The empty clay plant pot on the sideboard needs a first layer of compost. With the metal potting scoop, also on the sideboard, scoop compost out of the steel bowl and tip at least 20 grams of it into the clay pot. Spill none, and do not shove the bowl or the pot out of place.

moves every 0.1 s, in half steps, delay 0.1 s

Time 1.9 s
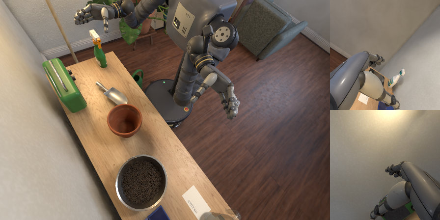C561 R444616404486514402404475510096t515488623i521606624m504606625r487607622l472604602e478673506 L553592302466521408408510537096t515512623i521394624m504394625r487393622l472396602e554666354

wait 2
Li501500500r500511501l500502501
Li502500500m501500500r500542494l502524507
Lm502500500r502564467l506554496
Lr503552448l507562468
L500500500i501500500r502525456l504539454
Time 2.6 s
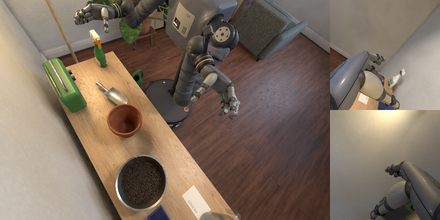C561 R444616404486514402404475510096t515488623i521606624m504606625r487607622l472604602e478673506 L553592302466521408408510537096t515512623i523395624m505394625r488436614l474422609e554666354

Ll502512462
Lr500500495l500500484
Lt500499500i500501500m500501500r500499495l501499494
R496490505 L488500499500504496500t500491501i500512501m500509500
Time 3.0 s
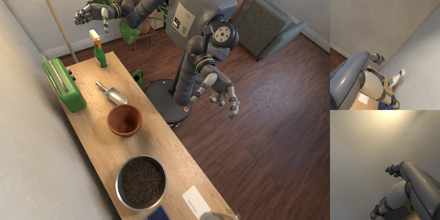C561 R444616404486514402404475510096t515488623i521606624m504606625r487607622l472604602e478673506 L553592302466521408408510537096t515512623i524395624m506394625r490461571l479461562e554666354

R488476511500504500500 L469500501503510489500t500489501i500515501m500512500
R476460519500506500500 L444500501503520480500t500485501i500513500m500512500
R468446524500506500500 L421500501504528473500t500487500i500512500m500512500
R463438529500508500500e449460493 L406502502505532468500t500487500i500512500m500512500e488490495
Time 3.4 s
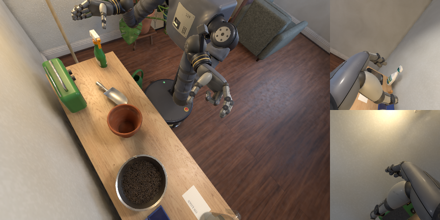C561 R442611407484514402404475512096t515488623i521606624m504606625r487607622l472604602e474671505 L546592302461525412412517544079t515501624i524409625m506405625r490460567l479461559e552665355

R461436530500510500500e449456493 L397504507505536463500t500486500i500513500m500512500e487486493
R463436529500510500500e453454493 L393506512503538460500t500488500i500506500m500512500e484486495
R464434530500508500500 L393506516503538458500t500496500i500505500m501505500e482484496
R463438529500508500500 L395510524501538459500t500498500i500503500m501505500e483486498
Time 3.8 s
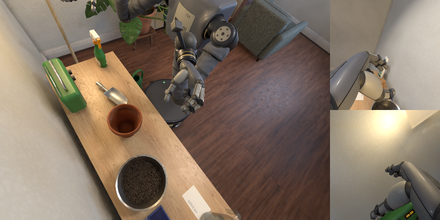C561 R433597413478514404405475518096t515488623i521606624m504606625r487607622l472604602e463662503 L523594304448541425434537565048t515485624i524423625m506420625r490460567l479461559e549663354

R465442528500508500500 L398512529499540460500t500501500i500501500m500501500e483486498
R473450521500506500500 L402514532496540459500t501489498i500505499m500506498r500500498l500500499
R481464515500506500500 L406514536495538460500t500498500i500501500m500502500r500500499l500501500
R488480511 L409516542495538460500t501489498i500506499m500506499r500500498l500500499
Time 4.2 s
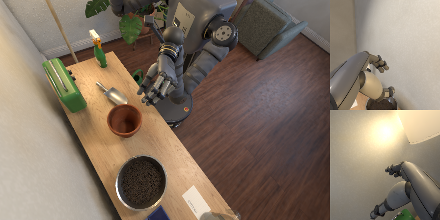C561 R426585419473514405406475523096t515488623i521606624m504606625r487607622l472604602e455652502 L501597310445558440469553579041t515482624i524426625m506424625r490460566l479461559e545659353

R496492505 L413518544492538459500t499503501i500498501m500499501r500500501l500500501
L418520546490538460500e492480489
L422522549490538460500r500500501e504468464
R502500499 L429526549488538461500i500499500e510460451
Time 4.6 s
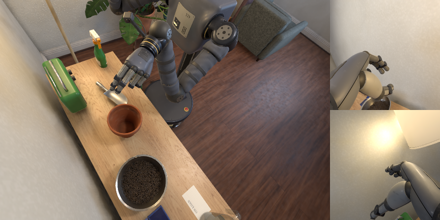C561 R424582420471514405406475525096t515488623i521606624m504606625r487607622l472604602e454650502 L481602320450571451510561579036t515478624i524427626m506427625r490460566l479461559e542655353

L433528549488538461500t500501500e499466469
L437530552488538461500e486476491
L439528555487538462500e488470486
L444530557485538463500e492464481
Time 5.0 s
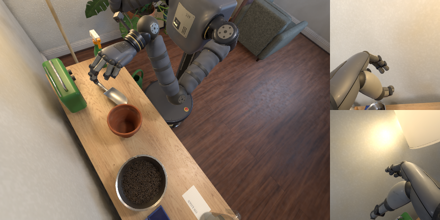C561 R424582420471514405406475525096t515488623i521606624m504606625r487607622l472604602e454651502 L467608331460581457549558565039t515480624i524426626m506426625r490460566l478461560e541648346

L451534553485538463500e488472490
L457536552485538463500e484478500
L458536554483540464500e487470493
L462534552482540466500e490466490
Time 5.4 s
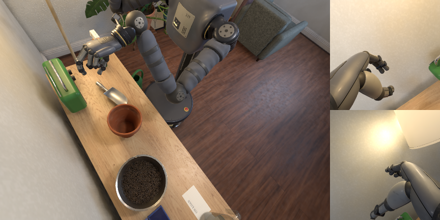C561 R424582420471514405406475525096t515488623i521606624m504606625r487607622l472604602e454651502 L456616343472586456579546540039t515480624i524426626m506426625r490460566l478461560e538642344

L467538549481538465500e489468492
L473540548483538464500e488460490
L477540546484538466500e486466496
L481542544482538466500e484478504
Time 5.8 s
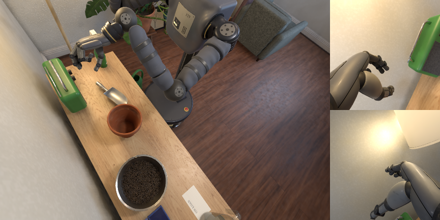C561 R424582420471514405406475525096t515488623i521606624m504606625r487607622l472604602e454651502 L449624354483585451597525508040t515480624i524426626m506426625r490460566l478461560e535633342

L483544545482540466500
L486542542482540466500
L490542537482540466500
L494544535484540466500
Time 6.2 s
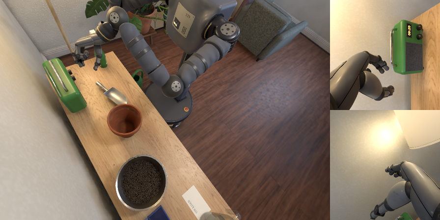C561 R424582420471514405406475525096t515488623i521606624m504606625r487607622l472604602e454651502 L445633364489581443597498477040t515480624i524426626m506426625r490460566l478461560e531629344

L496544534484540466500
L498544530484540466500
L502544529484540466500
L504544525484540466500
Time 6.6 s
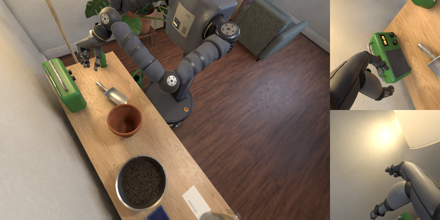C561 R424582420471514405406475525096t515488623i521606624m504606625r487607622l472604602e454651502 L444643371491576436582469452040t515480624i524426626m506426625r490460566l478461560e527627348

L505544522486540465500
L507542521486540465500
L509542520488540465500
L511540517490540464500
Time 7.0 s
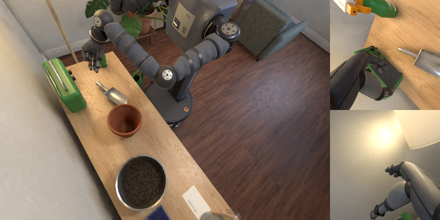C561 R424582420471514405406475525096t515488623i521606624m504606625r487607622l472604602e454651502 L445652376490571430552444436040t515480624i524426626m506426625r490460566l478461560e523625353

L511540517492540464500
L510538515494540463500e481484524
L510536515495540462500e481464519
L512532514498540462500e479458520
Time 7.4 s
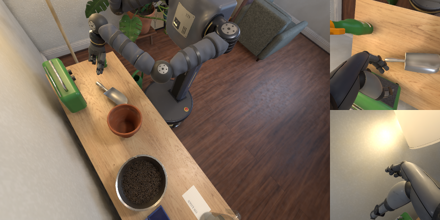C561 R424582420471514405406475525096t515488623i521606624m504606625r487607622l472604602e454651502 L447661379488569429514430430040t515480624i524426626m506426625r490460566l478461560e519624358

L510528515501540463500e477462528
L507524517502536465500e479468536
L503516514505532470500e478482539
L502510512506524477500e484494534
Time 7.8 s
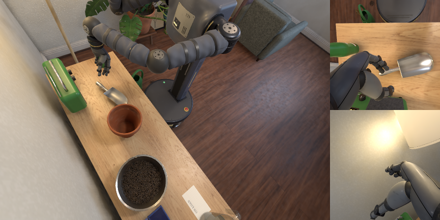C561 R424582420471514405406475525096t515488623i521606624m504606625r487607622l472604602e454651502 L449668383487572432473431433040t515480624i524426626m506426625r490460566l478461560e514616364

L502506508505516484500
L500502504504510491500
hold
hold
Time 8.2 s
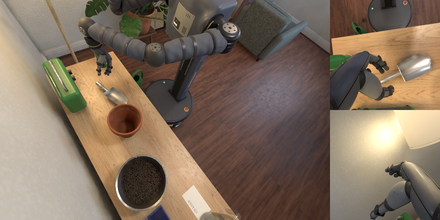C561 R424582420471514405406475525096t515488623i521606624m504606625r487607622l472604602e454651502 L449670385487576436455438435040t515480624i524426626m506426625r490460566l478461560e512615369

L502504499
L501518493
L499534485
L498550479
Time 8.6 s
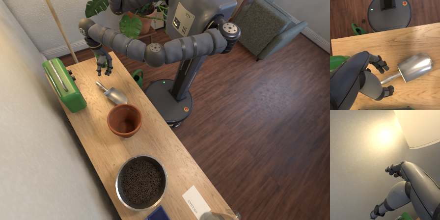C561 R424582420471514405406475525096t515488623i521606624m504606625r487607622l472604602e454651502 L450671385487576437455439435040t515480624i524426626m506426625r490460566l478461560e512616369

L497560477
L497562477
L497556481
L499544485
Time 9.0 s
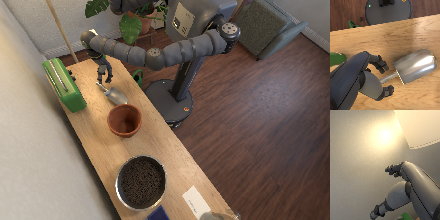C561 R424582420471514405406475525096t515488623i521606624m504606625r487607622l472604602e454651502 L449684380488576437455439435040t515480624i524426626m506426625r490460566l478461560e513622370

L499530489
L499520494
L501514497
L499508498
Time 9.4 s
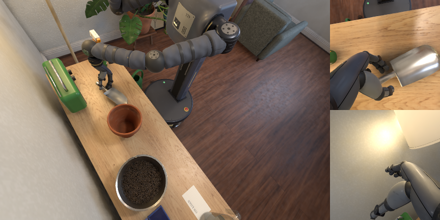C561 R424582420471514405406475525096t515488623i521606624m504606625r487607622l472604602e454651502 L449691377487576437455439435040t515480624i524426626m506426625r490460566l478461560e513626371

L499502498
hold
hold
L500504500
L500506500
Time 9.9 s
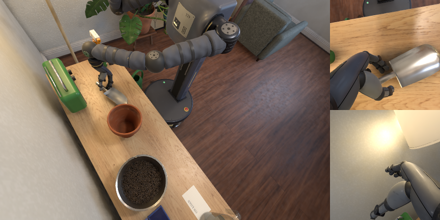C561 R424582420471514405406475525096t515488623i521606624m504606625r487607622l472604602e454651502 L448692377487576437455439435040t515480624i524426626m506426625r490460566l478461560e513626372

L500506500
hold
hold
L499502498t500495500i500506500m500504501
L499498498
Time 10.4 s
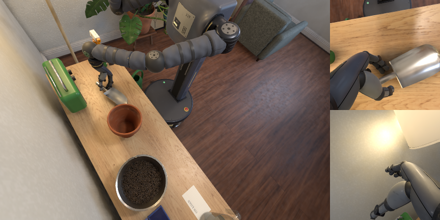C561 R424582420471514405406475525096t515488623i521606624m504606625r487607622l472604602e454651502 L449693377487577437455439435038t515480624i524426626m507428625r490460566l478461560e513626372

Lt500495500i500506500m500505500
L502502499t500495500i500506500m500506500
L502504499t500496500i500506500m500506500
Lt500496500i500506500m500505500
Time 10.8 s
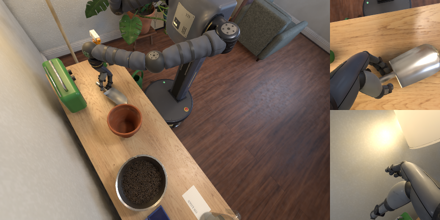C561 R424582420471514405406475525096t515488623i521606624m504606625r487607622l472604602e454651502 L449693377487576437455439435025t515474624i524434626m507434626r490460566l478461560e513626372

L500502500t500495500i500506500m500506500
Li500506500m500506500
Lt500495500i500506500m500506500
Lt500500499i500502500m500506500
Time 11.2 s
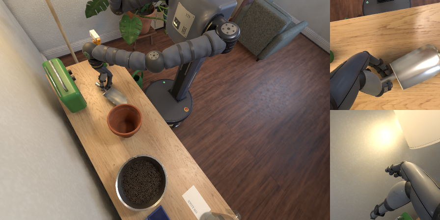C561 R424582420471514405406475525096t515488623i521606624m504606625r487607622l472604602e454651502 L448693377487576437455439435014t515470625i524441626m507441626r490460566l478461560e513627372

L500500500t500495499i500503499m499502499
L500498500t501487496i499506497m499505497r500500497l501500498
L500488500t502479493i498510496m499507495
L500472500t502479493i498510496m499509495r500500497l501500497
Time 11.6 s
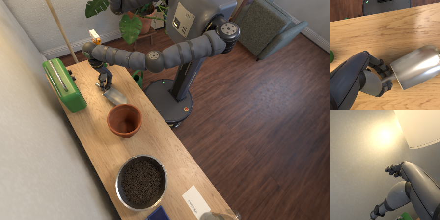C561 R424582420471514405406475525096t515488623i521606624m504606625r487607622l472604602e454651502 L448693377487576437455439435011t515469624i524442626m506442626r490460565l479461559e513627372

L500452500i498510496m499510495r500500497l501500497
L505436497500496500500t501487496i499507497m500508496r500500497e501464477
L522428486503484501500t501485496i498508498m500509496r500500497l500500498e513462452
L540426474504470503500t501484494i498507498m500510495r500500497l500500498e526466430
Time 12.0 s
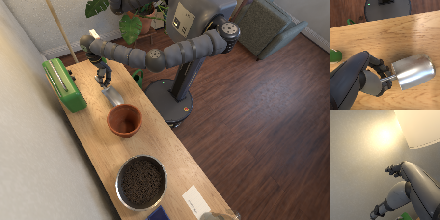C561 R424582420471514405406475525096t515488623i521606624m504606625r487607622l472604602e454651502 L449682376488576437457439434007t516466624i524446624m506442626r490460562l479461555e513622369

L555434462507458505500t500482494m499512495l500500498
L562442455508452507500t501488495i499505498m500507497r500499497l500499498
L566448454507450505500m500503499l500499498
L563452457507452505500t499506503i501499501m501497503r500500507l500501506
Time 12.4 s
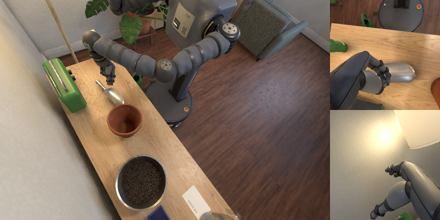C561 R424582420471514405406475525096t515488623i521606624m504606625r487607622l472604602e454651501 L462668368505579439483441421000t516457621i522448624m506451622r490460558l479460553e522617351

L540470472505468504500t499504503i501501501m500499503
Lt499502503
Lt499498501m500501501
L498500501500500500500t500496500i500501500
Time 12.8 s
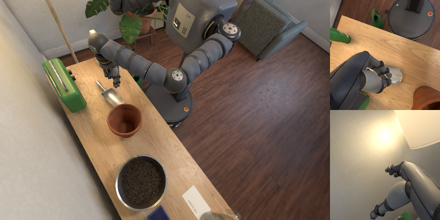C561 R424582420471514405406475525096t515488623i521606624m504606625r487607622l472604602e454651501 L469663363513581444499443418000t515461624i524449625m506449625r490460566l479461559e531616341

Lt501493497i499503499m500503498
Lt501486495i498507498m499507497r500500497l501499498
Lt502483493i498509497m499509495
Lt501493498i499504499m500504499r500500497l501499497
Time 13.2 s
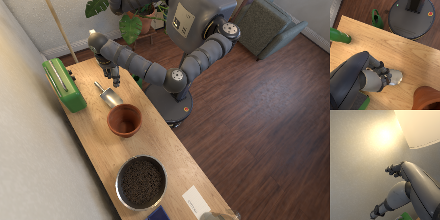C561 R424582420471514405406475525096t515488623i521606624m504606625r487607622l472604602e454651501 L469663363513581444500443418000t515457624i523450625m506451625r490460564l479461558e531616341

Lt500498500i500501500m501501500r500500497l501500498
Lr500500497l500500498
Lt500497499i500502499m500501499r500499498l500500498
Lt500497499m500501499
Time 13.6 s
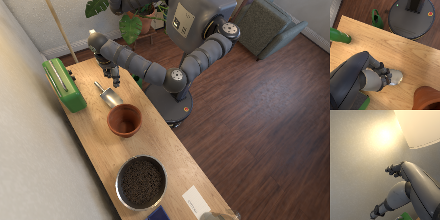C561 R424582420471514405406475525096t515488623i521606624m504606625r487607622l472604602e454651501 L469663364513581444499443418000t515458624i524449626m507450625r490460561l479460555e531616341

Lr500499501l500500501
Lt500496499l500500501
Lr499500500
hold
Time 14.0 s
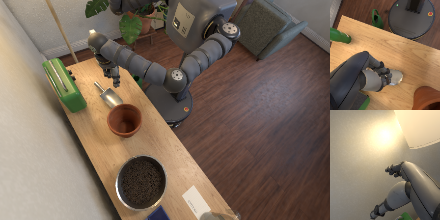C561 R424582420471514405406475525096t515488623i521606624m504606625r487607622l472604602e454651501 L469663364513581444499443418000t515458624i524450625m507450625r490459561l479460555e531616341

Lr500500499
hold
hold
hold
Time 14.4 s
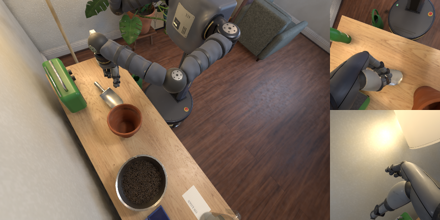C561 R424582420471514405406475525096t515488623i521606624m504606625r487607622l472604602e454651501 L469663364513581444499443418000t515458624i524449625m507450625r490459561l479460555e531616341

Lm499501499
hold
hold
Lm500502499
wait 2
L494504506499506498500t500502499i500497500m500497500r500500501
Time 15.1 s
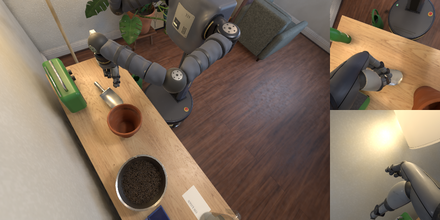C561 R424582420471514405406475525096t515488623i521606624m504606625r487607622l472604602e454651501 L469663364513581444499443418000t515458624i524449625m506450625r490459561l479460555e531616341

L484510513497514499500t500512500i501488501m501486501r500500502l500500502
L476516522497522499500t500520500i500479500m500483500r500500504l501501503
L469520528496528497500t500519500i501480500m500481500
L464522530495532496500t500512500i499488500l500500502
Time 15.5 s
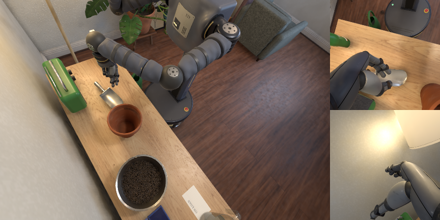C561 R424582420471514405406475525096t515488623i521606624m504606625r487607622l472604602e454651501 L465665367507580441489442419021t515471624i525435626m506436625r490459564l479461558e528616344

L462522531496534497500r500500502
L464522530496534497500i499499500l500500501
L465522528495534498500
L463522529495534498500
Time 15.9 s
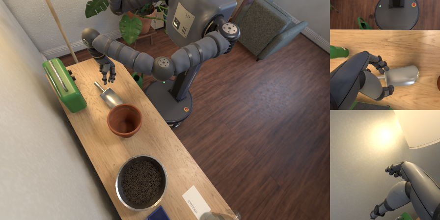C561 R424582420471514405406475525096t515488623i521606624m504606625r487607622l472604602e454651501 L456670373494578438468440427037t515479624i524427626m506427625r490459566l479461559e520617354

L463524529496532497500
L465532523496530497500
L469544514496526497500
L479554500497516499500
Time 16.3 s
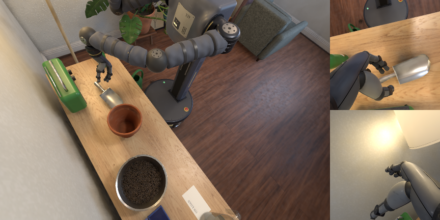C561 R424582420471514405406475525096t515488623i521606624m504606625r487607622l472604602e454651501 L448677379481577439450439439037t515479624i524427626m506427625r490459566l479461560e514618365

L489558488
L493552483
L497542486
L497530490
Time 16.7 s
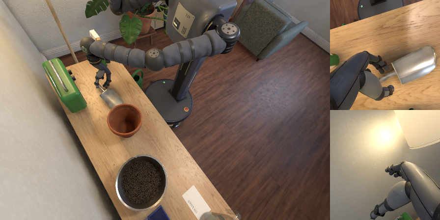C561 R424582420471514405406475525096t515488623i521606624m504606625r487607622l472604602e454651501 L445688376479576439447439441037t515479624i524427626m506427625r490459566l479461560e513624371

L498520492
L500510496
hold
hold
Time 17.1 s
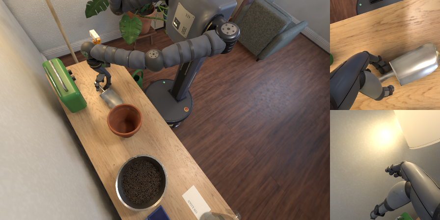C561 R424582420471514405406475525096t515488623i521606624m504606625r487607622l472604602e454651501 L445692375479576439447438441037t515479624i524427626m506427625r490459566l479461560e513626373

L500500500500502500500t500495500i500506500m500505500
L501500502
L501502502500502500500t500495500i500506500m500505500
Lt500496500i500506500m500505500
L500504500t500497500i500506500m500505500
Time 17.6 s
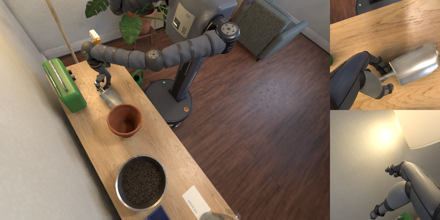C561 R424582420471514405406475525096t515488623i521606624m504606625r487607622l472604602e454651501 L445692375478576439447438442028t515475624i524432626m506432625r490459566l479461560e513626373

L500504500t500497500i500506500m500505500
Lt500496500i500506500m500505500
L500502500t499496500i500506500m500505500
Lt499496500i500507499m500505500
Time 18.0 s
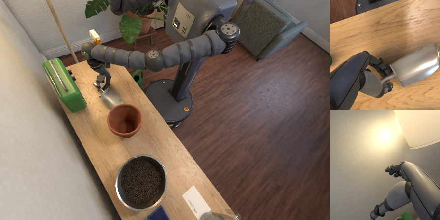C561 R424582420471514405406475525096t515488623i521606624m504606625r487607622l472604602e454651501 L445693375478576439447438442018t516471624i524439626m506438625r490459566l479461560e513627373

Lt500498500m500505500
Lt500501500i499501499m500505500
L504500498t500498500i499502500m500501500
L519500497500492500500t501490497i499504498m500502498r500500499l500500499e509498475
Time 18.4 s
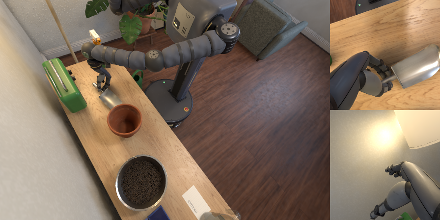C561 R424582420471514405406475525096t515488623i521606624m504606625r487607622l472604602e454651501 L445693375478576439447438442012t515471625i524443626m506443626r490459566l479461560e513627373

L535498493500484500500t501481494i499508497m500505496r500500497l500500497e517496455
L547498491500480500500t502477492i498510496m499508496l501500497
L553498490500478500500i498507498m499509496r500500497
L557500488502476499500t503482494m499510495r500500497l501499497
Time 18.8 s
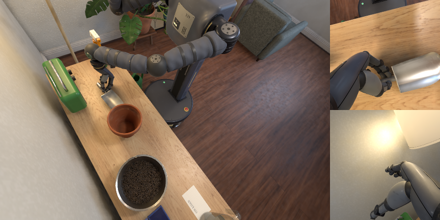C561 R424582420471514405406475525096t515488623i521606624m504606625r487607622l472604602e454651501 L451693374483576437453438438006t514467624i523448624m506443625r490459564l479461557e516626365

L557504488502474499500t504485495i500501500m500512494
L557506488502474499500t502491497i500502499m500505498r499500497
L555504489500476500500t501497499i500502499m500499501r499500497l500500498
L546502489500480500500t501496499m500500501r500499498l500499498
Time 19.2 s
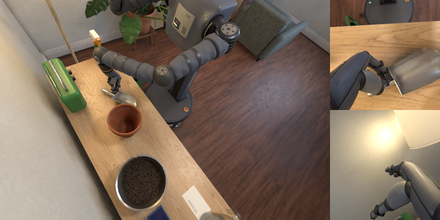C561 R424582420471514405406475525096t515488623i521606624m504606625r487607622l472604602e454651501 L464693372495576436465438430000t515458621i523450624m506450622r490459560l479460554e524628353

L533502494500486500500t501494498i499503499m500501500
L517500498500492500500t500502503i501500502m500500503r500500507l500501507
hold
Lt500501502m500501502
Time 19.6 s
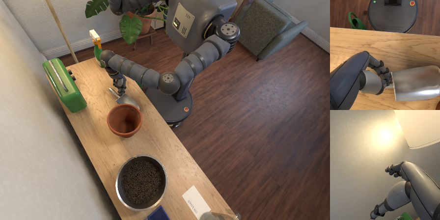C561 R424582420471514405406475525096t515488623i521606624m504606625r487607622l472604602e454651501 L472693370501576435473438426000t515459622i523449624m506449624r490459560l479460554e529630347

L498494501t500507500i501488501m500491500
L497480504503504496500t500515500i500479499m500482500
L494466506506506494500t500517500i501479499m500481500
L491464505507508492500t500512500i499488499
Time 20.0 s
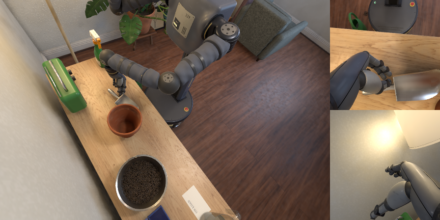C561 R424582420471514405406475525096t515488623i521606624m504606625r487607622l472604602e454651501 L471691370502577436472439426010t515466624i524440626m506441625r490459566l479461560e528629348

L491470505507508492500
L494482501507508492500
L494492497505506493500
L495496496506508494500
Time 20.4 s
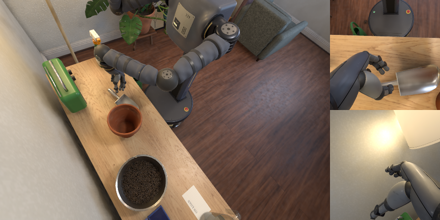C561 R424582420471514405406475525096t515488623i521606624m504606625r487607622l472604602e454651501 L470685371503580440464445425034t515477624i523428625m506429626r490459566l479461560e526626349

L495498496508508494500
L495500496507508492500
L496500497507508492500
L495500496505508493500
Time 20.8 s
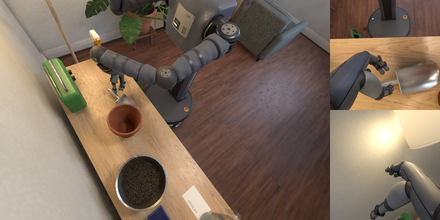C561 R424582420471514405406475525096t515488623i521606624m504606625r487607622l472604602e454651501 L469685371504583444457451424034t515478624i523428625m506429626r490459566l479461560e524626351

L495500496505506493500
L495500496507506492500
L495500496507508492500
L495500496507508492500
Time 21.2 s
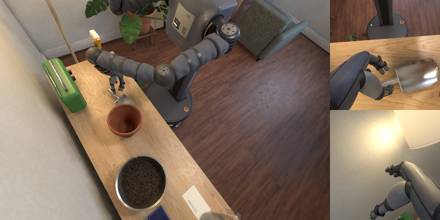C561 R424582420471514405406475525096t515488623i521606624m504606625r487607622l472604602e454651501 L468685370506585448450457424034t515478624i523428625m506429626r490459566l479461560e522626354

L495502496505508493500
L497506495506508494500
L499512494506506494500
L498520492
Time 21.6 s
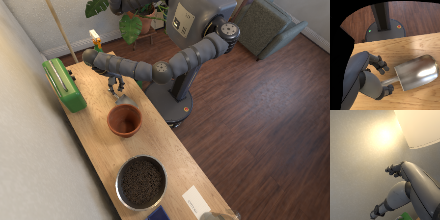C561 R424582420471514405406475525096t515488623i521606624m504606625r487607622l472604602e454651501 L467686369508587452443464426034t515478624i523428625m506429626r490459566l479461560e520626357

L499526494
L502524495
L502520495
L502518495
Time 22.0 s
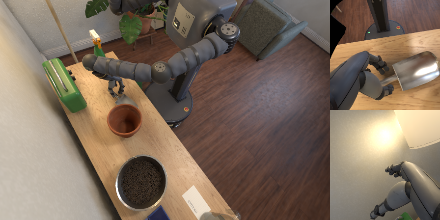C561 R424582420471514405406475525096t515488623i521606624m504606625r487607622l472604602e454651501 L467691368509588453442466426034t515478624i523428625m506429626r490459566l479461560e520628359

L501516497
hold
hold
hold
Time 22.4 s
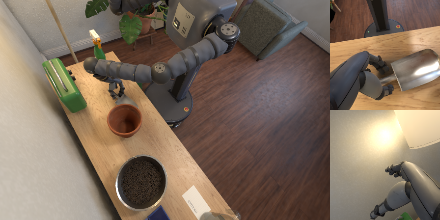C561 R424582420471514405406475525096t515488623i521606624m504606625r487607622l472604602e454651501 L467694367508588453442466426034t515478624i523428625m506429625r490459566l479461560e520630359

L498500496500502500500t500495500i500504500m500505500
L497500495500504500500
L497500495500504500500t500495500i500504500m500505500
L498500496500504500500t500496500i500504500m500506500
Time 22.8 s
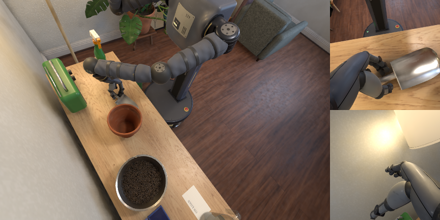C561 R424582420471514405406475525096t515488623i521606624m504606625r487607622l472604602e454651501 L466694366508588453441466427026t515474624i523432625m506433626r490459566l479461560e520629360

Lt500496500i500504500m500505500
L500500500t500496500i500504500m500506500
Lt500496500i500504500m500506499
Lt500496500i500504500m500506500
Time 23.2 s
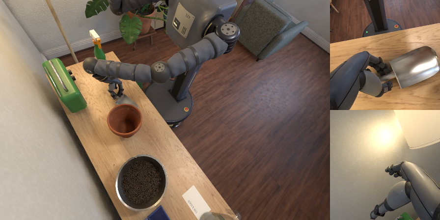C561 R424582420471514405406475525096t515488623i521606624m504606625r487607622l472604602e454651501 L466694366507588453440466428016t515469624i523436625m506439626r490459566l479461560e519629360

Lt500496500i500504500m500505500
L500500500t500501500i500504500m500499500
Lt500496499i500501500m500503499
Lt501488497i499504499m500506497r500500498l500500498
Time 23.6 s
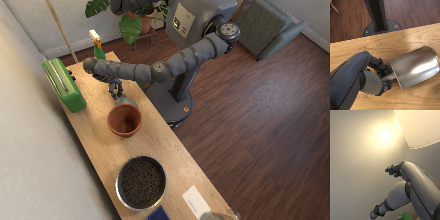C561 R424582420471514405406475525096t515488623i521606624m504606625r487607622l472604602e454651501 L466694366507588453440466428013t515469625i524439626m506442626r490459566l479461560e519629360

Lt502480493i499506497m500510495r500500497l501500497
Lt502480493i499508497m499510495
L500498500t502480493i499510497m499511495r500500497l501499497
L500490500t501482494i498511497r500500497
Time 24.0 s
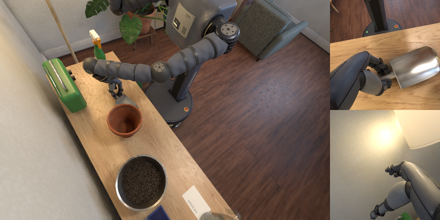C561 R424582420471514405406475525096t515488623i521606624m504606625r487607622l472604602e454651501 L466694366507588453440466428008t516465624i524439625m506444625r490459563l479461557e519629360

L500482500i498511496l500500498
L503476501t499494498i499508497m500502499r500499497l500500498
L504474503t500496499i500502500m500502500l500500498
L504472503t500495498r500499497l500499498
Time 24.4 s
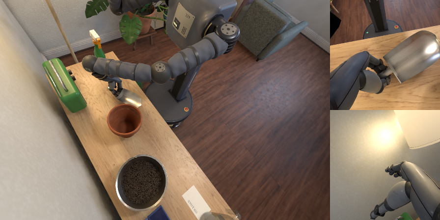C561 R424582420471514405406475525096t515488623i521606624m504606625r487607622l472604602e454651501 L466690366507588453440466428000t516457622i523445623m506450623r490459559l479460554e520628359

L504468503t500493497i500503499m500503499l500499498e501480488
L504470503t500491496i499505498m500504498r500499498l500499498
L505474504t500489496i499506498
L504484503l500499499
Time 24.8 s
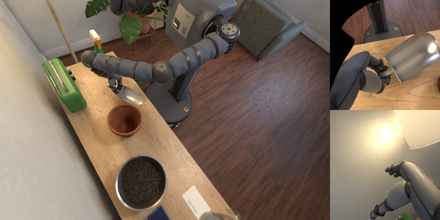C561 R424582420471514405406475525096t515488623i521606624m504606625r487607622l472604602e454651501 L467684367507588453440466428000t517456622i523445624m506451623r490458557l478459552e520625356

Lt500489496i499506498m499505498r499499499
Lt500488495
Li499507498
L502498499499498498500
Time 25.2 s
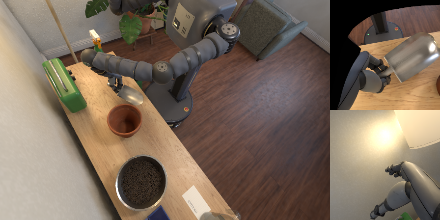C561 R424582420471514405406475525096t515488623i521606624m504606625r487607622l472604602e454651501 L467683367507588453440466428000t517456622i523445624m505453623r490457556l478458551e521624355

L504488495501490502500t499488495e507490487
L509476491503482505500m500504498e514476470
L514464484504470507500e527474456
L520454478505460509500
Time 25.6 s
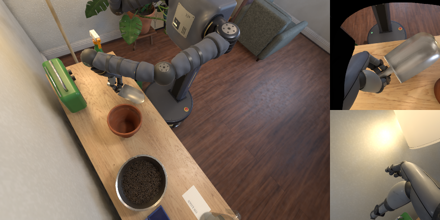C561 R424582420471514405406475525096t515488623i521606624m504606625r487607622l472604602e454651501 L468679365509589454448465422000t517456622i523445625m505453623r490457556l478458551e522621352

L525446471506456511500
L531442465505452513500
L534442462503450514500
L535444459503450514500
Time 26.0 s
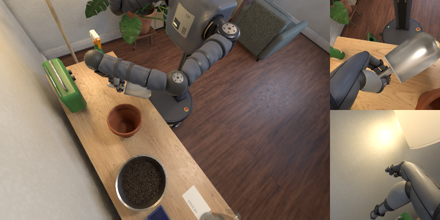C561 R424582420471514405406475525096t515488623i521606624m504606625r487607622l472604602e454651501 L474668359515591462481465408000t517456622i523445625m505453623r490457556l478458551e533618339

L534446457500450513500
L536446456500450513500e576480451
L537448455499452514500e576474455
L538450453498452513500
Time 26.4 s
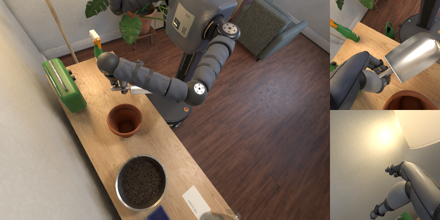C561 R424582420471514405406475525096t515488623i521606624m504606625r487607622l472604602e454651501 L482656350518593469520465408000t517456622i523445625m505453623r490457556l478458551e549614327

L538454453495450512500
L537456451495450512500
L539458450493450513500t499487495
L540462447492452511500
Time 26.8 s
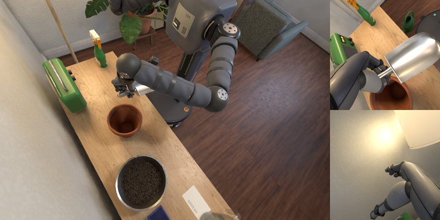C561 R424582420471514405406475525096t515488623i521606624m504606625r487607622l472604602e454651501 L491646339520594472556466424000t517456622i523445625m505453623r490457556l478458551e565610320

L538464448491452509500
L539466445490450507500
L539470445489450508500
L538472444488452507500e553482497
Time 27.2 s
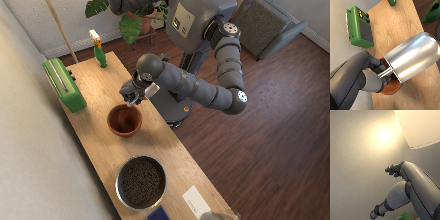C561 R424582420471514405406475525096t515488623i521606624m504606625r487607622l472604602e454651501 L499639327523594474582467453000t517455622i523444625m505453623r490457556l478458551e580607317

L538476444487452505500e549480499
L539478441487450505500
L538482439486450503500
L538484439485452501500
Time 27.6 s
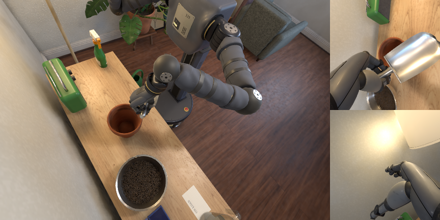C561 R424582420471514405406475525096t515488623i521606624m504606625r487607622l472604602e454651501 L508634314529592474594468490000t517455622i523444625m505453623r490457556l478458551e591604316

L538488439487452500500t498487494
L537490437486450499500
L538494435485450497500
L537496433485452497500
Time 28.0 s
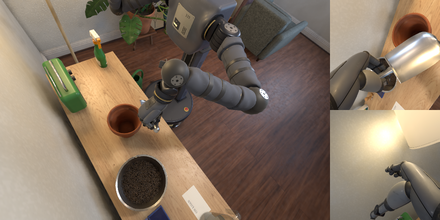C561 R424582420471514405406475525096t515488623i521606624m504606625r487607622l472604602e454651501 L517631301538589477590469529000t517455622i523444625m505453623r490457556l478458551e596602317

L537498433486452496500
L537500433486452494500m500504498
L536502431486452491500
L538504430486452491500e488492499
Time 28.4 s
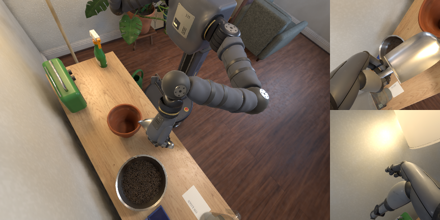C561 R424582420471514405406475525096t515488623i521606624m504606625r487607622l472604602e454651501 L525631286549586484572471563000t517455622i523444625m506453623r490457556l478458551e596602317

L537506428488452490500
L538508427490450490500t501488495
L537512426490450490500
L536512427492454489500
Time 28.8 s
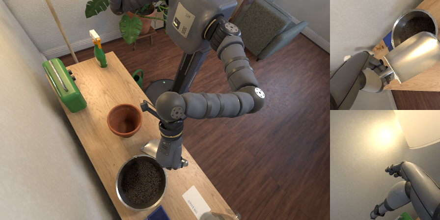C561 R424582420471514405406475525096t515488623i521606624m504606625r487607622l472604602e454651502 L534632271559581498541473587000t517455622i523444625m506453623r490457556l478458551e592601316

L533510435493458488500t500488495m500504498
L529508444494464489500
L520506457495474491500
L514504472497482495500
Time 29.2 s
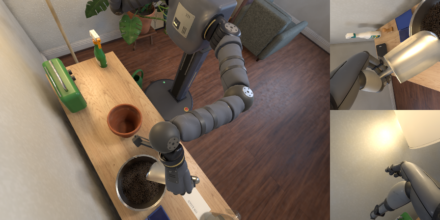C561 R424582420471514405406475525096t515488623i521606624m504606625r487607622l472604602e454651502 L541634257563576513510475596000t518455622i523444625m506454623r490457556l478458551e582601317

L507502487
L503500496499498498500
L500500500
L498500501498502501500
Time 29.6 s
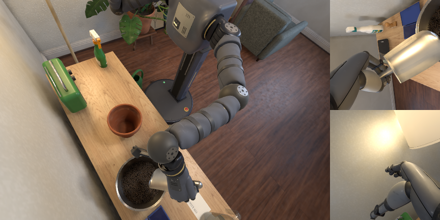C561 R424582420471514405406475525096t515488623i521606624m504606625r487607622l472604602e454651502 L543635255564575517504475597000t518455622i523444625m506454623r490457556l478458551e577601317

Lm499505497
hold
L500500500
L497514499497500495500
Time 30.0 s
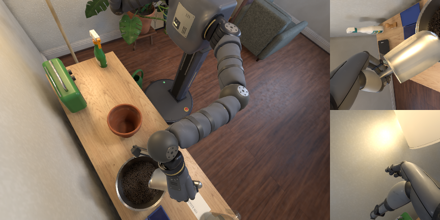C561 R424582420471514405406475525096t515488623i521606624m504606625r487607622l472604602e454651502 L543635255564575515505476597000t518455622i523444625m506454623r490457556l478458551e578601317

L494530501494502489500
L491540500492504486500
L489544501492504484500e481512503
L489546501492504484500m499504498
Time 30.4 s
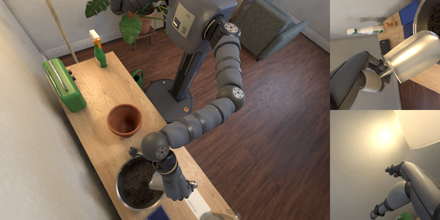C561 R424582420471514405406475525096t515488623i521606624m504606625r487607622l472604602e454651502 L542642254570570511505480598000t518455622i523444625m506454623r490457556l478458551e576604317

L489544501492504486500
L488550502494504489500
L485554501495502491500
L483554502498500496500
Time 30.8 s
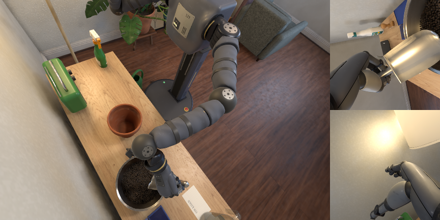C561 R424582420471514405406475525096t515488623i521606624m504606625r487607622l472604602e454651501 L539652254577563506505484599000t517454622i523444625m505455622r490457556l478458551e572608318

L478550505500500504500
L473542505501502511500
L472534506503502514500i499506498
L472524506503500519500
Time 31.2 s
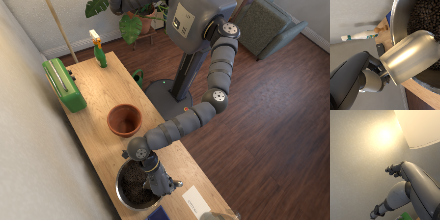C561 R424582420471514405406475525096t515488623i521606624m504606625r487607622l472604602e454651501 L534662255575566506506484599000t517454622i523445625m505455622r490457556l478458551e567613319

L472520506503500519500
L475516504505500518500
L480512504506500520500
L488508502508498519500
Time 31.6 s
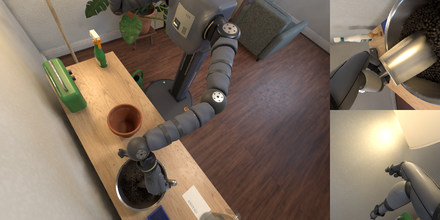C561 R424582420471514405406475525096t515488623i521606624m504606625r487607622l472604602e454651501 L529667256566575508508482598000t517454622i523444625m505455622r490457556l478458551e566615320

L496504500508498519500
L499502498508496519500
L501502497509496518500
L501502497508496516500
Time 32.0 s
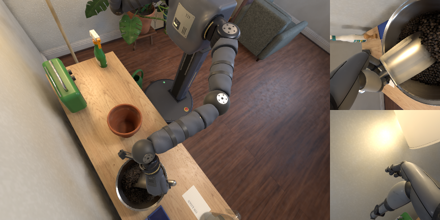C561 R424582420471514405406475525096t515488623i521606624m504606625r487607622l472604602e454651501 L528668257555582514508478597000t517454622i523444625m505455622r490457556l478458551e570615319

L502502499508496516500
L504500498508496516500
L505498497509498518500
L505496497509498518500
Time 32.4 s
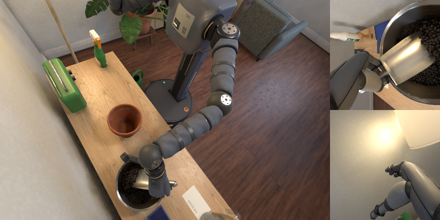C561 R424582420471514405406475525096t515488623i521606624m504606625r487607622l472604602e454651501 L528669256544587521509472596000t517454622i523444625m505455622r490457556l478458551e572615318

L508496498511496517500
L508496498510496515500
L507496496510496515500
L507496496511496517500
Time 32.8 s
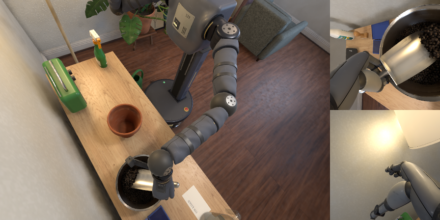C561 R424582420471514405406475525096t515488623i521606624m504606625r487607622l472604602e454651501 L529668256533590529510466594000t517454622i523444625m505455622r489457556l478458551e576615318

L508496498511498517500
L508496498510498515500
L510496497511496517500
L510494497513498520500
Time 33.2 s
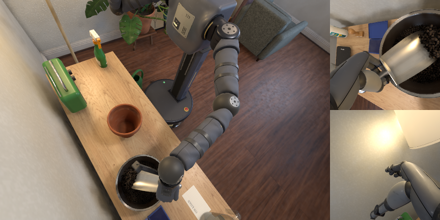C561 R424582420471514405406475525096t515488623i521606624m504606625r487607622l472604602e454651501 L530668256522590537512460591000t517454622i523444625m505455622r489457556l478458551e579615317

L512492496512498523500e523496497
L512490496510498524500e528494497
L513488495511498526500
L512490496512500527500
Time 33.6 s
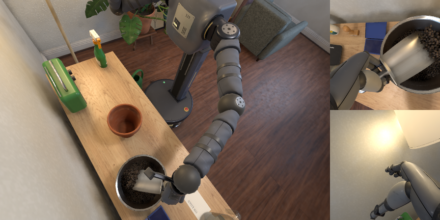C561 R424582420471514405406475525096t515488623i521606624m504606625r487607622l472604602e454651501 L532666255506589546518454587000t517454622i523444625m505455622r489457556l478458551e584615317

L511490499511500528500
L509490500508500528500
L506488499506500528500
L504488500506500528500
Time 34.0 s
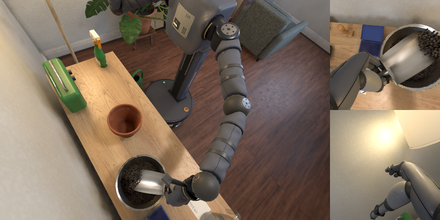C561 R424582420471514405406475525096t515488623i521606624m504606625r487607622l472604602e454651501 L533664255488585552528453583000t517454622i523444625m505455622r489457556l478458551e590616317

L504486498506500528500
L504486500506500528500
L503488501505500527500
L504490500504500520500
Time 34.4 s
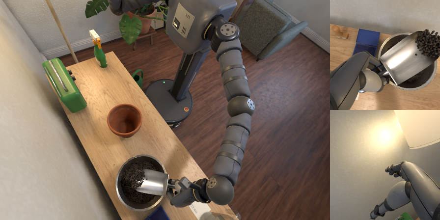C561 R424582420471514405406475525096t515488623i521606624m504606625r487607622l472604602e454651501 L533661255471578556538456581000t517454622i523444625m505455622r489457556l478458551e595618317

L502492499503500514500
hold
hold
hold
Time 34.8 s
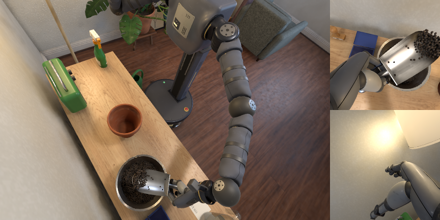C561 R424582420471514405406475525096t515488623i521606624m504606625r487607622l472604602e454651501 L533660255465574557542458581000t517454622i523444625m505455622r489457556l478458551e597619318

hold
Lt499489495
hold
hold
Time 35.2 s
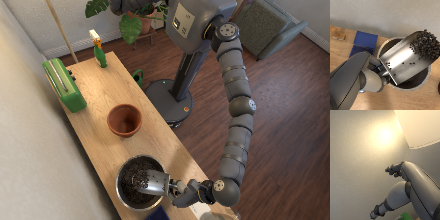C561 R424582420471514405406475525096t515488623i521606624m504606625r487607622l472604602e454651501 L533660255465574557542458581000t517454622i523444625m505455622r489457556l478458551e597619318

hold
hold
hold
hold
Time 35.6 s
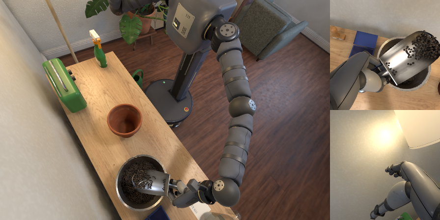C561 R424582420471514405406475525096t515488623i521606624m504606625r487607622l472604602e454651501 L533660255465574557542458581000t517454622i523444625m505455622r489457556l478458551e597619318

hold
hold
hold
hold
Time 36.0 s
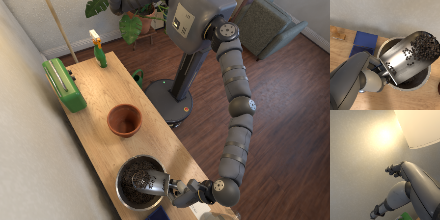C561 R424582420471514405406475525096t515488623i521606624m504606625r487607622l472604602e454651501 L533660255465574557542458581000t517454622i523444625m505455622r489457556l478458551e597619318

hold
hold
hold
hold
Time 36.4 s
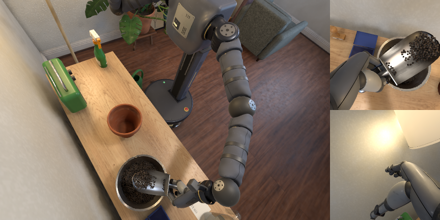C561 R424582420471514405406475525096t515488623i521606624m504606625r487607622l472604602e454651501 L533660255465574557542458581000t517454622i523444625m505455622r489457556l478458551e597619318

hold
hold
hold
hold
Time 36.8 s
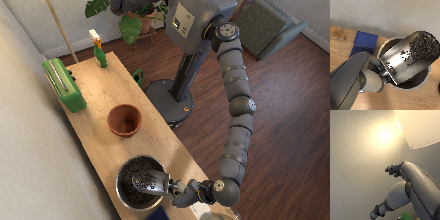C561 R424582420471514405406475525096t515488623i521606624m504606625r487607622l472604602e454651501 L533660255465574557542458581000t517454622i523444625m505455622r489457556l478458551e597619318

L499498503
L492500511500506500500
L484498520498512496500
L474498532497518495500
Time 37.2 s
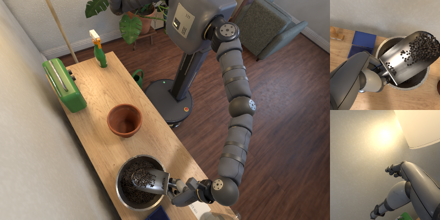C561 R424582420471514405406475525096t515488623i521606624m504606625r487607622l472604602e454651501 L532660256467574558544458579000t517454622i523444625m505455622r489457556l478458551e597619318

L467498540497522495500
L464498547496526493500
L461496550496530493500
L460496553496530493500
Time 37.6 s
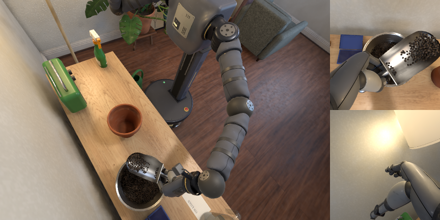C561 R424582420471514405406475525096t515488623i521606624m504606625r487607622l472604602e454651501 L525660265481578560555457572000t517454622i523444625m505455622r489457556l478458551e596620318

L457496552494530492500
L457496552494530492500e482494500
L460498553494530494500
L460498553494530494500
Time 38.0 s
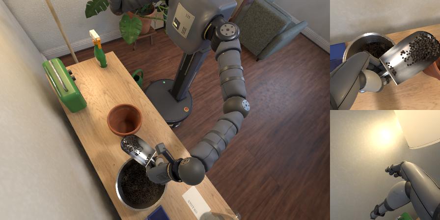C561 R424582420471514405406475525096t515488623i521606624m504606625r487607622l472604602e454651501 L517660277500581559567456560000t517454622i523444625m505455622r489457556l478458551e591619317

L460498553494530494500
L459496551493528495500
L459496551494528497500
L464496547494526497500
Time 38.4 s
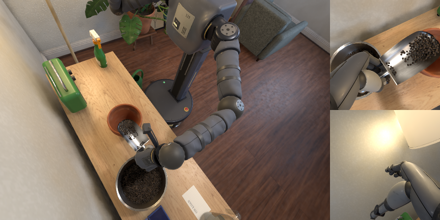C561 R424582420471514405406475525096t515488623i521606624m504606625r487607622l472604602e454651501 L509660288516583553577456546000t517454622i523444625m505455622r489457556l478458551e586620317

L471498540494522497500
L479500529496516497500
L487500518499510498500
L494498510
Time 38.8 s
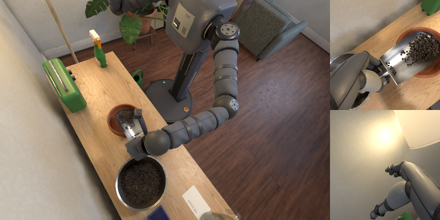C561 R424582420471514405406475525096t515488623i521606624m504606625r487607622l472604602e454651501 L504660295526585547582455536000t517454622i523444625m505456622r489457556l478458551e581620318

hold
hold
hold
hold
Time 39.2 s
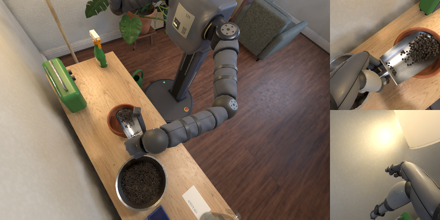C561 R424582420471514405406475525096t515488623i521606624m504606625r487607622l472604602e454651501 L503660296527585546582455535000t517454622i523444625m505456622r489457556l478458551e580620318

hold
L497492499493502499500
L495484496485506497500
L492476493477508494500
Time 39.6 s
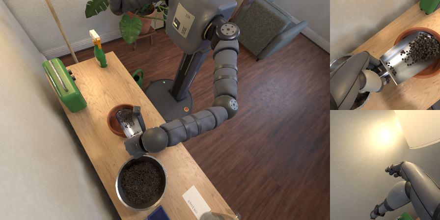C561 R424582420471514405406475525096t515488623i521606624m504606625r487607622l472604602e454651501 L503659296528586543582456535000t517454622i523444625m505456622r489457556l478458551e580620318

L489472492471508493500
L488468490468508490500e487470498
L489468492467510488500
L489466492465510489500
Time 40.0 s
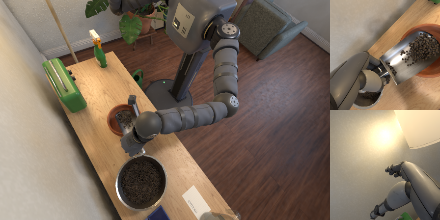C561 R424582420471514405406475525096t515488623i521606624m504606625r487607622l472604602e454651501 L501653293536591521582459540000t517454622i523444625m505456622r489457556l478458551e578615317

L488468490466510491500
L488468490467512493500
L489470492465512494500
L488474499467512502500
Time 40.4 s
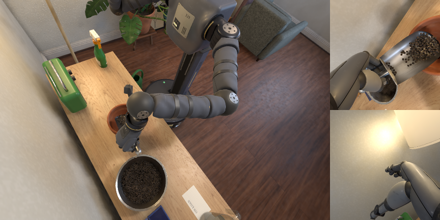C561 R424582420471514405406475525096t515488623i521606624m504606625r487607622l472604602e454651501 L499646290543590494583464543000t517454622i523444625m505456622r489457556l478458551e575611317

L485478506469516510500
L486482508471518513500
L485484510473518517500
L484484508473516517500
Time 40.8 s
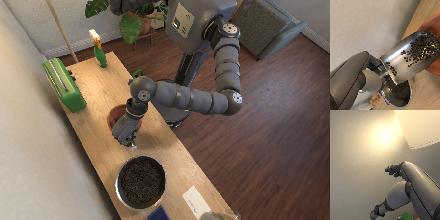C561 R424582420471514405406475525096t515488623i521606624m504606625r487607622l472604602e454651501 L495642289534588467590480540000t517454622i523444625m505456622r489457556l478458551e578610317

L484484508473516517500
L487486509474518519500
L490490512476518522500
L495494512482520526500
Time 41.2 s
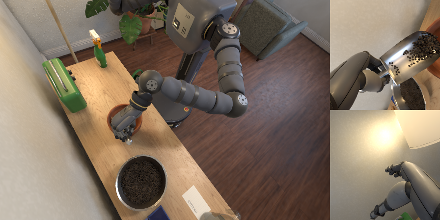C561 R424582420471514405406475525096t515488623i521606624m504606625r487607622l472604602e454651501 L491638291516583446595500530000t517454622i523444625m505456622r489457556l478458551e584611317

L499496512485520526500
L501498511486520528500
L499498512488520529500
L498498510488522529500e554506508
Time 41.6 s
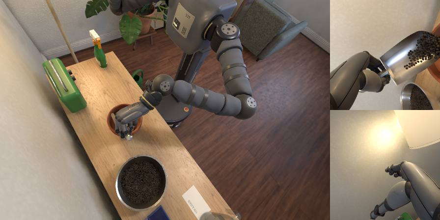C561 R424582420471514405406475525096t515488623i521606624m504606625r487607622l472604602e454651501 L490638293491576436596523514000t517454622i523444625m505456622r489457556l478458551e595615317

L500500509486522528500i499506498e550508509
L503502510486520528500e549510510
L503502510488520529500
L506502508489520531500
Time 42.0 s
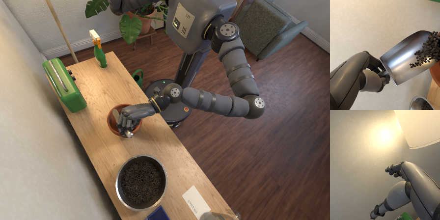C561 R424582420471514405406475525096t515488623i521606624m504606625r487607622l472604602e454651501 L489637294466564431590543496000t517453622i524444625m505456622r489457556l478458551e606617319

L508504507489520531500
L510504506489520531500
L512504505490518528500
L509506504491516525500
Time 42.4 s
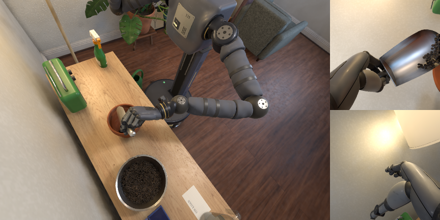C561 R424582420471514405406475525096t515488623i521606624m504606625r487607622l472604602e454651501 L490637296443548434576561479000t517453622i523445625m505456622r489457556l478458551e615621322

L506504506491516525500t500489495
L506504506492516523500
L506504503493512517500i498509497
L508502498494508514500
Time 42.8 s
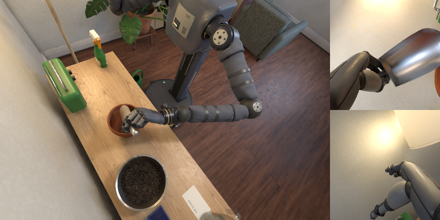C561 R424582420471514405406475525096t515488623i521606624m504606625r487607622l472604602e454651501 L491638297428533439562571466000t517453621i523445625m505455622r489457556l478458551e619633327

L505502497496506514500
L504504500496506514500m500503498
L505500502495510516500
L506500503492514520500
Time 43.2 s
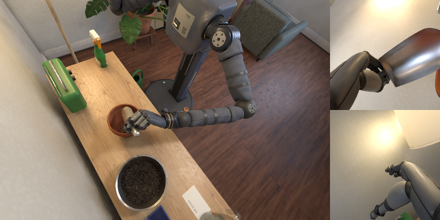C561 R424582420471514405406475525096t515488623i521606624m504606625r487607622l472604602e454651501 L492639297422523442552576461000t517453621i523446625m505456622r489457556l478458551e620641331

L506502503492514520500
L505504504495510516500
L502502504497506511500
hold
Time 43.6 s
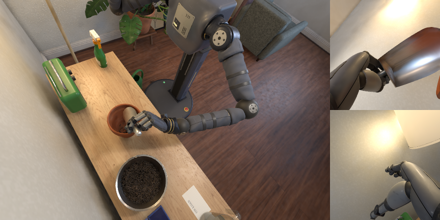C561 R424582420471514405406475525096t515488623i521606624m504606625r487607622l472604602e454651501 L493639298415510448538580453000t517453621i523446625m505455622r489457556l478458551e619637329

L500498500
hold
hold
L499492498502496492500
L496486497506490486500
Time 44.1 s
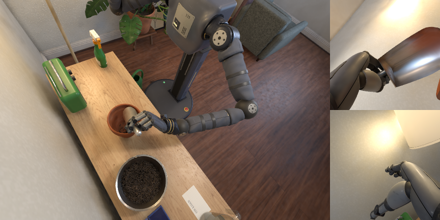C561 R424582420471514405406475525096t515488623i521606624m504606625r487607622l472604602e454651501 L492639298415509449537580452000t517453621i523446625m505455622r489457556l478458551e619638329

L496486500507488483500
L496488500506490486500
L496490497506492486500
L496490497506490486500e499514507
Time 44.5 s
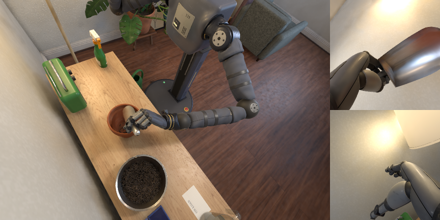C561 R424582420471514405406475525096t515488623i521606624m504606625r487607622l472604602e454651501 L492636298420520443549577459000t517453621i523446625m505455622r489457556l478458551e620638329

L496486500505492488500
L493482504505494488500
L493484504504492486500
L496488497505490484500
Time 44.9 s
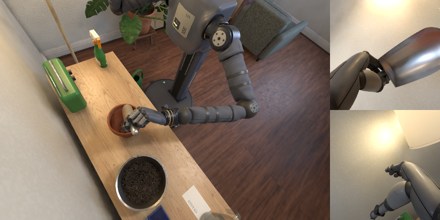C561 R424582420471514405406475525096t515488623i521606624m504606625r487607622l472604602e454651501 L491634297426530440559573465000t517453621i523446625m505455622r489457556l478458551e620637329

L497490495507488483500
L497488495507488483500
L495484496509486479500
L493480495510484476500
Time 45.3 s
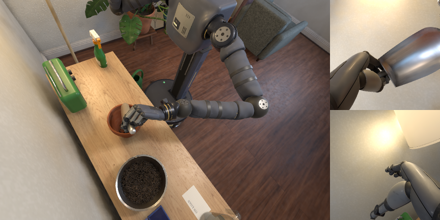C561 R424582420471514405406475525096t515488623i521606624m504606625r487607622l472604602e454651501 L490632297436541435570566473000t517453621i523446625m505455622r489457556l478458551e618623323

L493480495510482472500
L492480493514478467500
L492478493517476464500
L494480492516476462500
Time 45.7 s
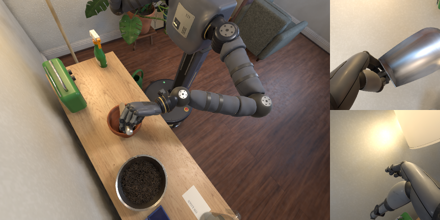C561 R424582420471514405406475525096t515488623i521606624m504606625r487607622l472604602e454651501 L489629295456558432585552489000t517453621i523446625m505455622r489457556l478458551e611615320

L495484491517476464500t501489495
L497486490517474464500
L501488488517474464500
L502488487518474466500
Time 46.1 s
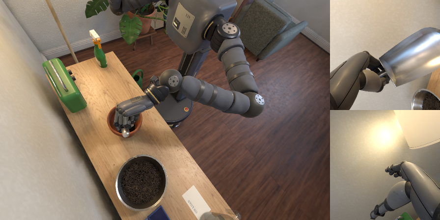C561 R424582420471514405406475525096t515488623i521606624m504606625r487607622l472604602e454651501 L489626293487575435596526511000t517453621i523446625m505455622r489457556l478458551e597610317

L510492481515470469500
L530500471510464476500
L547508461505458484500
L560514455502454487500e494490501
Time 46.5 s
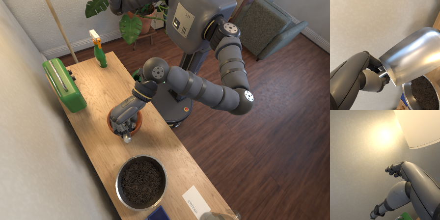C561 R424582420471514405406475525096t515488623i521606624m504606625r487607622l472604602e454651501 L493625289519581444594502534000t517453621i523445625m505456622r489457556l478458551e585605316

L565516452501454488500
L567516451502454490500
L565516452502454490500
L564516450502454490500
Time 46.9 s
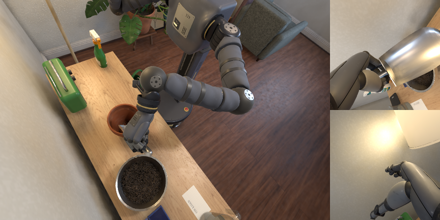C561 R424582420471514405406475525096t515488623i521606624m504606625r487607622l472604602e454651501 L508628279543579457576493564000t517453621i523445625m505456622r489457556l478458551e584604316

L566516449502456490500
L567516451504456491500i498509496
L567516451504454491500
L566516449504454491500e488496502
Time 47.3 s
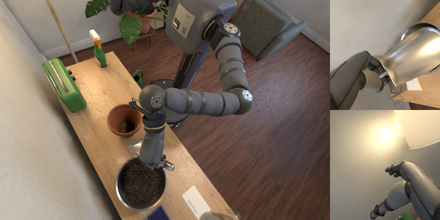C561 R424582420471514405406475525096t515488623i521606624m504606625r487607622l472604602e454651501 L523632268561576477549487586000t517453621i523445625m505456622r489457556l478458551e584605316

L566516449505456493500e485496501
L561512454506460494500e486496503
L552512461506466494500
L537508471503476496500
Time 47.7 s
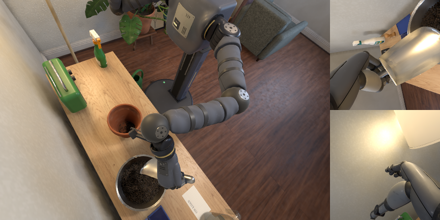C561 R424582420471514405406475525096t515488623i521606624m504606625r487607622l472604602e454651501 L538636259569573502518480596000t517453621i523445625m505456622r489457556l478458551e580605317

L523504483501486497500
L511500494500494500500
L503498501500498500500
hold
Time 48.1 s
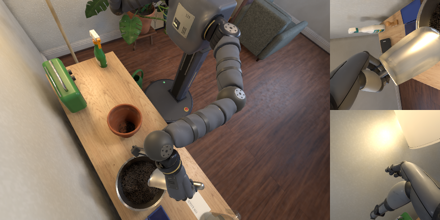C561 R424582420471514405406475525096t515488623i521606624m504606625r487607622l472604602e454651501 L544637255569571513504478598000t517453621i523445625m505456622r489457556l478458551e577605317

L500500500
L497508499499500498500
L494526501499500494500
L488544504500498487500
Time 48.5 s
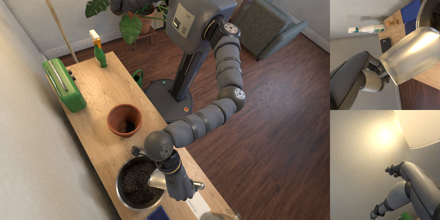C561 R424582420471514405406475525096t515488623i521606624m504606625r487607622l472604602e454651501 L544638255570571513504478598000t517453621i523445625m505456622r489457556l478458551e577605317

L487554505499498485500
L485558506499498485500
L485556506500498487500
L482556505500498491500
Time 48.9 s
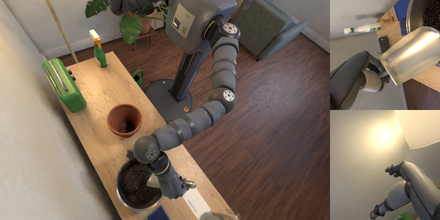C561 R424582420471514405406475525096t515488623i521606624m504606625r487607622l472604602e454651501 L541648256577563514500479598000t517453621i523445625m505456622r489457556l478458551e570610318

L482554505
L480552504
L475548504501500506500
L472540506503500514500
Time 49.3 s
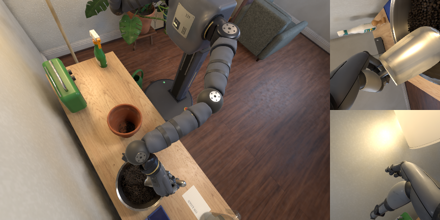C561 R424582420471514405406475525096t515488623i521606624m504606625r487607622l472604602e454651501 L537660256579560514498479598000t517453621i523445625m505456622r489457556l478458551e563616321

L472528506503500519500
L475520504501500520500
L476516506503500519500t501491496m501502499
L478512505503500519500t501490496
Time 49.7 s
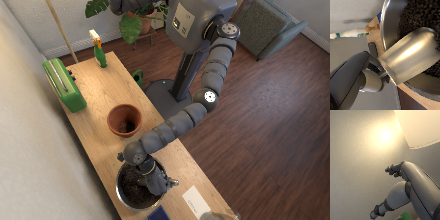C561 R424582420471514405406475525096t515488623i521606624m504606625r487607622l472604602e454651501 L532668258571568516500477597000t517453621i523445625m505456622r490457556l478458551e560619322

L483510502506500520500
L489508501508498519500t501489495
L494506501508498519500t500488495m499503499
L496504500508496519500e517494493
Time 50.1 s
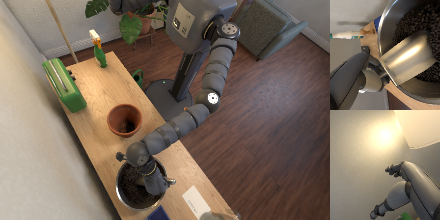C561 R424582420471514405406475525096t515488623i521606624m504606625r487607622l472604602e454651501 L528670258561577520503473596000t517454622i523445625m506456622r490457555l478458551e563619322

L499502498509496518500
L499500498509496518500
L499500498509496518500
L502500499509496518500
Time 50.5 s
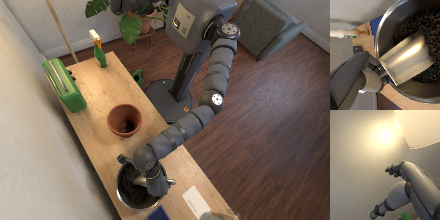C561 R424582420471514405406475525096t515488623i521606624m504606625r487607622l472604602e454651501 L527671258550582526504468595000t517454622i523445625m505457622r489457555l478458551e566618320

L504498498509498518500
L505496497509498518500
L505494497509496518500
L506494499511496517500
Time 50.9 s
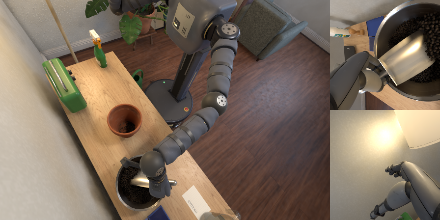C561 R424582420471514405406475525096t515488623i521606624m504606625r487607622l472604602e454651501 L527671258539586533506461592000t517454622i523445625m505457622r489457556l478458551e569618319

L506494499510498515500t500492497i499507498m500500499
L507494496510498515500
L507494496511496517500t500493497m500499500
L508494498512496518500
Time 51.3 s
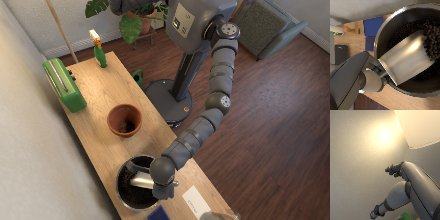C561 R424582420471514405406475525096t515488623i521606624m504606625r487607622l472604602e454651501 L528671258528587541509455589000t517454622i523445625m505456622r489457556l478458551e572618319

L510492497510498519500
L510490497510498522500m500501500
L510486497511498526500t499492497i499508497
L511484499511500528500t500490496i499509496m500502499
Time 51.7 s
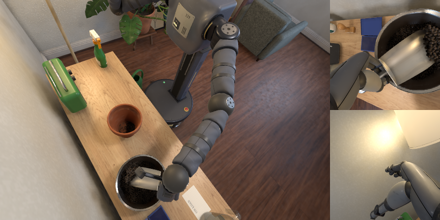C561 R424582420471514405406475525096t515488623i521606624m504606625r487607622l472604602e454651501 L530669258515586549514450585000t517454622i523445625m505456622r489457556l478458551e576618318

L512484498511500528500t500488495i498510496m500503498
L512484498511500528500
L508484498509500529500
L506484499506500528500
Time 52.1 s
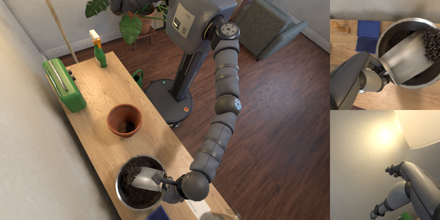C561 R424582420471514405406475525096t515488623i521606624m504606625r487607622l472604602e454651501 L531666257497583556525447581000t517454622i523445625m506456622r489457556l478458551e582618317

L503484501506500528500
L504484500506500528500
L504484498504498529500
L504486498504498525500
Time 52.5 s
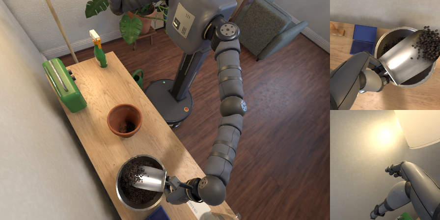C561 R424582420471514405406475525096t515488623i521606624m504606625r487607622l472604602e454651501 L531662257480578560536449578000t517454622i523445625m506457622r489457556l478458551e589620317

L503490501503500519500
L500494500502500512500e514496501
L500498500501500506500
hold
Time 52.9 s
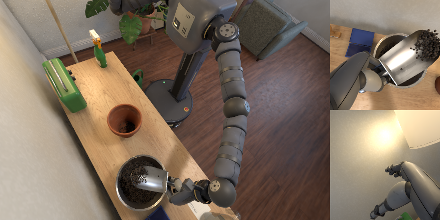C561 R424582420471514405406475525096t515488623i521606624m504606625r487607622l472604602e454651501 L532660257469573561543453577000t517454622i523445625m506457622r489457556l478458551e593621318

L501498502
hold
hold
hold
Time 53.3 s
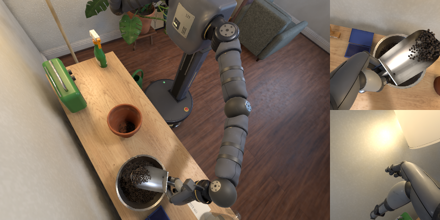C561 R424582420471514405406475525096t515488623i521606624m504606625r487607622l472604602e454651501 L532660257468572561543454577000t517454622i523445625m506457622r489457556l478458551e594621318

hold
hold
hold
Lt499488495
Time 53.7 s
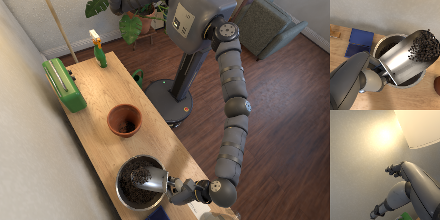C561 R424582420471514405406475525096t515488623i521606624m504606625r487607622l472604602e454651501 L532660257468572561543454577000t517454622i523445625m506457622r489457556l478458551e594621318

L500498500
hold
hold
hold
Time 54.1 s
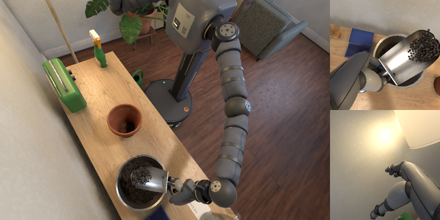C561 R424582420471514405406475525096t515488623i521606624m504606625r487607622l472604602e454651501 L532660257468572561543454577000t517454622i523445625m506457622r489457556l478458551e594620318

hold
hold
hold
hold
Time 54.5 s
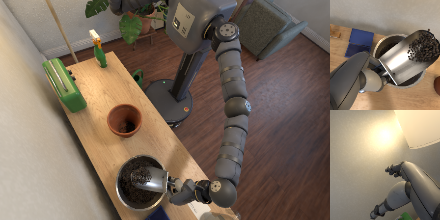C561 R424582420471514405406475525096t515488623i521606624m504606625r487607622l472604602e454651501 L532660257468572561543454577000t517454622i523445625m506457622r489457556l478458551e594620318

hold
hold
hold
hold
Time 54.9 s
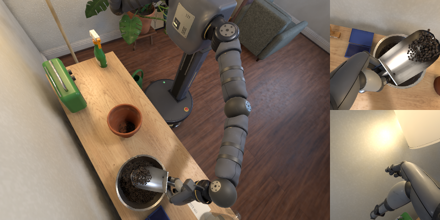C561 R424582420471514405406475525096t515488623i521606624m504606625r487607622l472604602e454651501 L532660257468572561543454577000t517454622i523445625m506457622r489457556l478458551e593620318

hold
hold
hold
hold
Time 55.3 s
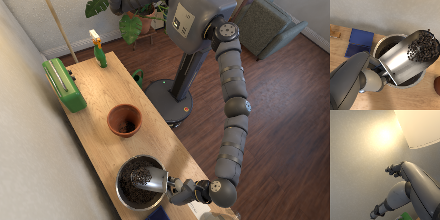C561 R424582420471514405406475525096t515488623i521606624m504606625r487607622l472604602e454651501 L532660257468572561543454577000t517454622i523445625m506457622r489457556l478458551e594620318

hold
hold
hold
hold
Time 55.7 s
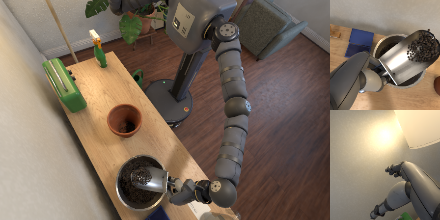C561 R424582420471514405406475525096t515488623i521606624m504606625r487607622l472604602e454651501 L532660257468572561543454577000t517454622i523445625m506457622r489457556l478458551e594620318

hold
hold
hold
hold
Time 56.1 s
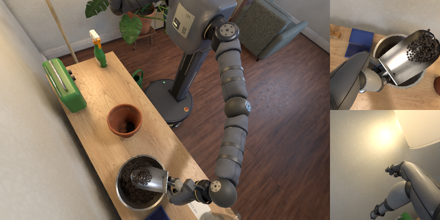C561 R424582420471514405406475525096t515488623i521606624m504606625r487607622l472604602e454651501 L532660257468572561543454577000t517454622i523445625m506457622r489457556l478458551e594620318

hold
Lt498488494
hold
hold
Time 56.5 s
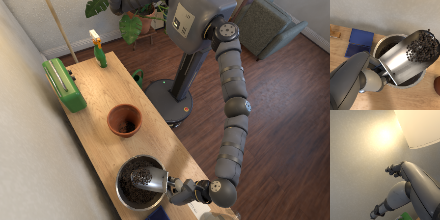C561 R424582420471514405406475525096t515488623i521606624m504606625r487607622l472604602e454651501 L532660257468572561543454577000t517454622i523445625m506457622r489457556l478458551e594620318

hold
hold
hold
hold
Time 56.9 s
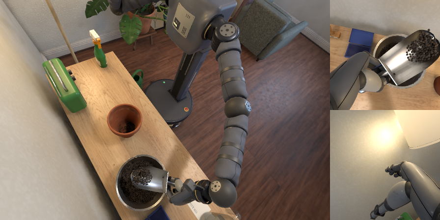C561 R424582420471514405406475525096t515488623i521606624m504606625r487607622l472604602e454651501 L532660257468572561543454577000t517453622i523445625m506457622r489457556l478458551e594620318

hold
hold
hold
hold
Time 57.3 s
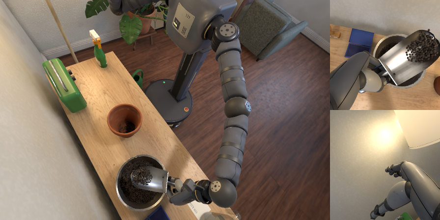C561 R424582420471514405406475525096t515488623i521606624m504606625r487607622l472604602e454651501 L532660257468572561543454577000t517453622i523445625m506457622r489457556l478458551e594620318

Lt498488495
hold
hold
hold
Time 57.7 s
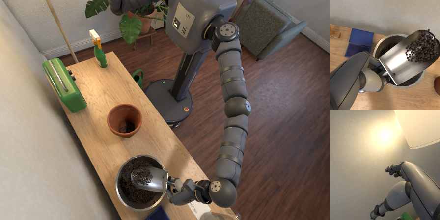C561 R424582420471514405406475525096t515488623i521606624m504606625r487607622l472604602e454651501 L532660257468572561543454577000t517454622i523445625m506457622r489457556l478458551e594620318

hold
hold
hold
hold
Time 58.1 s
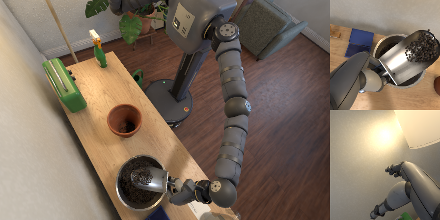C561 R424582420471514405406475525096t515488623i521606624m504606625r487607622l472604602e454651501 L532660257468572561543454577000t517454622i523445625m506457622r489457556l478458551e594620318

hold
hold
hold
hold
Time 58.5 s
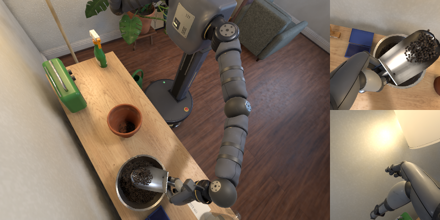C561 R424582420471514405406475525096t515488623i521606624m504606625r487607622l472604602e454651501 L532660257468572561543454577000t517454622i523445625m506457622r489457556l478458551e594620318

hold
hold
hold
hold
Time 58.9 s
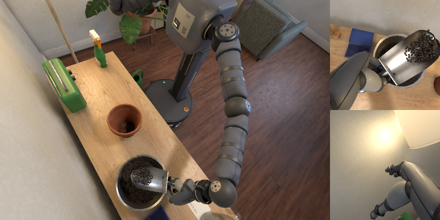C561 R424582420471514405406475525096t515488623i521606624m504606625r487607622l472604602e454651501 L532660257468572561543454577000t517454622i523445625m506457622r489457556l478458551e594620318

hold
hold
hold
hold
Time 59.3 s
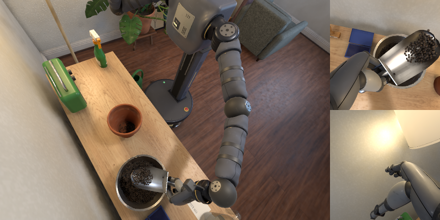C561 R424582420471514405406475525096t515488623i521606624m504606625r487607622l472604602e454651501 L532660257468572561543454577000t517454622i523445625m506457622r489457556l478458551e594620318

hold
hold
hold
hold
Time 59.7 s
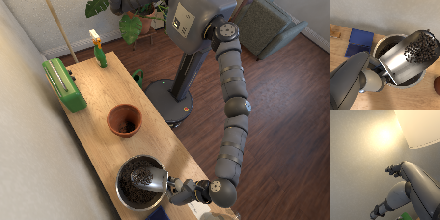C561 R424582420471514405406475525096t515488623i521606624m504606625r487607622l472604602e454651501 L532660257468572561543454577000t517454622i523445625m506457622r489457556l478458551e594620318

hold
hold
hold
hold
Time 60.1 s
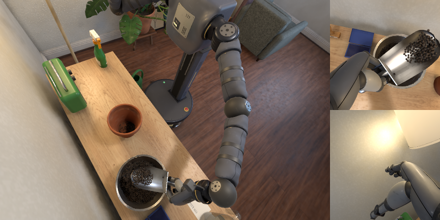C561 R424582420471514405406475525096t515488623i521606624m504606625r487607622l472604602e454651501 L532660257468572561543454577000t517454622i523445625m506457622r489457556l478458551e594620318

hold
hold
hold
hold
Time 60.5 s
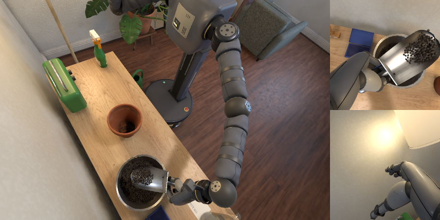C561 R424582420471514405406475525096t515488623i521606624m504606625r487607622l472604602e454651501 L532660257468572561543454577000t517454622i523445625m506457622r489457556l478458551e594620318

hold
hold
hold
hold
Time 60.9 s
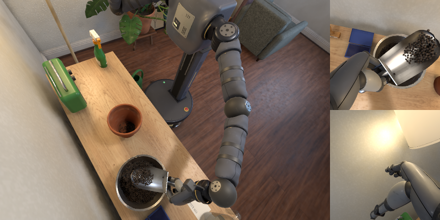C561 R424582420471514405406475525096t515488623i521606624m504606625r487607622l472604602e454651501 L532660257468572561543454577000t517454622i523445625m506457622r489457556l478458551e594620318

hold
Li499509497
hold
hold
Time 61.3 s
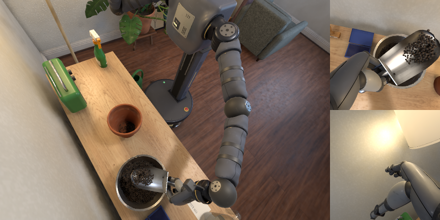C561 R424582420471514405406475525096t515488623i521606624m504606625r487607622l472604602e454651501 L532660257468572561543454577000t517454622i523445625m506457622r489457556l478458551e594620318

Lt497488494
hold
hold
hold
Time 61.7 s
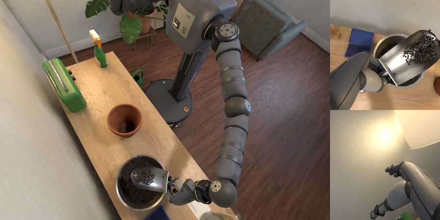C561 R424582420471514405406475525096t515488623i521606624m504606625r487607622l472604602e454651501 L532660257468572561543454577000t517454622i524445625m506457622r489457556l478458551e594620318

hold
hold
hold
hold
Lt498488495
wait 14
L499498503
L490498512499506498500
L483500523500514496500i498509496
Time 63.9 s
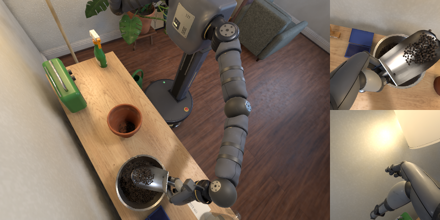C561 R424582420471514405406475525096t515488623i521606624m504606625r487607622l472604602e454651501 L531660257468572561543454577000t517454622i524445625m506457621r489457556l478458551e594621318

L471498536499522494500
L464498547498526492500
L458498554497530490500
L458498557496532488500
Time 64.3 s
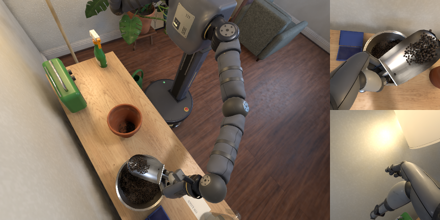C561 R424582420471514405406475525096t515488623i521606624m504606625r487607622l472604602e454651501 L526660265481574564552452571000t517454622i524445625m506457621r489457556l478458551e591621318

L456496557496532488500
L456496557494532489500
L456498557495532491500
L457498559495532491500
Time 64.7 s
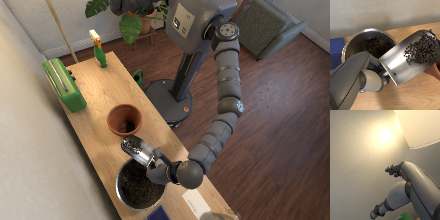C561 R424582420471514405406475525096t515488623i521606624m504606625r487607622l472604602e454651501 L518660277503577564563449559000t517454622i524445625m506457621r489457556l478458551e586622318

L457498559493532490500
L458496557493530490500
L462498552494528492500
L467498545495524496500t499487494
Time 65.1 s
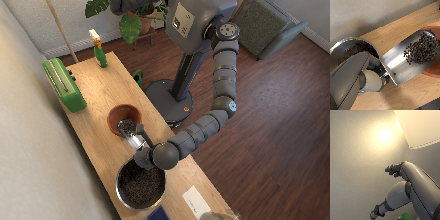C561 R424582420471514405406475525096t515488623i521606624m504606625r487607622l472604602e454651501 L509660289524579556572447545000t517454622i524445625m506457621r489457556l478458551e579622318

L478498535496518497500
L484498525496512497500
L492498511499506498500
hold
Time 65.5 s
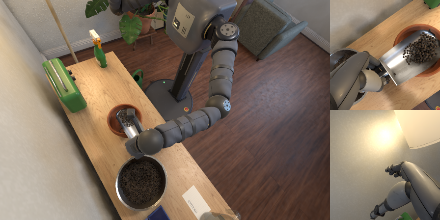C561 R424582420471514405406475525096t515488623i521606624m504606625r487607622l472604602e454651501 L504660297534580549576446536000t517453622i524445625m506457621r489457556l478458551e574623319

L500500500
hold
hold
hold
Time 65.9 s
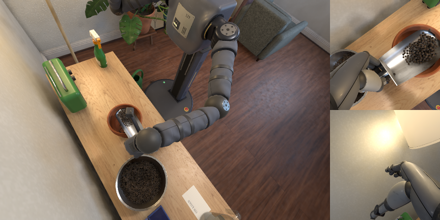C561 R424582420471514405406475525096t515488623i521606624m504606625r487607622l472604602e454651501 L504660297535580549576445536000t517453622i524445625m506457621r489457556l478458551e574623319

hold
hold
hold
hold
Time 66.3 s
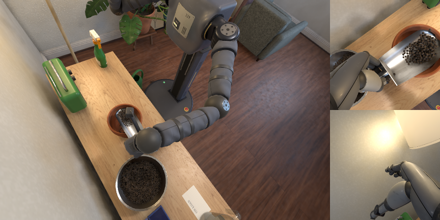C561 R424582420471514405406475525096t515488623i521606624m504606625r487607622l472604602e454651501 L504660297535580549576445536000t517453622i524445625m506457621r489457556l478458551e574623319

hold
hold
hold
hold
hold
hold
hold
hold
hold
hold
hold
hold
hold
hold
hold
hold
hold
hold
hold
hold
hold
Lt500487494
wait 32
L502496499499502494500
L501492497497502486500
L494482494485504485500
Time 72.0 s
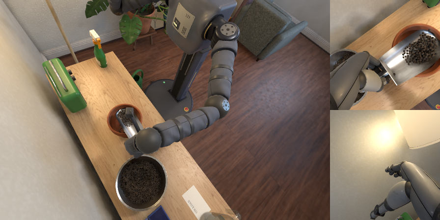C561 R424582420471514405406475525096t515488623i521606624m504606625r487607622l472604602e454651501 L504660297536579549575444535000t517453622i524445625m506457621r489457556l478458551e573622319

L491472491476508488500
L490466490468512490500e487470498
L491464487466512491500e490472498
L489464488466512491500e488474499
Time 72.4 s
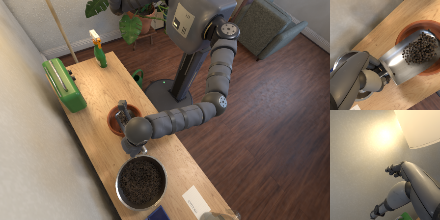C561 R424582420471514405406475525096t515488623i521606624m504606625r487607622l472604602e454651501 L503655295547582533571443541000t517453622i524445625m506457621r489457556l478458551e569617320

L487466489466512491500
L487468489466512491500
L488468490467512493500
L487472498468514499500
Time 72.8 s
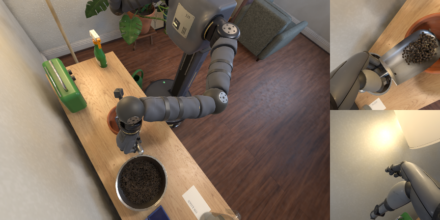C561 R424582420471514405406475525096t515488623i521606624m504606625r487607622l472604602e454651501 L500647291554584507572450549000t517453622i524445625m506457621r489457556l478458551e566612320

L486476503468514508500
L485480506469516514500
L484484508470518516500
L482484509472518515500
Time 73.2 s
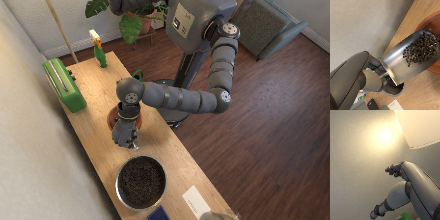C561 R424582420471514405406475525096t515488623i521606624m504606625r487607622l472604602e454651501 L497642290550584480579465551000t517453622i524445625m506457621r489457556l478458551e569611319

L484484508473518517500
L485486510474518519500
L490490510475518520500
L494492510479518525500
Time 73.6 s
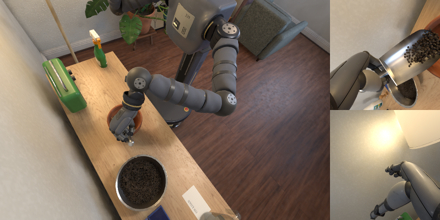C561 R424582420471514405406475525096t515488623i521606624m504606625r487607622l472604602e454651501 L493639291535582456588487545000t517453622i524445625m506457621r489457556l478458551e575613318

L497496511485520526500e554510496
L499496512487520527500e562504497
L499500512486520528500e561508499
L499500512486522528500e558516503
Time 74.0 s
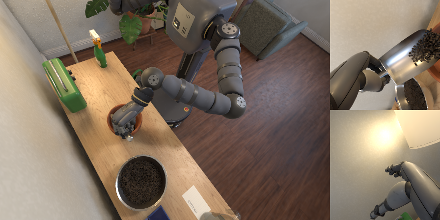C561 R424582420471514405406475525096t515488623i521606624m504606625r487607622l472604602e454651501 L491638292512580441594510532000t517453622i524445625m506457621r489457556l478458551e586615317

L499500512487522527500t500487494e559516505
L500500509488520529500e556512507
L502500508486520530500
L506502508486520530500
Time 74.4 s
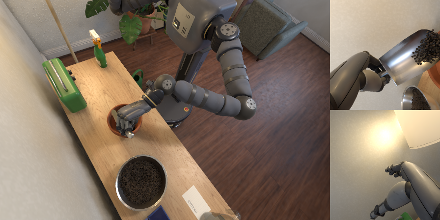C561 R424582420471514405406475525096t515488623i521606624m504606625r487607622l472604602e454651501 L489638294485573433593532515000t517453622i524445625m506457621r489457556l478458551e599618318

L511504508489520531500
L512504505489520531500
L512504505489520531500
L510506506489520531500
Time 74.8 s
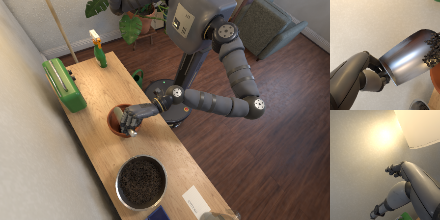C561 R424582420471514405406475525096t515488623i521606624m504606625r487607622l472604602e454651501 L490638296460560430584553497000t517453622i524445625m506457621r489457556l478458551e611620320

L510506506489520531500
L509506504488518529500
L508504502489516526500
L508504502489516526500
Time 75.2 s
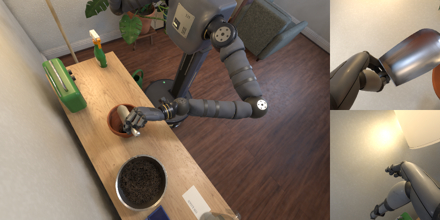C561 R424582420471514405406475525096t515488623i521606624m504606625r487607622l472604602e454651501 L492639297438542434569570480000t517453622i524445625m506456622r489457556l478458551e618625324

L506504503491516525500e509548520
L506506503493514522500
L505504502495510516500
L502500504496506509500m499503499
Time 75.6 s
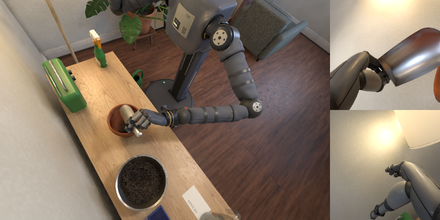C561 R424582420471514405406475525096t515488623i521606624m504606625r487607622l472604602e454651501 L493639298425526439553579469000t517453622i524445625m506456622r489457556l478458551e621634328

hold
hold
Lm500503498
L500498500
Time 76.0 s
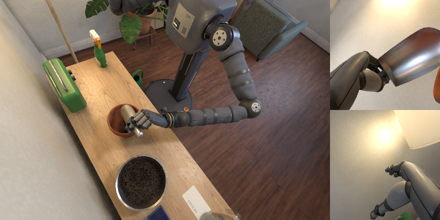C561 R424582420471514405406475525096t515488623i521606624m504606625r487607622l472604602e454651501 L493639298423522441549580466000t517453621i524446625m505457622r489457556l478458551e621635328

hold
Li497509497
hold
hold
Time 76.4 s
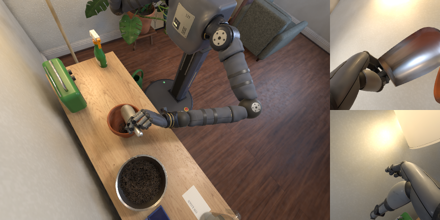C561 R424582420471514405406475525096t515488623i521606624m504606625r487607622l472604602e454651501 L493639298423522441549580466000t517453621i524445625m505457622r489457556l478458551e620635328

hold
L500498500i499510496
L499492498503496494500t501488495
L496486497506490486500
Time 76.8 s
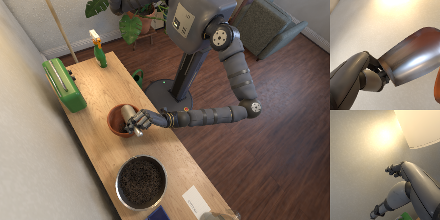C561 R424582420471514405406475525096t515488623i521606624m504606625r487607622l472604602e454651501 L493639298423522441549580466000t517453621i523445625m505457622r489457556l478458551e620635328

L494484501507488483500
L492480502508488480500e493460483
L493480499508486477500e490440476
L494480497509484475500e483442477
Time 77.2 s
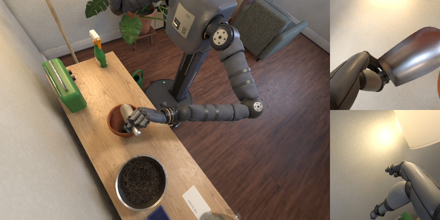C561 R424582420471514405406475525096t515488623i521606624m504606625r487607622l472604602e454651501 L492636297431534436561575474000t517453622i524446625m505457622r489457556l478458551e620630326

L493480495511482474500e478452480
L492478493514480470500
L490474494514478467500
L489474497515478465500
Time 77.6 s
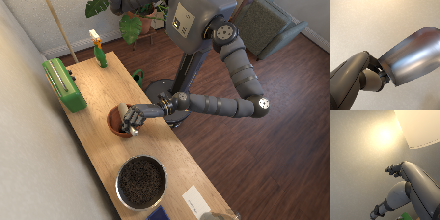C561 R424582420471514405406475525096t515488623i521606624m504606625r487607622l472604602e454651501 L491633296449551431577563489000t517453622i524446625m505457622r489457556l478458551e615620322

L491476496514478463500
L492478493515478465500i497510496
L494482492517476464500
L495484491518476466500
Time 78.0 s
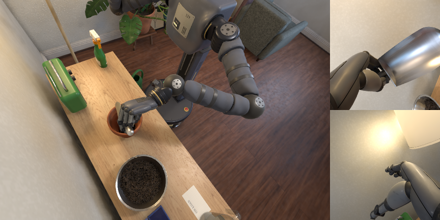C561 R424582420471514405406475525096t515488623i521606624m504606625r487607622l472604602e454651501 L490628294477569431591540509000t517453622i524446625m505457622r489457556l478458551e603615318

L499486489516476466500
L501488488516474466500
L501488488516474466500
L508492485515472469500
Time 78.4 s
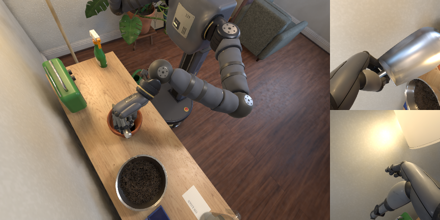C561 R424582420471514405406475525096t515488623i521606624m504606625r487607622l472604602e454651501 L491626292508579439595513530000t517453622i523445625m505457622r489457556l478458551e586611316

Re500500500 L522498477513468473500e453470505
L538504466509464479500e481470503
L555510455502460487500
L567516451500456491500
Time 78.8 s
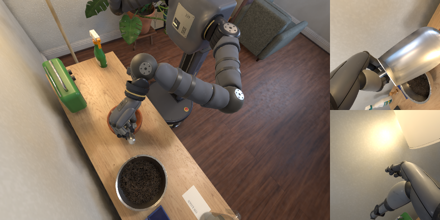C561 R424582420471514405406475525096t515488623i521606624m504606625r487607622l472604602e454651501 L496626288537580453585490551000t517453622i523445625m505457622r489457556l478458551e576605317

L570520449499456494500
L569518447499456494500
L569518447500456491500
L569518447502456490500
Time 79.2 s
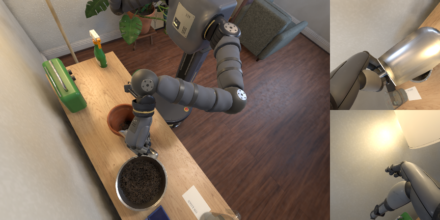C561 R424582420471514405406475525096t515488623i521606624m504606625r487607622l472604602e454651501 L512629277555577468563486576000t517453622i523445625m505457622r489457556l478458551e578605317

L569516447502456492500
L569516447502456492500e502498499
L569518447502458492500e497498499
L567516451502460495500e493500499
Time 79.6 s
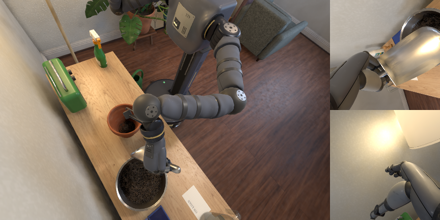C561 R424582420471514405406475525096t515488623i521606624m504606625r487607622l472604602e454651502 L528633266567573491533481592000t517453622i523445625m505457622r489457556l478458551e579606317

L562514455502462495500e488500499
L551510464503470496500e487500505
L536508474503480496500e488500504
L519504485501488497500e490498503
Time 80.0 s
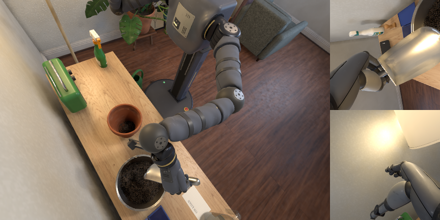C561 R424582420471514405406475525096t515488623i521606624m504606625r487607622l472604602e454651501 L541637257570571512505478597000t517453622i523445625m505457622r489457556l478458551e576606317

L506500494
hold
hold
hold
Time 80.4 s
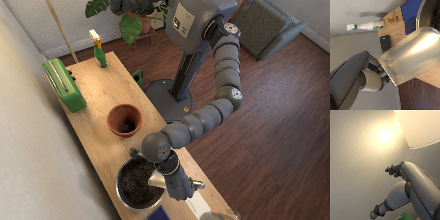C561 R424582420471514405406475525096t515488623i521606624m504606625r487607622l472604602e454651501 L544637256570570516500477597000t517453622i523445625m505457622r489457556l478458551e575605317

L496518500498500496500
L492540502497500490500
L488554502497500486500
L485556501497500486500i498511495
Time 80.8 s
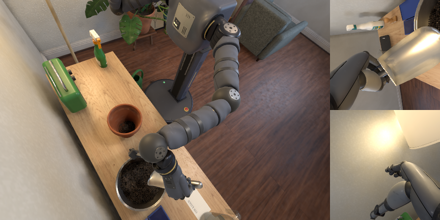C561 R424582420471514405406475525096t515488623i521606624m504606625r487607622l472604602e454651501 L543641256572567516499478598000t517453622i523445625m505457622r489457556l478458551e573608318

L484558504498500488500
L482556505499500489500
L482556505
L480554504
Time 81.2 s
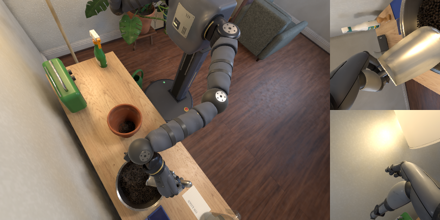C561 R424582420471514405406475525096t515488623i521606624m504606625r487607622l472604602e454651501 L540654256579560515497480598000t517453622i524446625m505457622r489457556l478458551e566614320

L475550504501500506500
L472542506500500513500
L472532506502502517500
L473520505503502519500
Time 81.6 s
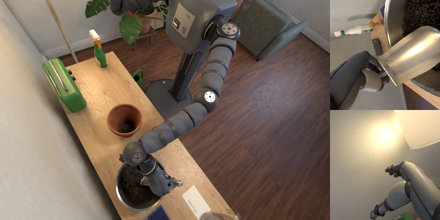C561 R424582420471514405406475525096t515488623i521606624m504606625r487607622l472604602e454651501 L535665257577563515497479598000t517453622i524446625m505457622r489457556l478458551e560619322

L473514505504500520500
L475514504504500520500
L481512503506498520500
L488508502506498520500
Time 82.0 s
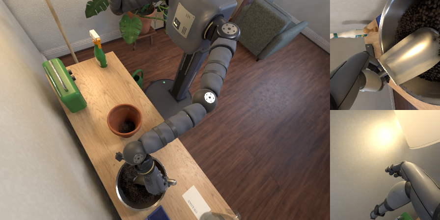C561 R424582420471514405406475525096t515488623i521606624m504606625r487607622l472604602e454651501 L529669258567572517501477597000t517453622i524446625m505457621r490457556l478458551e560620323

L493504499508496519500
L497502499508496519500
L499502498508496519500
L500502500509496518500e519490492
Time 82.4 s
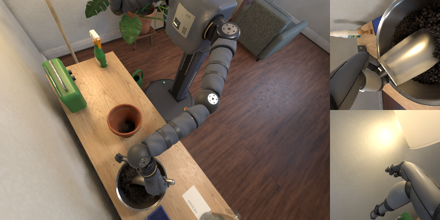C561 R424582420471514405406475525096t515488623i521606624m504606625r487607622l472604602e454651501 L527671258556580523502472596000t517453622i524446625m505457621r489457555l478458551e563620322

L502500499509496518500
L502498499509496518500
L504496498509496518500
L505496497509496518500
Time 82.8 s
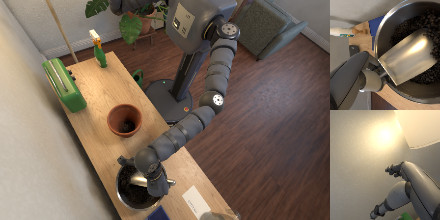C561 R424582420471514405406475525096t515488623i521606624m504606625r487607622l472604602e454651501 L527672259545584530503465594000t517453622i524446625m505457621r489457555l478458551e567618320

L507496496511498517500
L508494498511498517500
L508492498511496517500t501491496i497510496m500501499
L508494498511496517500t501494497i498508497m501500500
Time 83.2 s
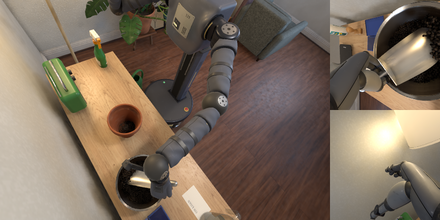C561 R424582420471514405406475525096t515488623i521606624m504606625r487607622l472604602e454651501 L527671258533586537506458591000t517453622i524446625m505457621r489457556l478458551e570618319

L507494496512496518500
L508494498510498519500t501493497i499508497
L510490497511498521500t501492497
L512486496511498526500t500490496i498509497m499501500
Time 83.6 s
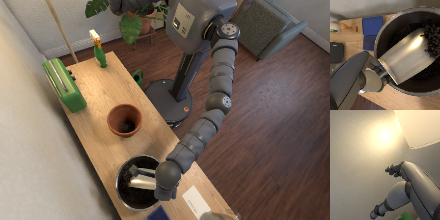C561 R424582420471514405406475525096t515488623i521606624m504606625r487607622l472604602e454651501 L528670258521587546510452587000t518454622i523445625m506457622r489457556l478458551e573618318

L514486497512498527500t500488495i498510496m499502499
L512486498511500528500t500487495i497511496
L510484497510500527500m500502499
L508484498509500525500
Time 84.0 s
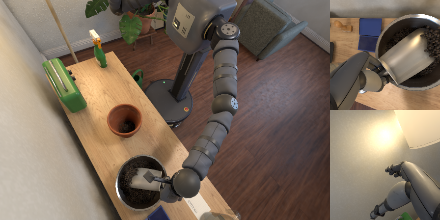C561 R424582420471514405406475525096t515488623i521606624m504606625r487607622l472604602e454651501 L530667258504585553519447583000t517453622i523445625m505457621r489457556l478458551e580618318

L506488499507500521500
L504490500503500519500i499512495
L503490501502500517500
L503492501502500517500
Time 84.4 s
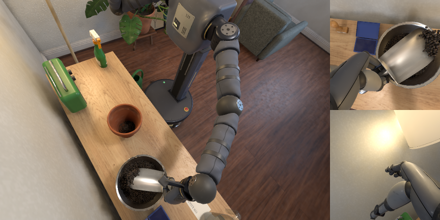C561 R424582420471514405406475525096t515488623i521606624m504606625r487607622l472604602e454651501 L531664257490581557528447580000t517453622i523444626m505457622r489457556l478458551e585619317

L503492501504500516500t501487494
L502490499504500516500
L502492499503500514500m500502499
L502492499501498515500i497512495
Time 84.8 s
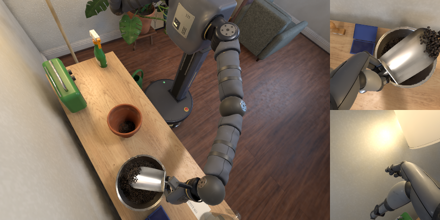C561 R424582420471514405406475525096t515488623i521606624m504606625r487607622l472604602e454651501 L531663257481578559534449579000t517453622i524445625m505457622r489457556l478458551e588620317

L503490501502500517500
L501490502504500516500
L497490506502504512500t500487494
L491492514500508509500
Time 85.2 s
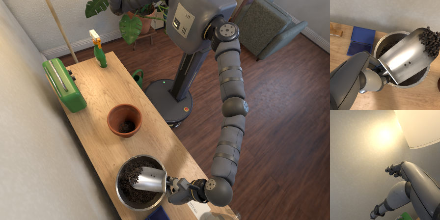C561 R424582420471514405406475525096t515488623i521606624m504606625r487607622l472604602e454651501 L531661257472574561540451578000t518453622i523445625m506457622r489457556l478458551e591621318

L481490528498516501500
L470490541496524493500
L462490547497528490500
L462490547497528490500
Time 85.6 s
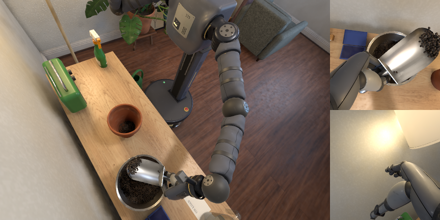C561 R424582420471514405406475525096t515488623i521606624m504606625r487607622l472604602e454651501 L528659263478575563549452573000t518453622i523445625m506457622r489457556l478458551e592622318

L463490549496528488500
L463494549496528488500
L463494549497528490500e475494500
L463496549497528490500e475492500
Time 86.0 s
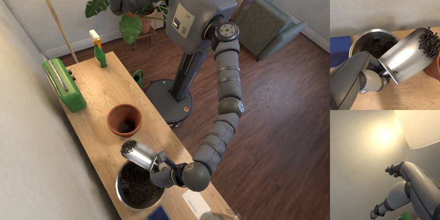C561 R424582420471514405406475525096t515488623i521606624m504606625r487607622l472604602e454651501 L520658274498577563559450563000t518453622i523445625m506457622r489457556l478458551e587622318

L465500548497528490500
L464502551497528490500
L464504551496528488500
L463506549496528488500
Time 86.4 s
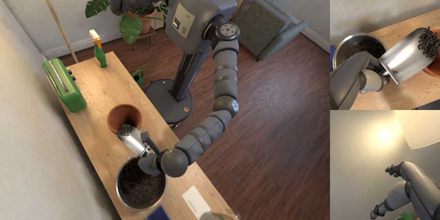C561 R424582420471514405406475525096t515488623i521606624m504606625r487607622l472604602e454651501 L513658284518578560567446551000t518453622i523445625m506457622r489457556l478458551e581621318

L465506546497526490500
L470504541498522492500
L478502532499518494500
L485502524500512496500
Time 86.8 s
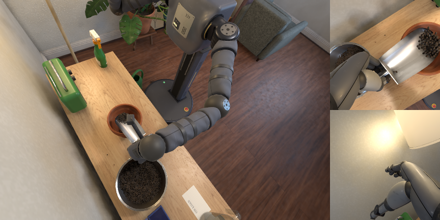C561 R424582420471514405406475525096t515488623i521606624m504606625r487607622l472604602e454651501 L506659294535578552571442539000t518453622i523445625m506457622r489457556l478458551e573622319

L492500511499506498500
hold
hold
hold
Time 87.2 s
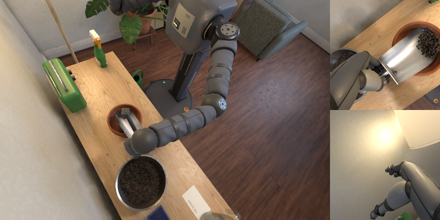C561 R424582420471514405406475525096t515488623i521606624m504606625r487607622l472604602e454651501 L504659297540577549572440535000t518453622i523445625m506457622r489457556l478458551e570622320

hold
Lt499487494
L500496500497502499500
L498490496490504498500
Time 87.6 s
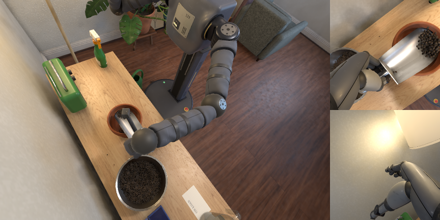C561 R424582420471514405406475525096t515488623i521606624m504606625r487607622l472604602e454651501 L504659297540577550572440535000t518453622i523445625m506457622r489457556l478458551e570622320

L493480495482506496500
L491472491476508493500
L488468490470510491500
L487466489468510490500
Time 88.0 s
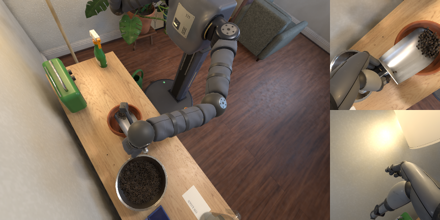C561 R424582420471514405406475525096t515488623i521606624m504606625r487607622l472604602e454651501 L503656295545581538572442539000t517453622i523445625m506457622r489457556l478458551e569619320

L487466489468510490500i498511496
L490468490466512491500
L490468490466512491500
L489468492467512493500i498512495
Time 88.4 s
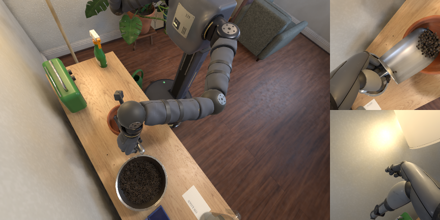C561 R424582420471514405406475525096t515488623i521606624m504606625r487607622l472604602e454651501 L501649292553584513571448547000t518453622i524445625m506457622r489457556l478458551e566615320

L486472496468514499500
L486478503468516508500i497512495e521492493
L485480506471516513500e528494492
L484482508473516517500
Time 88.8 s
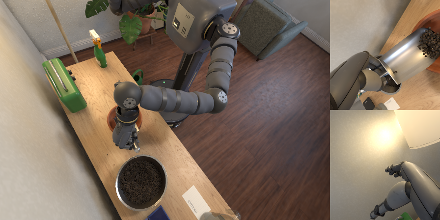C561 R424582420471514405406475525096t515488623i521606624m504606625r487607622l472604602e454651501 L498643290553583486576460552000t518453622i524445625m506457622r489457556l478458551e567612319

L484486508473518517500
L484486508473518517500
L487486509474518519500
L490488510476518519500
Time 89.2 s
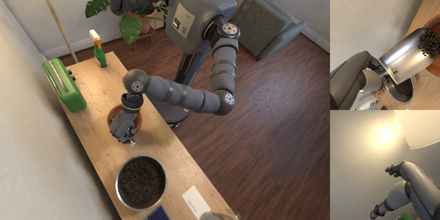C561 R424582420471514405406475525096t515488623i521606624m504606625r487607622l472604602e454651501 L494640290540583462586481547000t517453622i523445625m506457622r489457556l478458551e573613318

L492492511480518522500
L497496511483518527500
L499498512486520528500
L499498512487520527500
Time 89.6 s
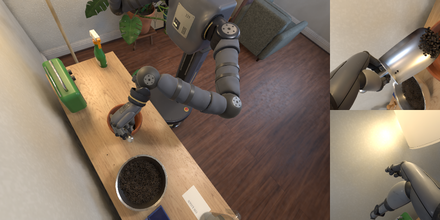C561 R424582420471514405406475525096t515488623i521606624m504606625r487607622l472604602e454651501 L491638292519581444593503536000t517453622i523445625m506457622r489457556l478458551e582616317

L499500512487520527500
L500500509486520528500
L500500509486520528500i498511496
L503500510487520527500
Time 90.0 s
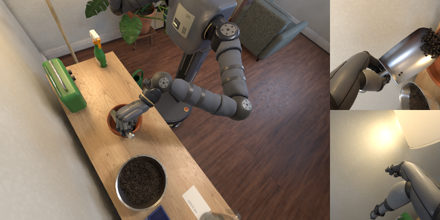C561 R424582420471514405406475525096t515488623i521606624m504606625r487607622l472604602e454651501 L490638294493575434594526520000t517453622i523445625m506457622r489457556l478458551e595619317

L505502509488520529500
L508504507489520531500
L510504506489520531500
L510504506488520529500t499486494
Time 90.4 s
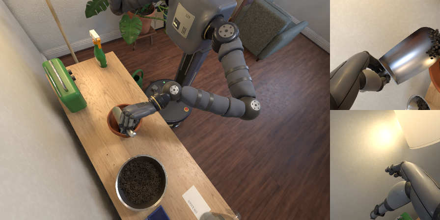C561 R424582420471514405406475525096t515488623i521606624m504606625r487607622l472604602e454651501 L490638295468564430588547503000t517453622i523445625m506457622r489457556l478458551e607621320

L512504505488520529500
L511506503489520531500e535512515
L509506504489518531500e529522516
L507504505490518528500i498512495e522542520
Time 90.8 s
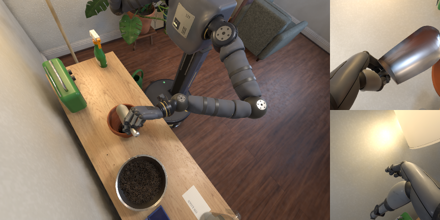C561 R424582420471514405406475525096t515488623i521606624m504606625r487607622l472604602e454651501 L491638296445548432575565486000t517453622i523445625m506457622r489457556l478458551e617624323

L507506505491518525500
L508506502491514525500
L507506501492512523500e506534515
L505504502493512517500
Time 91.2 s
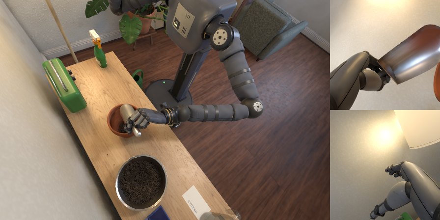C561 R424582420471514405406475525096t515488623i521606624m504606625r487607622l472604602e454651501 L492639297429531437558577472000t518453622i525446625m506457622r489457556l478458551e620634328

L502500504495508512500
L500500504498504505500
hold
hold
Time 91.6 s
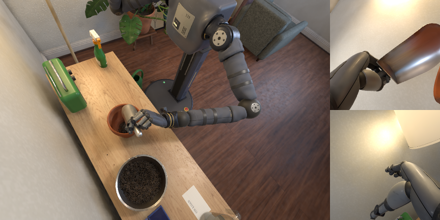C561 R424582420471514405406475525096t515488623i521606624m504606625r487607622l472604602e454651501 L493639298423522441549580466000t518453622i525446625m506457622r489457556l478458551e621636329

Li497509496
L500496500499498498500
L499492498502494492500
L496486497507490487500i497510496
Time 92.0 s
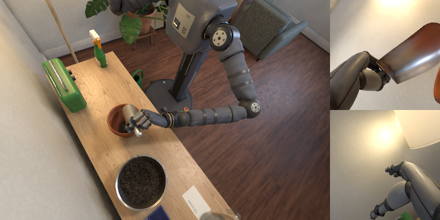C561 R424582420471514405406475525096t515488623i521606624m504606625r487607622l472604602e454651501 L493639298423522440550580466000t518453622i524446625m506457622r489457556l478458551e621636329

L494482501507490483500
L494480501508488480500e491452480
L493480499508486477500e489436474
L493480495509484475500e481440476
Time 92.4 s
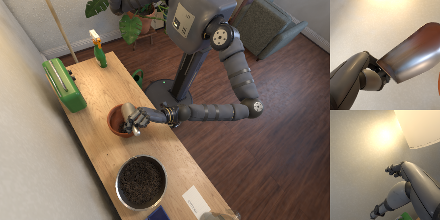C561 R424582420471514405406475525096t515488623i521606624m504606625r487607622l472604602e454651501 L492636297431534436561575474000t518452622i524445625m506457622r489457556l478458551e620630326

L493480495511482474500e478452480
L493478495514480470500e467460481
L490474494514478467500e457462480
L488474495515478465500e444468480
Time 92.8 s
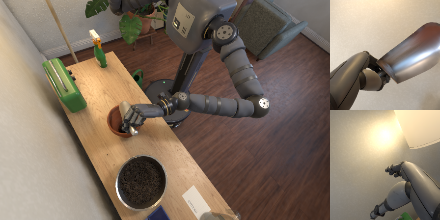C561 R424582420471514405406475525096t515488623i521606624m504606625r487607622l472604602e454651501 L491633296449551431577562489000t518452622i524445625m506457622r489457556l478458551e615620322

L490474494516476462500e438476481
L492478493518476461500
L494480492518474461500
L497482490519474463500
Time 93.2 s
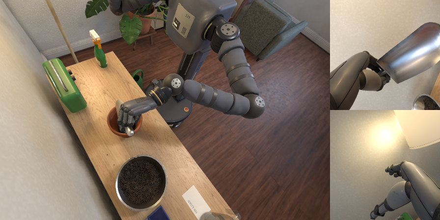C561 R424582420471514405406475525096t515488623i521606624m504606625r487607622l472604602e454651501 L490628294479570432592538510000t518452622i524445625m506457622r489457556l478458551e602614318

L499484489519474463500
L501488488519472463500t498487494
L498492492520474465500
L492498511522480468500
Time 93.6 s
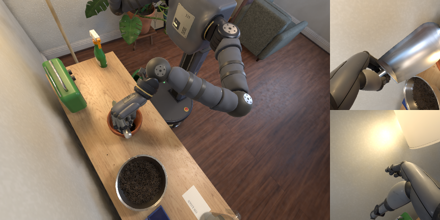C561 R424582420471514405406475525096t515488623i521606624m504606625r487607622l472604602e454651501 L491626292513580441594508532000t518452622i524445625m506457622r489457556l478458551e584609316

L479514554523492474500
L466528589525502482500
L461536602526506486500e441502513
L461542602527508490500
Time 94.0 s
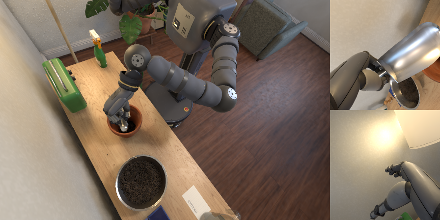C561 R424582420471514405406475525096t515488623i521606624m504606625r487607622l472604602e454651501 L487629303533584457591484538000t517452622i524445625m506457622r489457556l478458551e569606319

L462546599525508491500
L463552597525508491500
L464558594525508491500
L465564591523508492500
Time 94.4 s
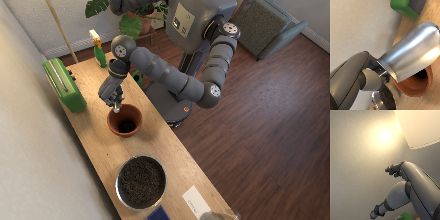C561 R424582420471514405406475525096t515488623i521606624m504606625r487607622l472604602e454651501 L479639325538588471591470528000t517452622i524445625m506457622r489457556l478458551e557610323

L466568589523508492500
L467570588523508492500e460536528
L468572585521508493500e460534531
L470574580520508494500
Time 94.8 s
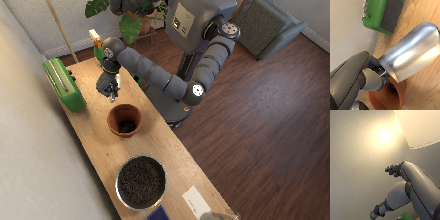C561 R424582420471514405406475525096t515488623i521606624m504606625r487607622l472604602e454651501 L472654346542589484590460516000t517452622i524445625m506457622r489457556l478458551e546618329

L471576574520506494500
L477576560515506494500
L487574539510504497500
L494568519
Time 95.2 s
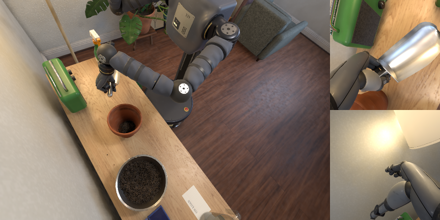C561 R424582420471514405406475525096t515488623i521606624m504606625r487607622l472604602e454651501 L466671362547588494588453506000t517452622i524445625m506457622r489457556l478458551e539627336

L498558505503500501500
L501550502
L500542500
L500530500
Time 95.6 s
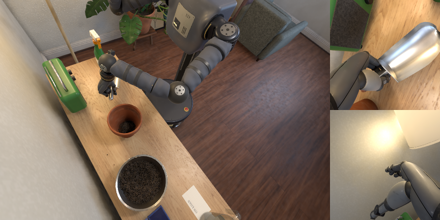C561 R424582420471514405406475525096t515488623i521606624m504606625r487607622l472604602e454651501 L465684364547588496588453504000t517452622i524445625m506457622r489457556l478458551e539633339

L500514500
Li498510496
hold
hold
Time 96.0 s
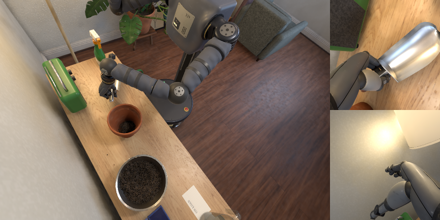C561 R424582420471514405406475525096t515488623i521606624m504606625r487607622l472604602e454651501 L465688364547588496588453504000t517452622i524445625m506457622r489457556l478458551e539635340

hold
L502506499498500496500
L503514501496500493500
L501516502495502491500
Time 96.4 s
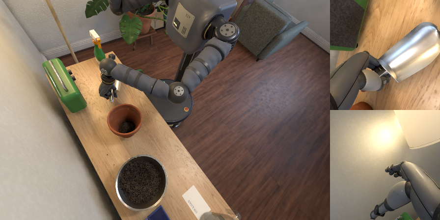C561 R424582420471514405406475525096t515488623i521606624m504606625r487607622l472604602e454651501 L465689364549587495587451505000t518452622i525445625m506457622r489457556l478458551e539635340

L501516502495502491500
L503516501495502491500
L503516501497502490500
L501514502497500490500
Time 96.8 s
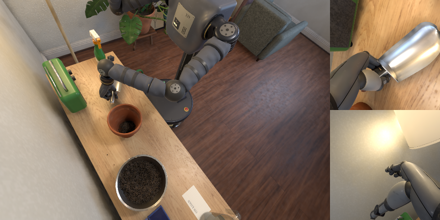C561 R424582420471514405406475525096t515488623i521606624m504606625r487607622l472604602e454651501 L466693364555583491584446505000t518452622i525445625m506457622r489457556l478458551e536636343

L501512502495500491500
L502508499
hold
hold
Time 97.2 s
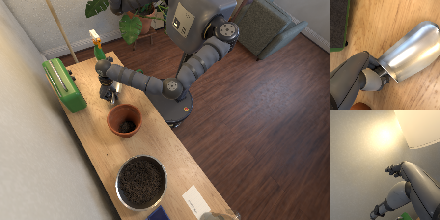C561 R424582420471514405406475525096t515488623i521606624m504606625r487607622l472604602e454651501 L466695365559580489581441506000t518452622i525445625m506457622r489457556l478458551e533636346

hold
L498498501t498490495i498507497
L496496502t499497499i499502500m500501500
L496494502t500501500i500499500m500499500
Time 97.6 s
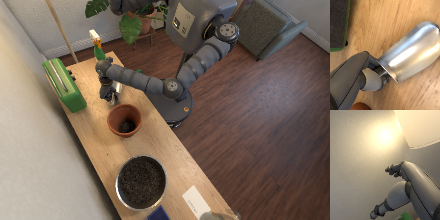C561 R424582420471514405406475525096t515488623i521606624m504606625r487607622l472604602e454651501 L466695364559580489581442506000t518452622i525445625m506457622r489457556l478458551e533636346

L496494502t500502500i500498500m500498500
L497494499t499503500i500498499m500496500
L497494499t499505500i500496499m501495500
L498496501t498516502i500490500m502480503r500502504l501502502
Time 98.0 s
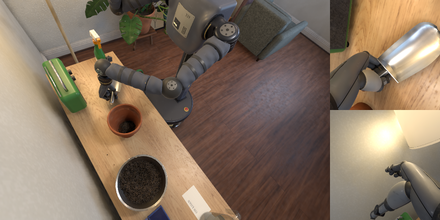C561 R424582420471514405406475525096t515488623i521606624m504606625r487607622l472604602e454651501 L465694365559580489581442506000t518453622i525442625m506455621r489457556l478458551e532636346

L496496502t497526503i500482500m501466503r500501503l500501503
L496496502t497532502i500476500m501458500r500502507l501502506
L496494502t498529501i501475500m498463497r500500504l500501504
L498496501i500474499m498480499r500501503
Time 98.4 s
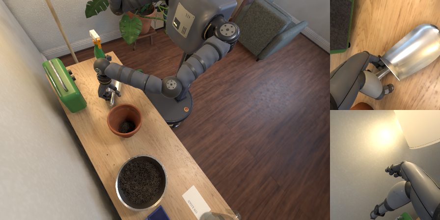C561 R424582420471514405406475525096t515488623i521606624m504606625r487607622l472604602e454651501 L464693365559580489581442506044t516481624i525426625m507419623r490459561l478460555e532635347

L496498500i498476498m498488501r500500502l500500502
L485488501i498477498m499494503r500500502
L477470503i498480497r500500502l501500502
L483442507i499486498m501504502r500500502
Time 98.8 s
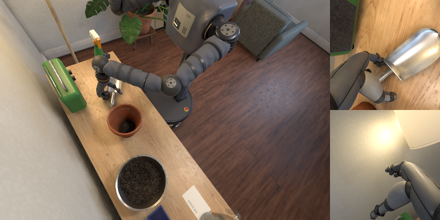C561 R424582420471514405406475525096t515488623i521606624m504606625r487607622l472604602e454651501 L462689365558581489581442506077t515495624i523403625m505403624r490459564l478461558e530634347

L500416509i501504501m501507501l501500501
L526404506i502513502m501507500r500501501
L548408501i501514502e523458458
L568420496i500509501m500502500e541454444
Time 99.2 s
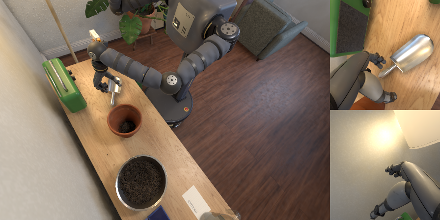C561 R424582420471514405406475525096t515488623i521606624m504606625r487607622l472604602e454651501 L464671367558581489581442506073t515496624i524405625m506409625r490459566l479461559e529627345

L581434491e550454441
L581444491e552442445
L573450493e552438452
L556462495e539460468
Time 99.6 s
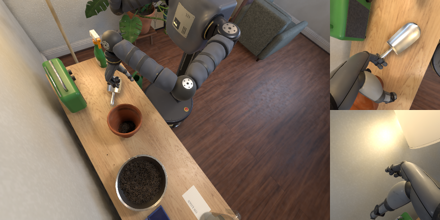C561 R424582420471514405406475525096t515488623i521606624m504606625r487607622l472604602e454651501 L481657365558581488581442506070t515496624i523411626m506411625r490460566l479461559e540616333

L538476498e525476482
L518488500e513482491
hold
hold
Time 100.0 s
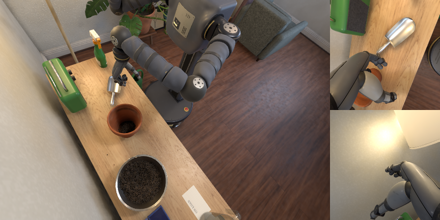C561 R424582420471514405406475525096t515488623i521606624m504606625r487607622l472604602e454651501 L488653365558580489581442507070t515496624i523411626m506411625r490460566l479461559e546609328

hold
L502500499
hold
hold
hold
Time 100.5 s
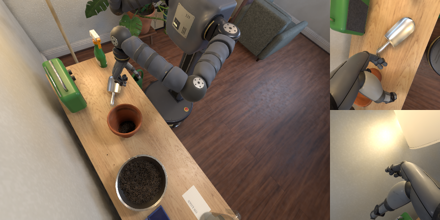C561 R424582420471514405406475525096t515488623i521606624m504606625r487607622l472604602e454651501 L488653365559580489581442506070t515496624i523411626m506411625r490460566l479461559e546609328

hold
hold
hold
L500500500
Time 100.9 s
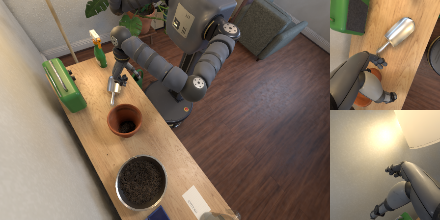C561 R424582420471514405406475525096t515488623i521606624m504606625r487607622l472604602e454651501 L488653365559580489581442506070t515496624i523411626m506411625r490460566l479461559e546609328

hold
hold
hold
hold
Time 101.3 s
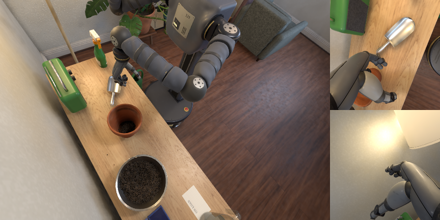C561 R424582420471514405406475525096t515488623i521606624m504606625r487607622l472604602e454651501 L488653365559580489581442506070t515496624i523411626m506411625r490460566l479461559e546609328

done
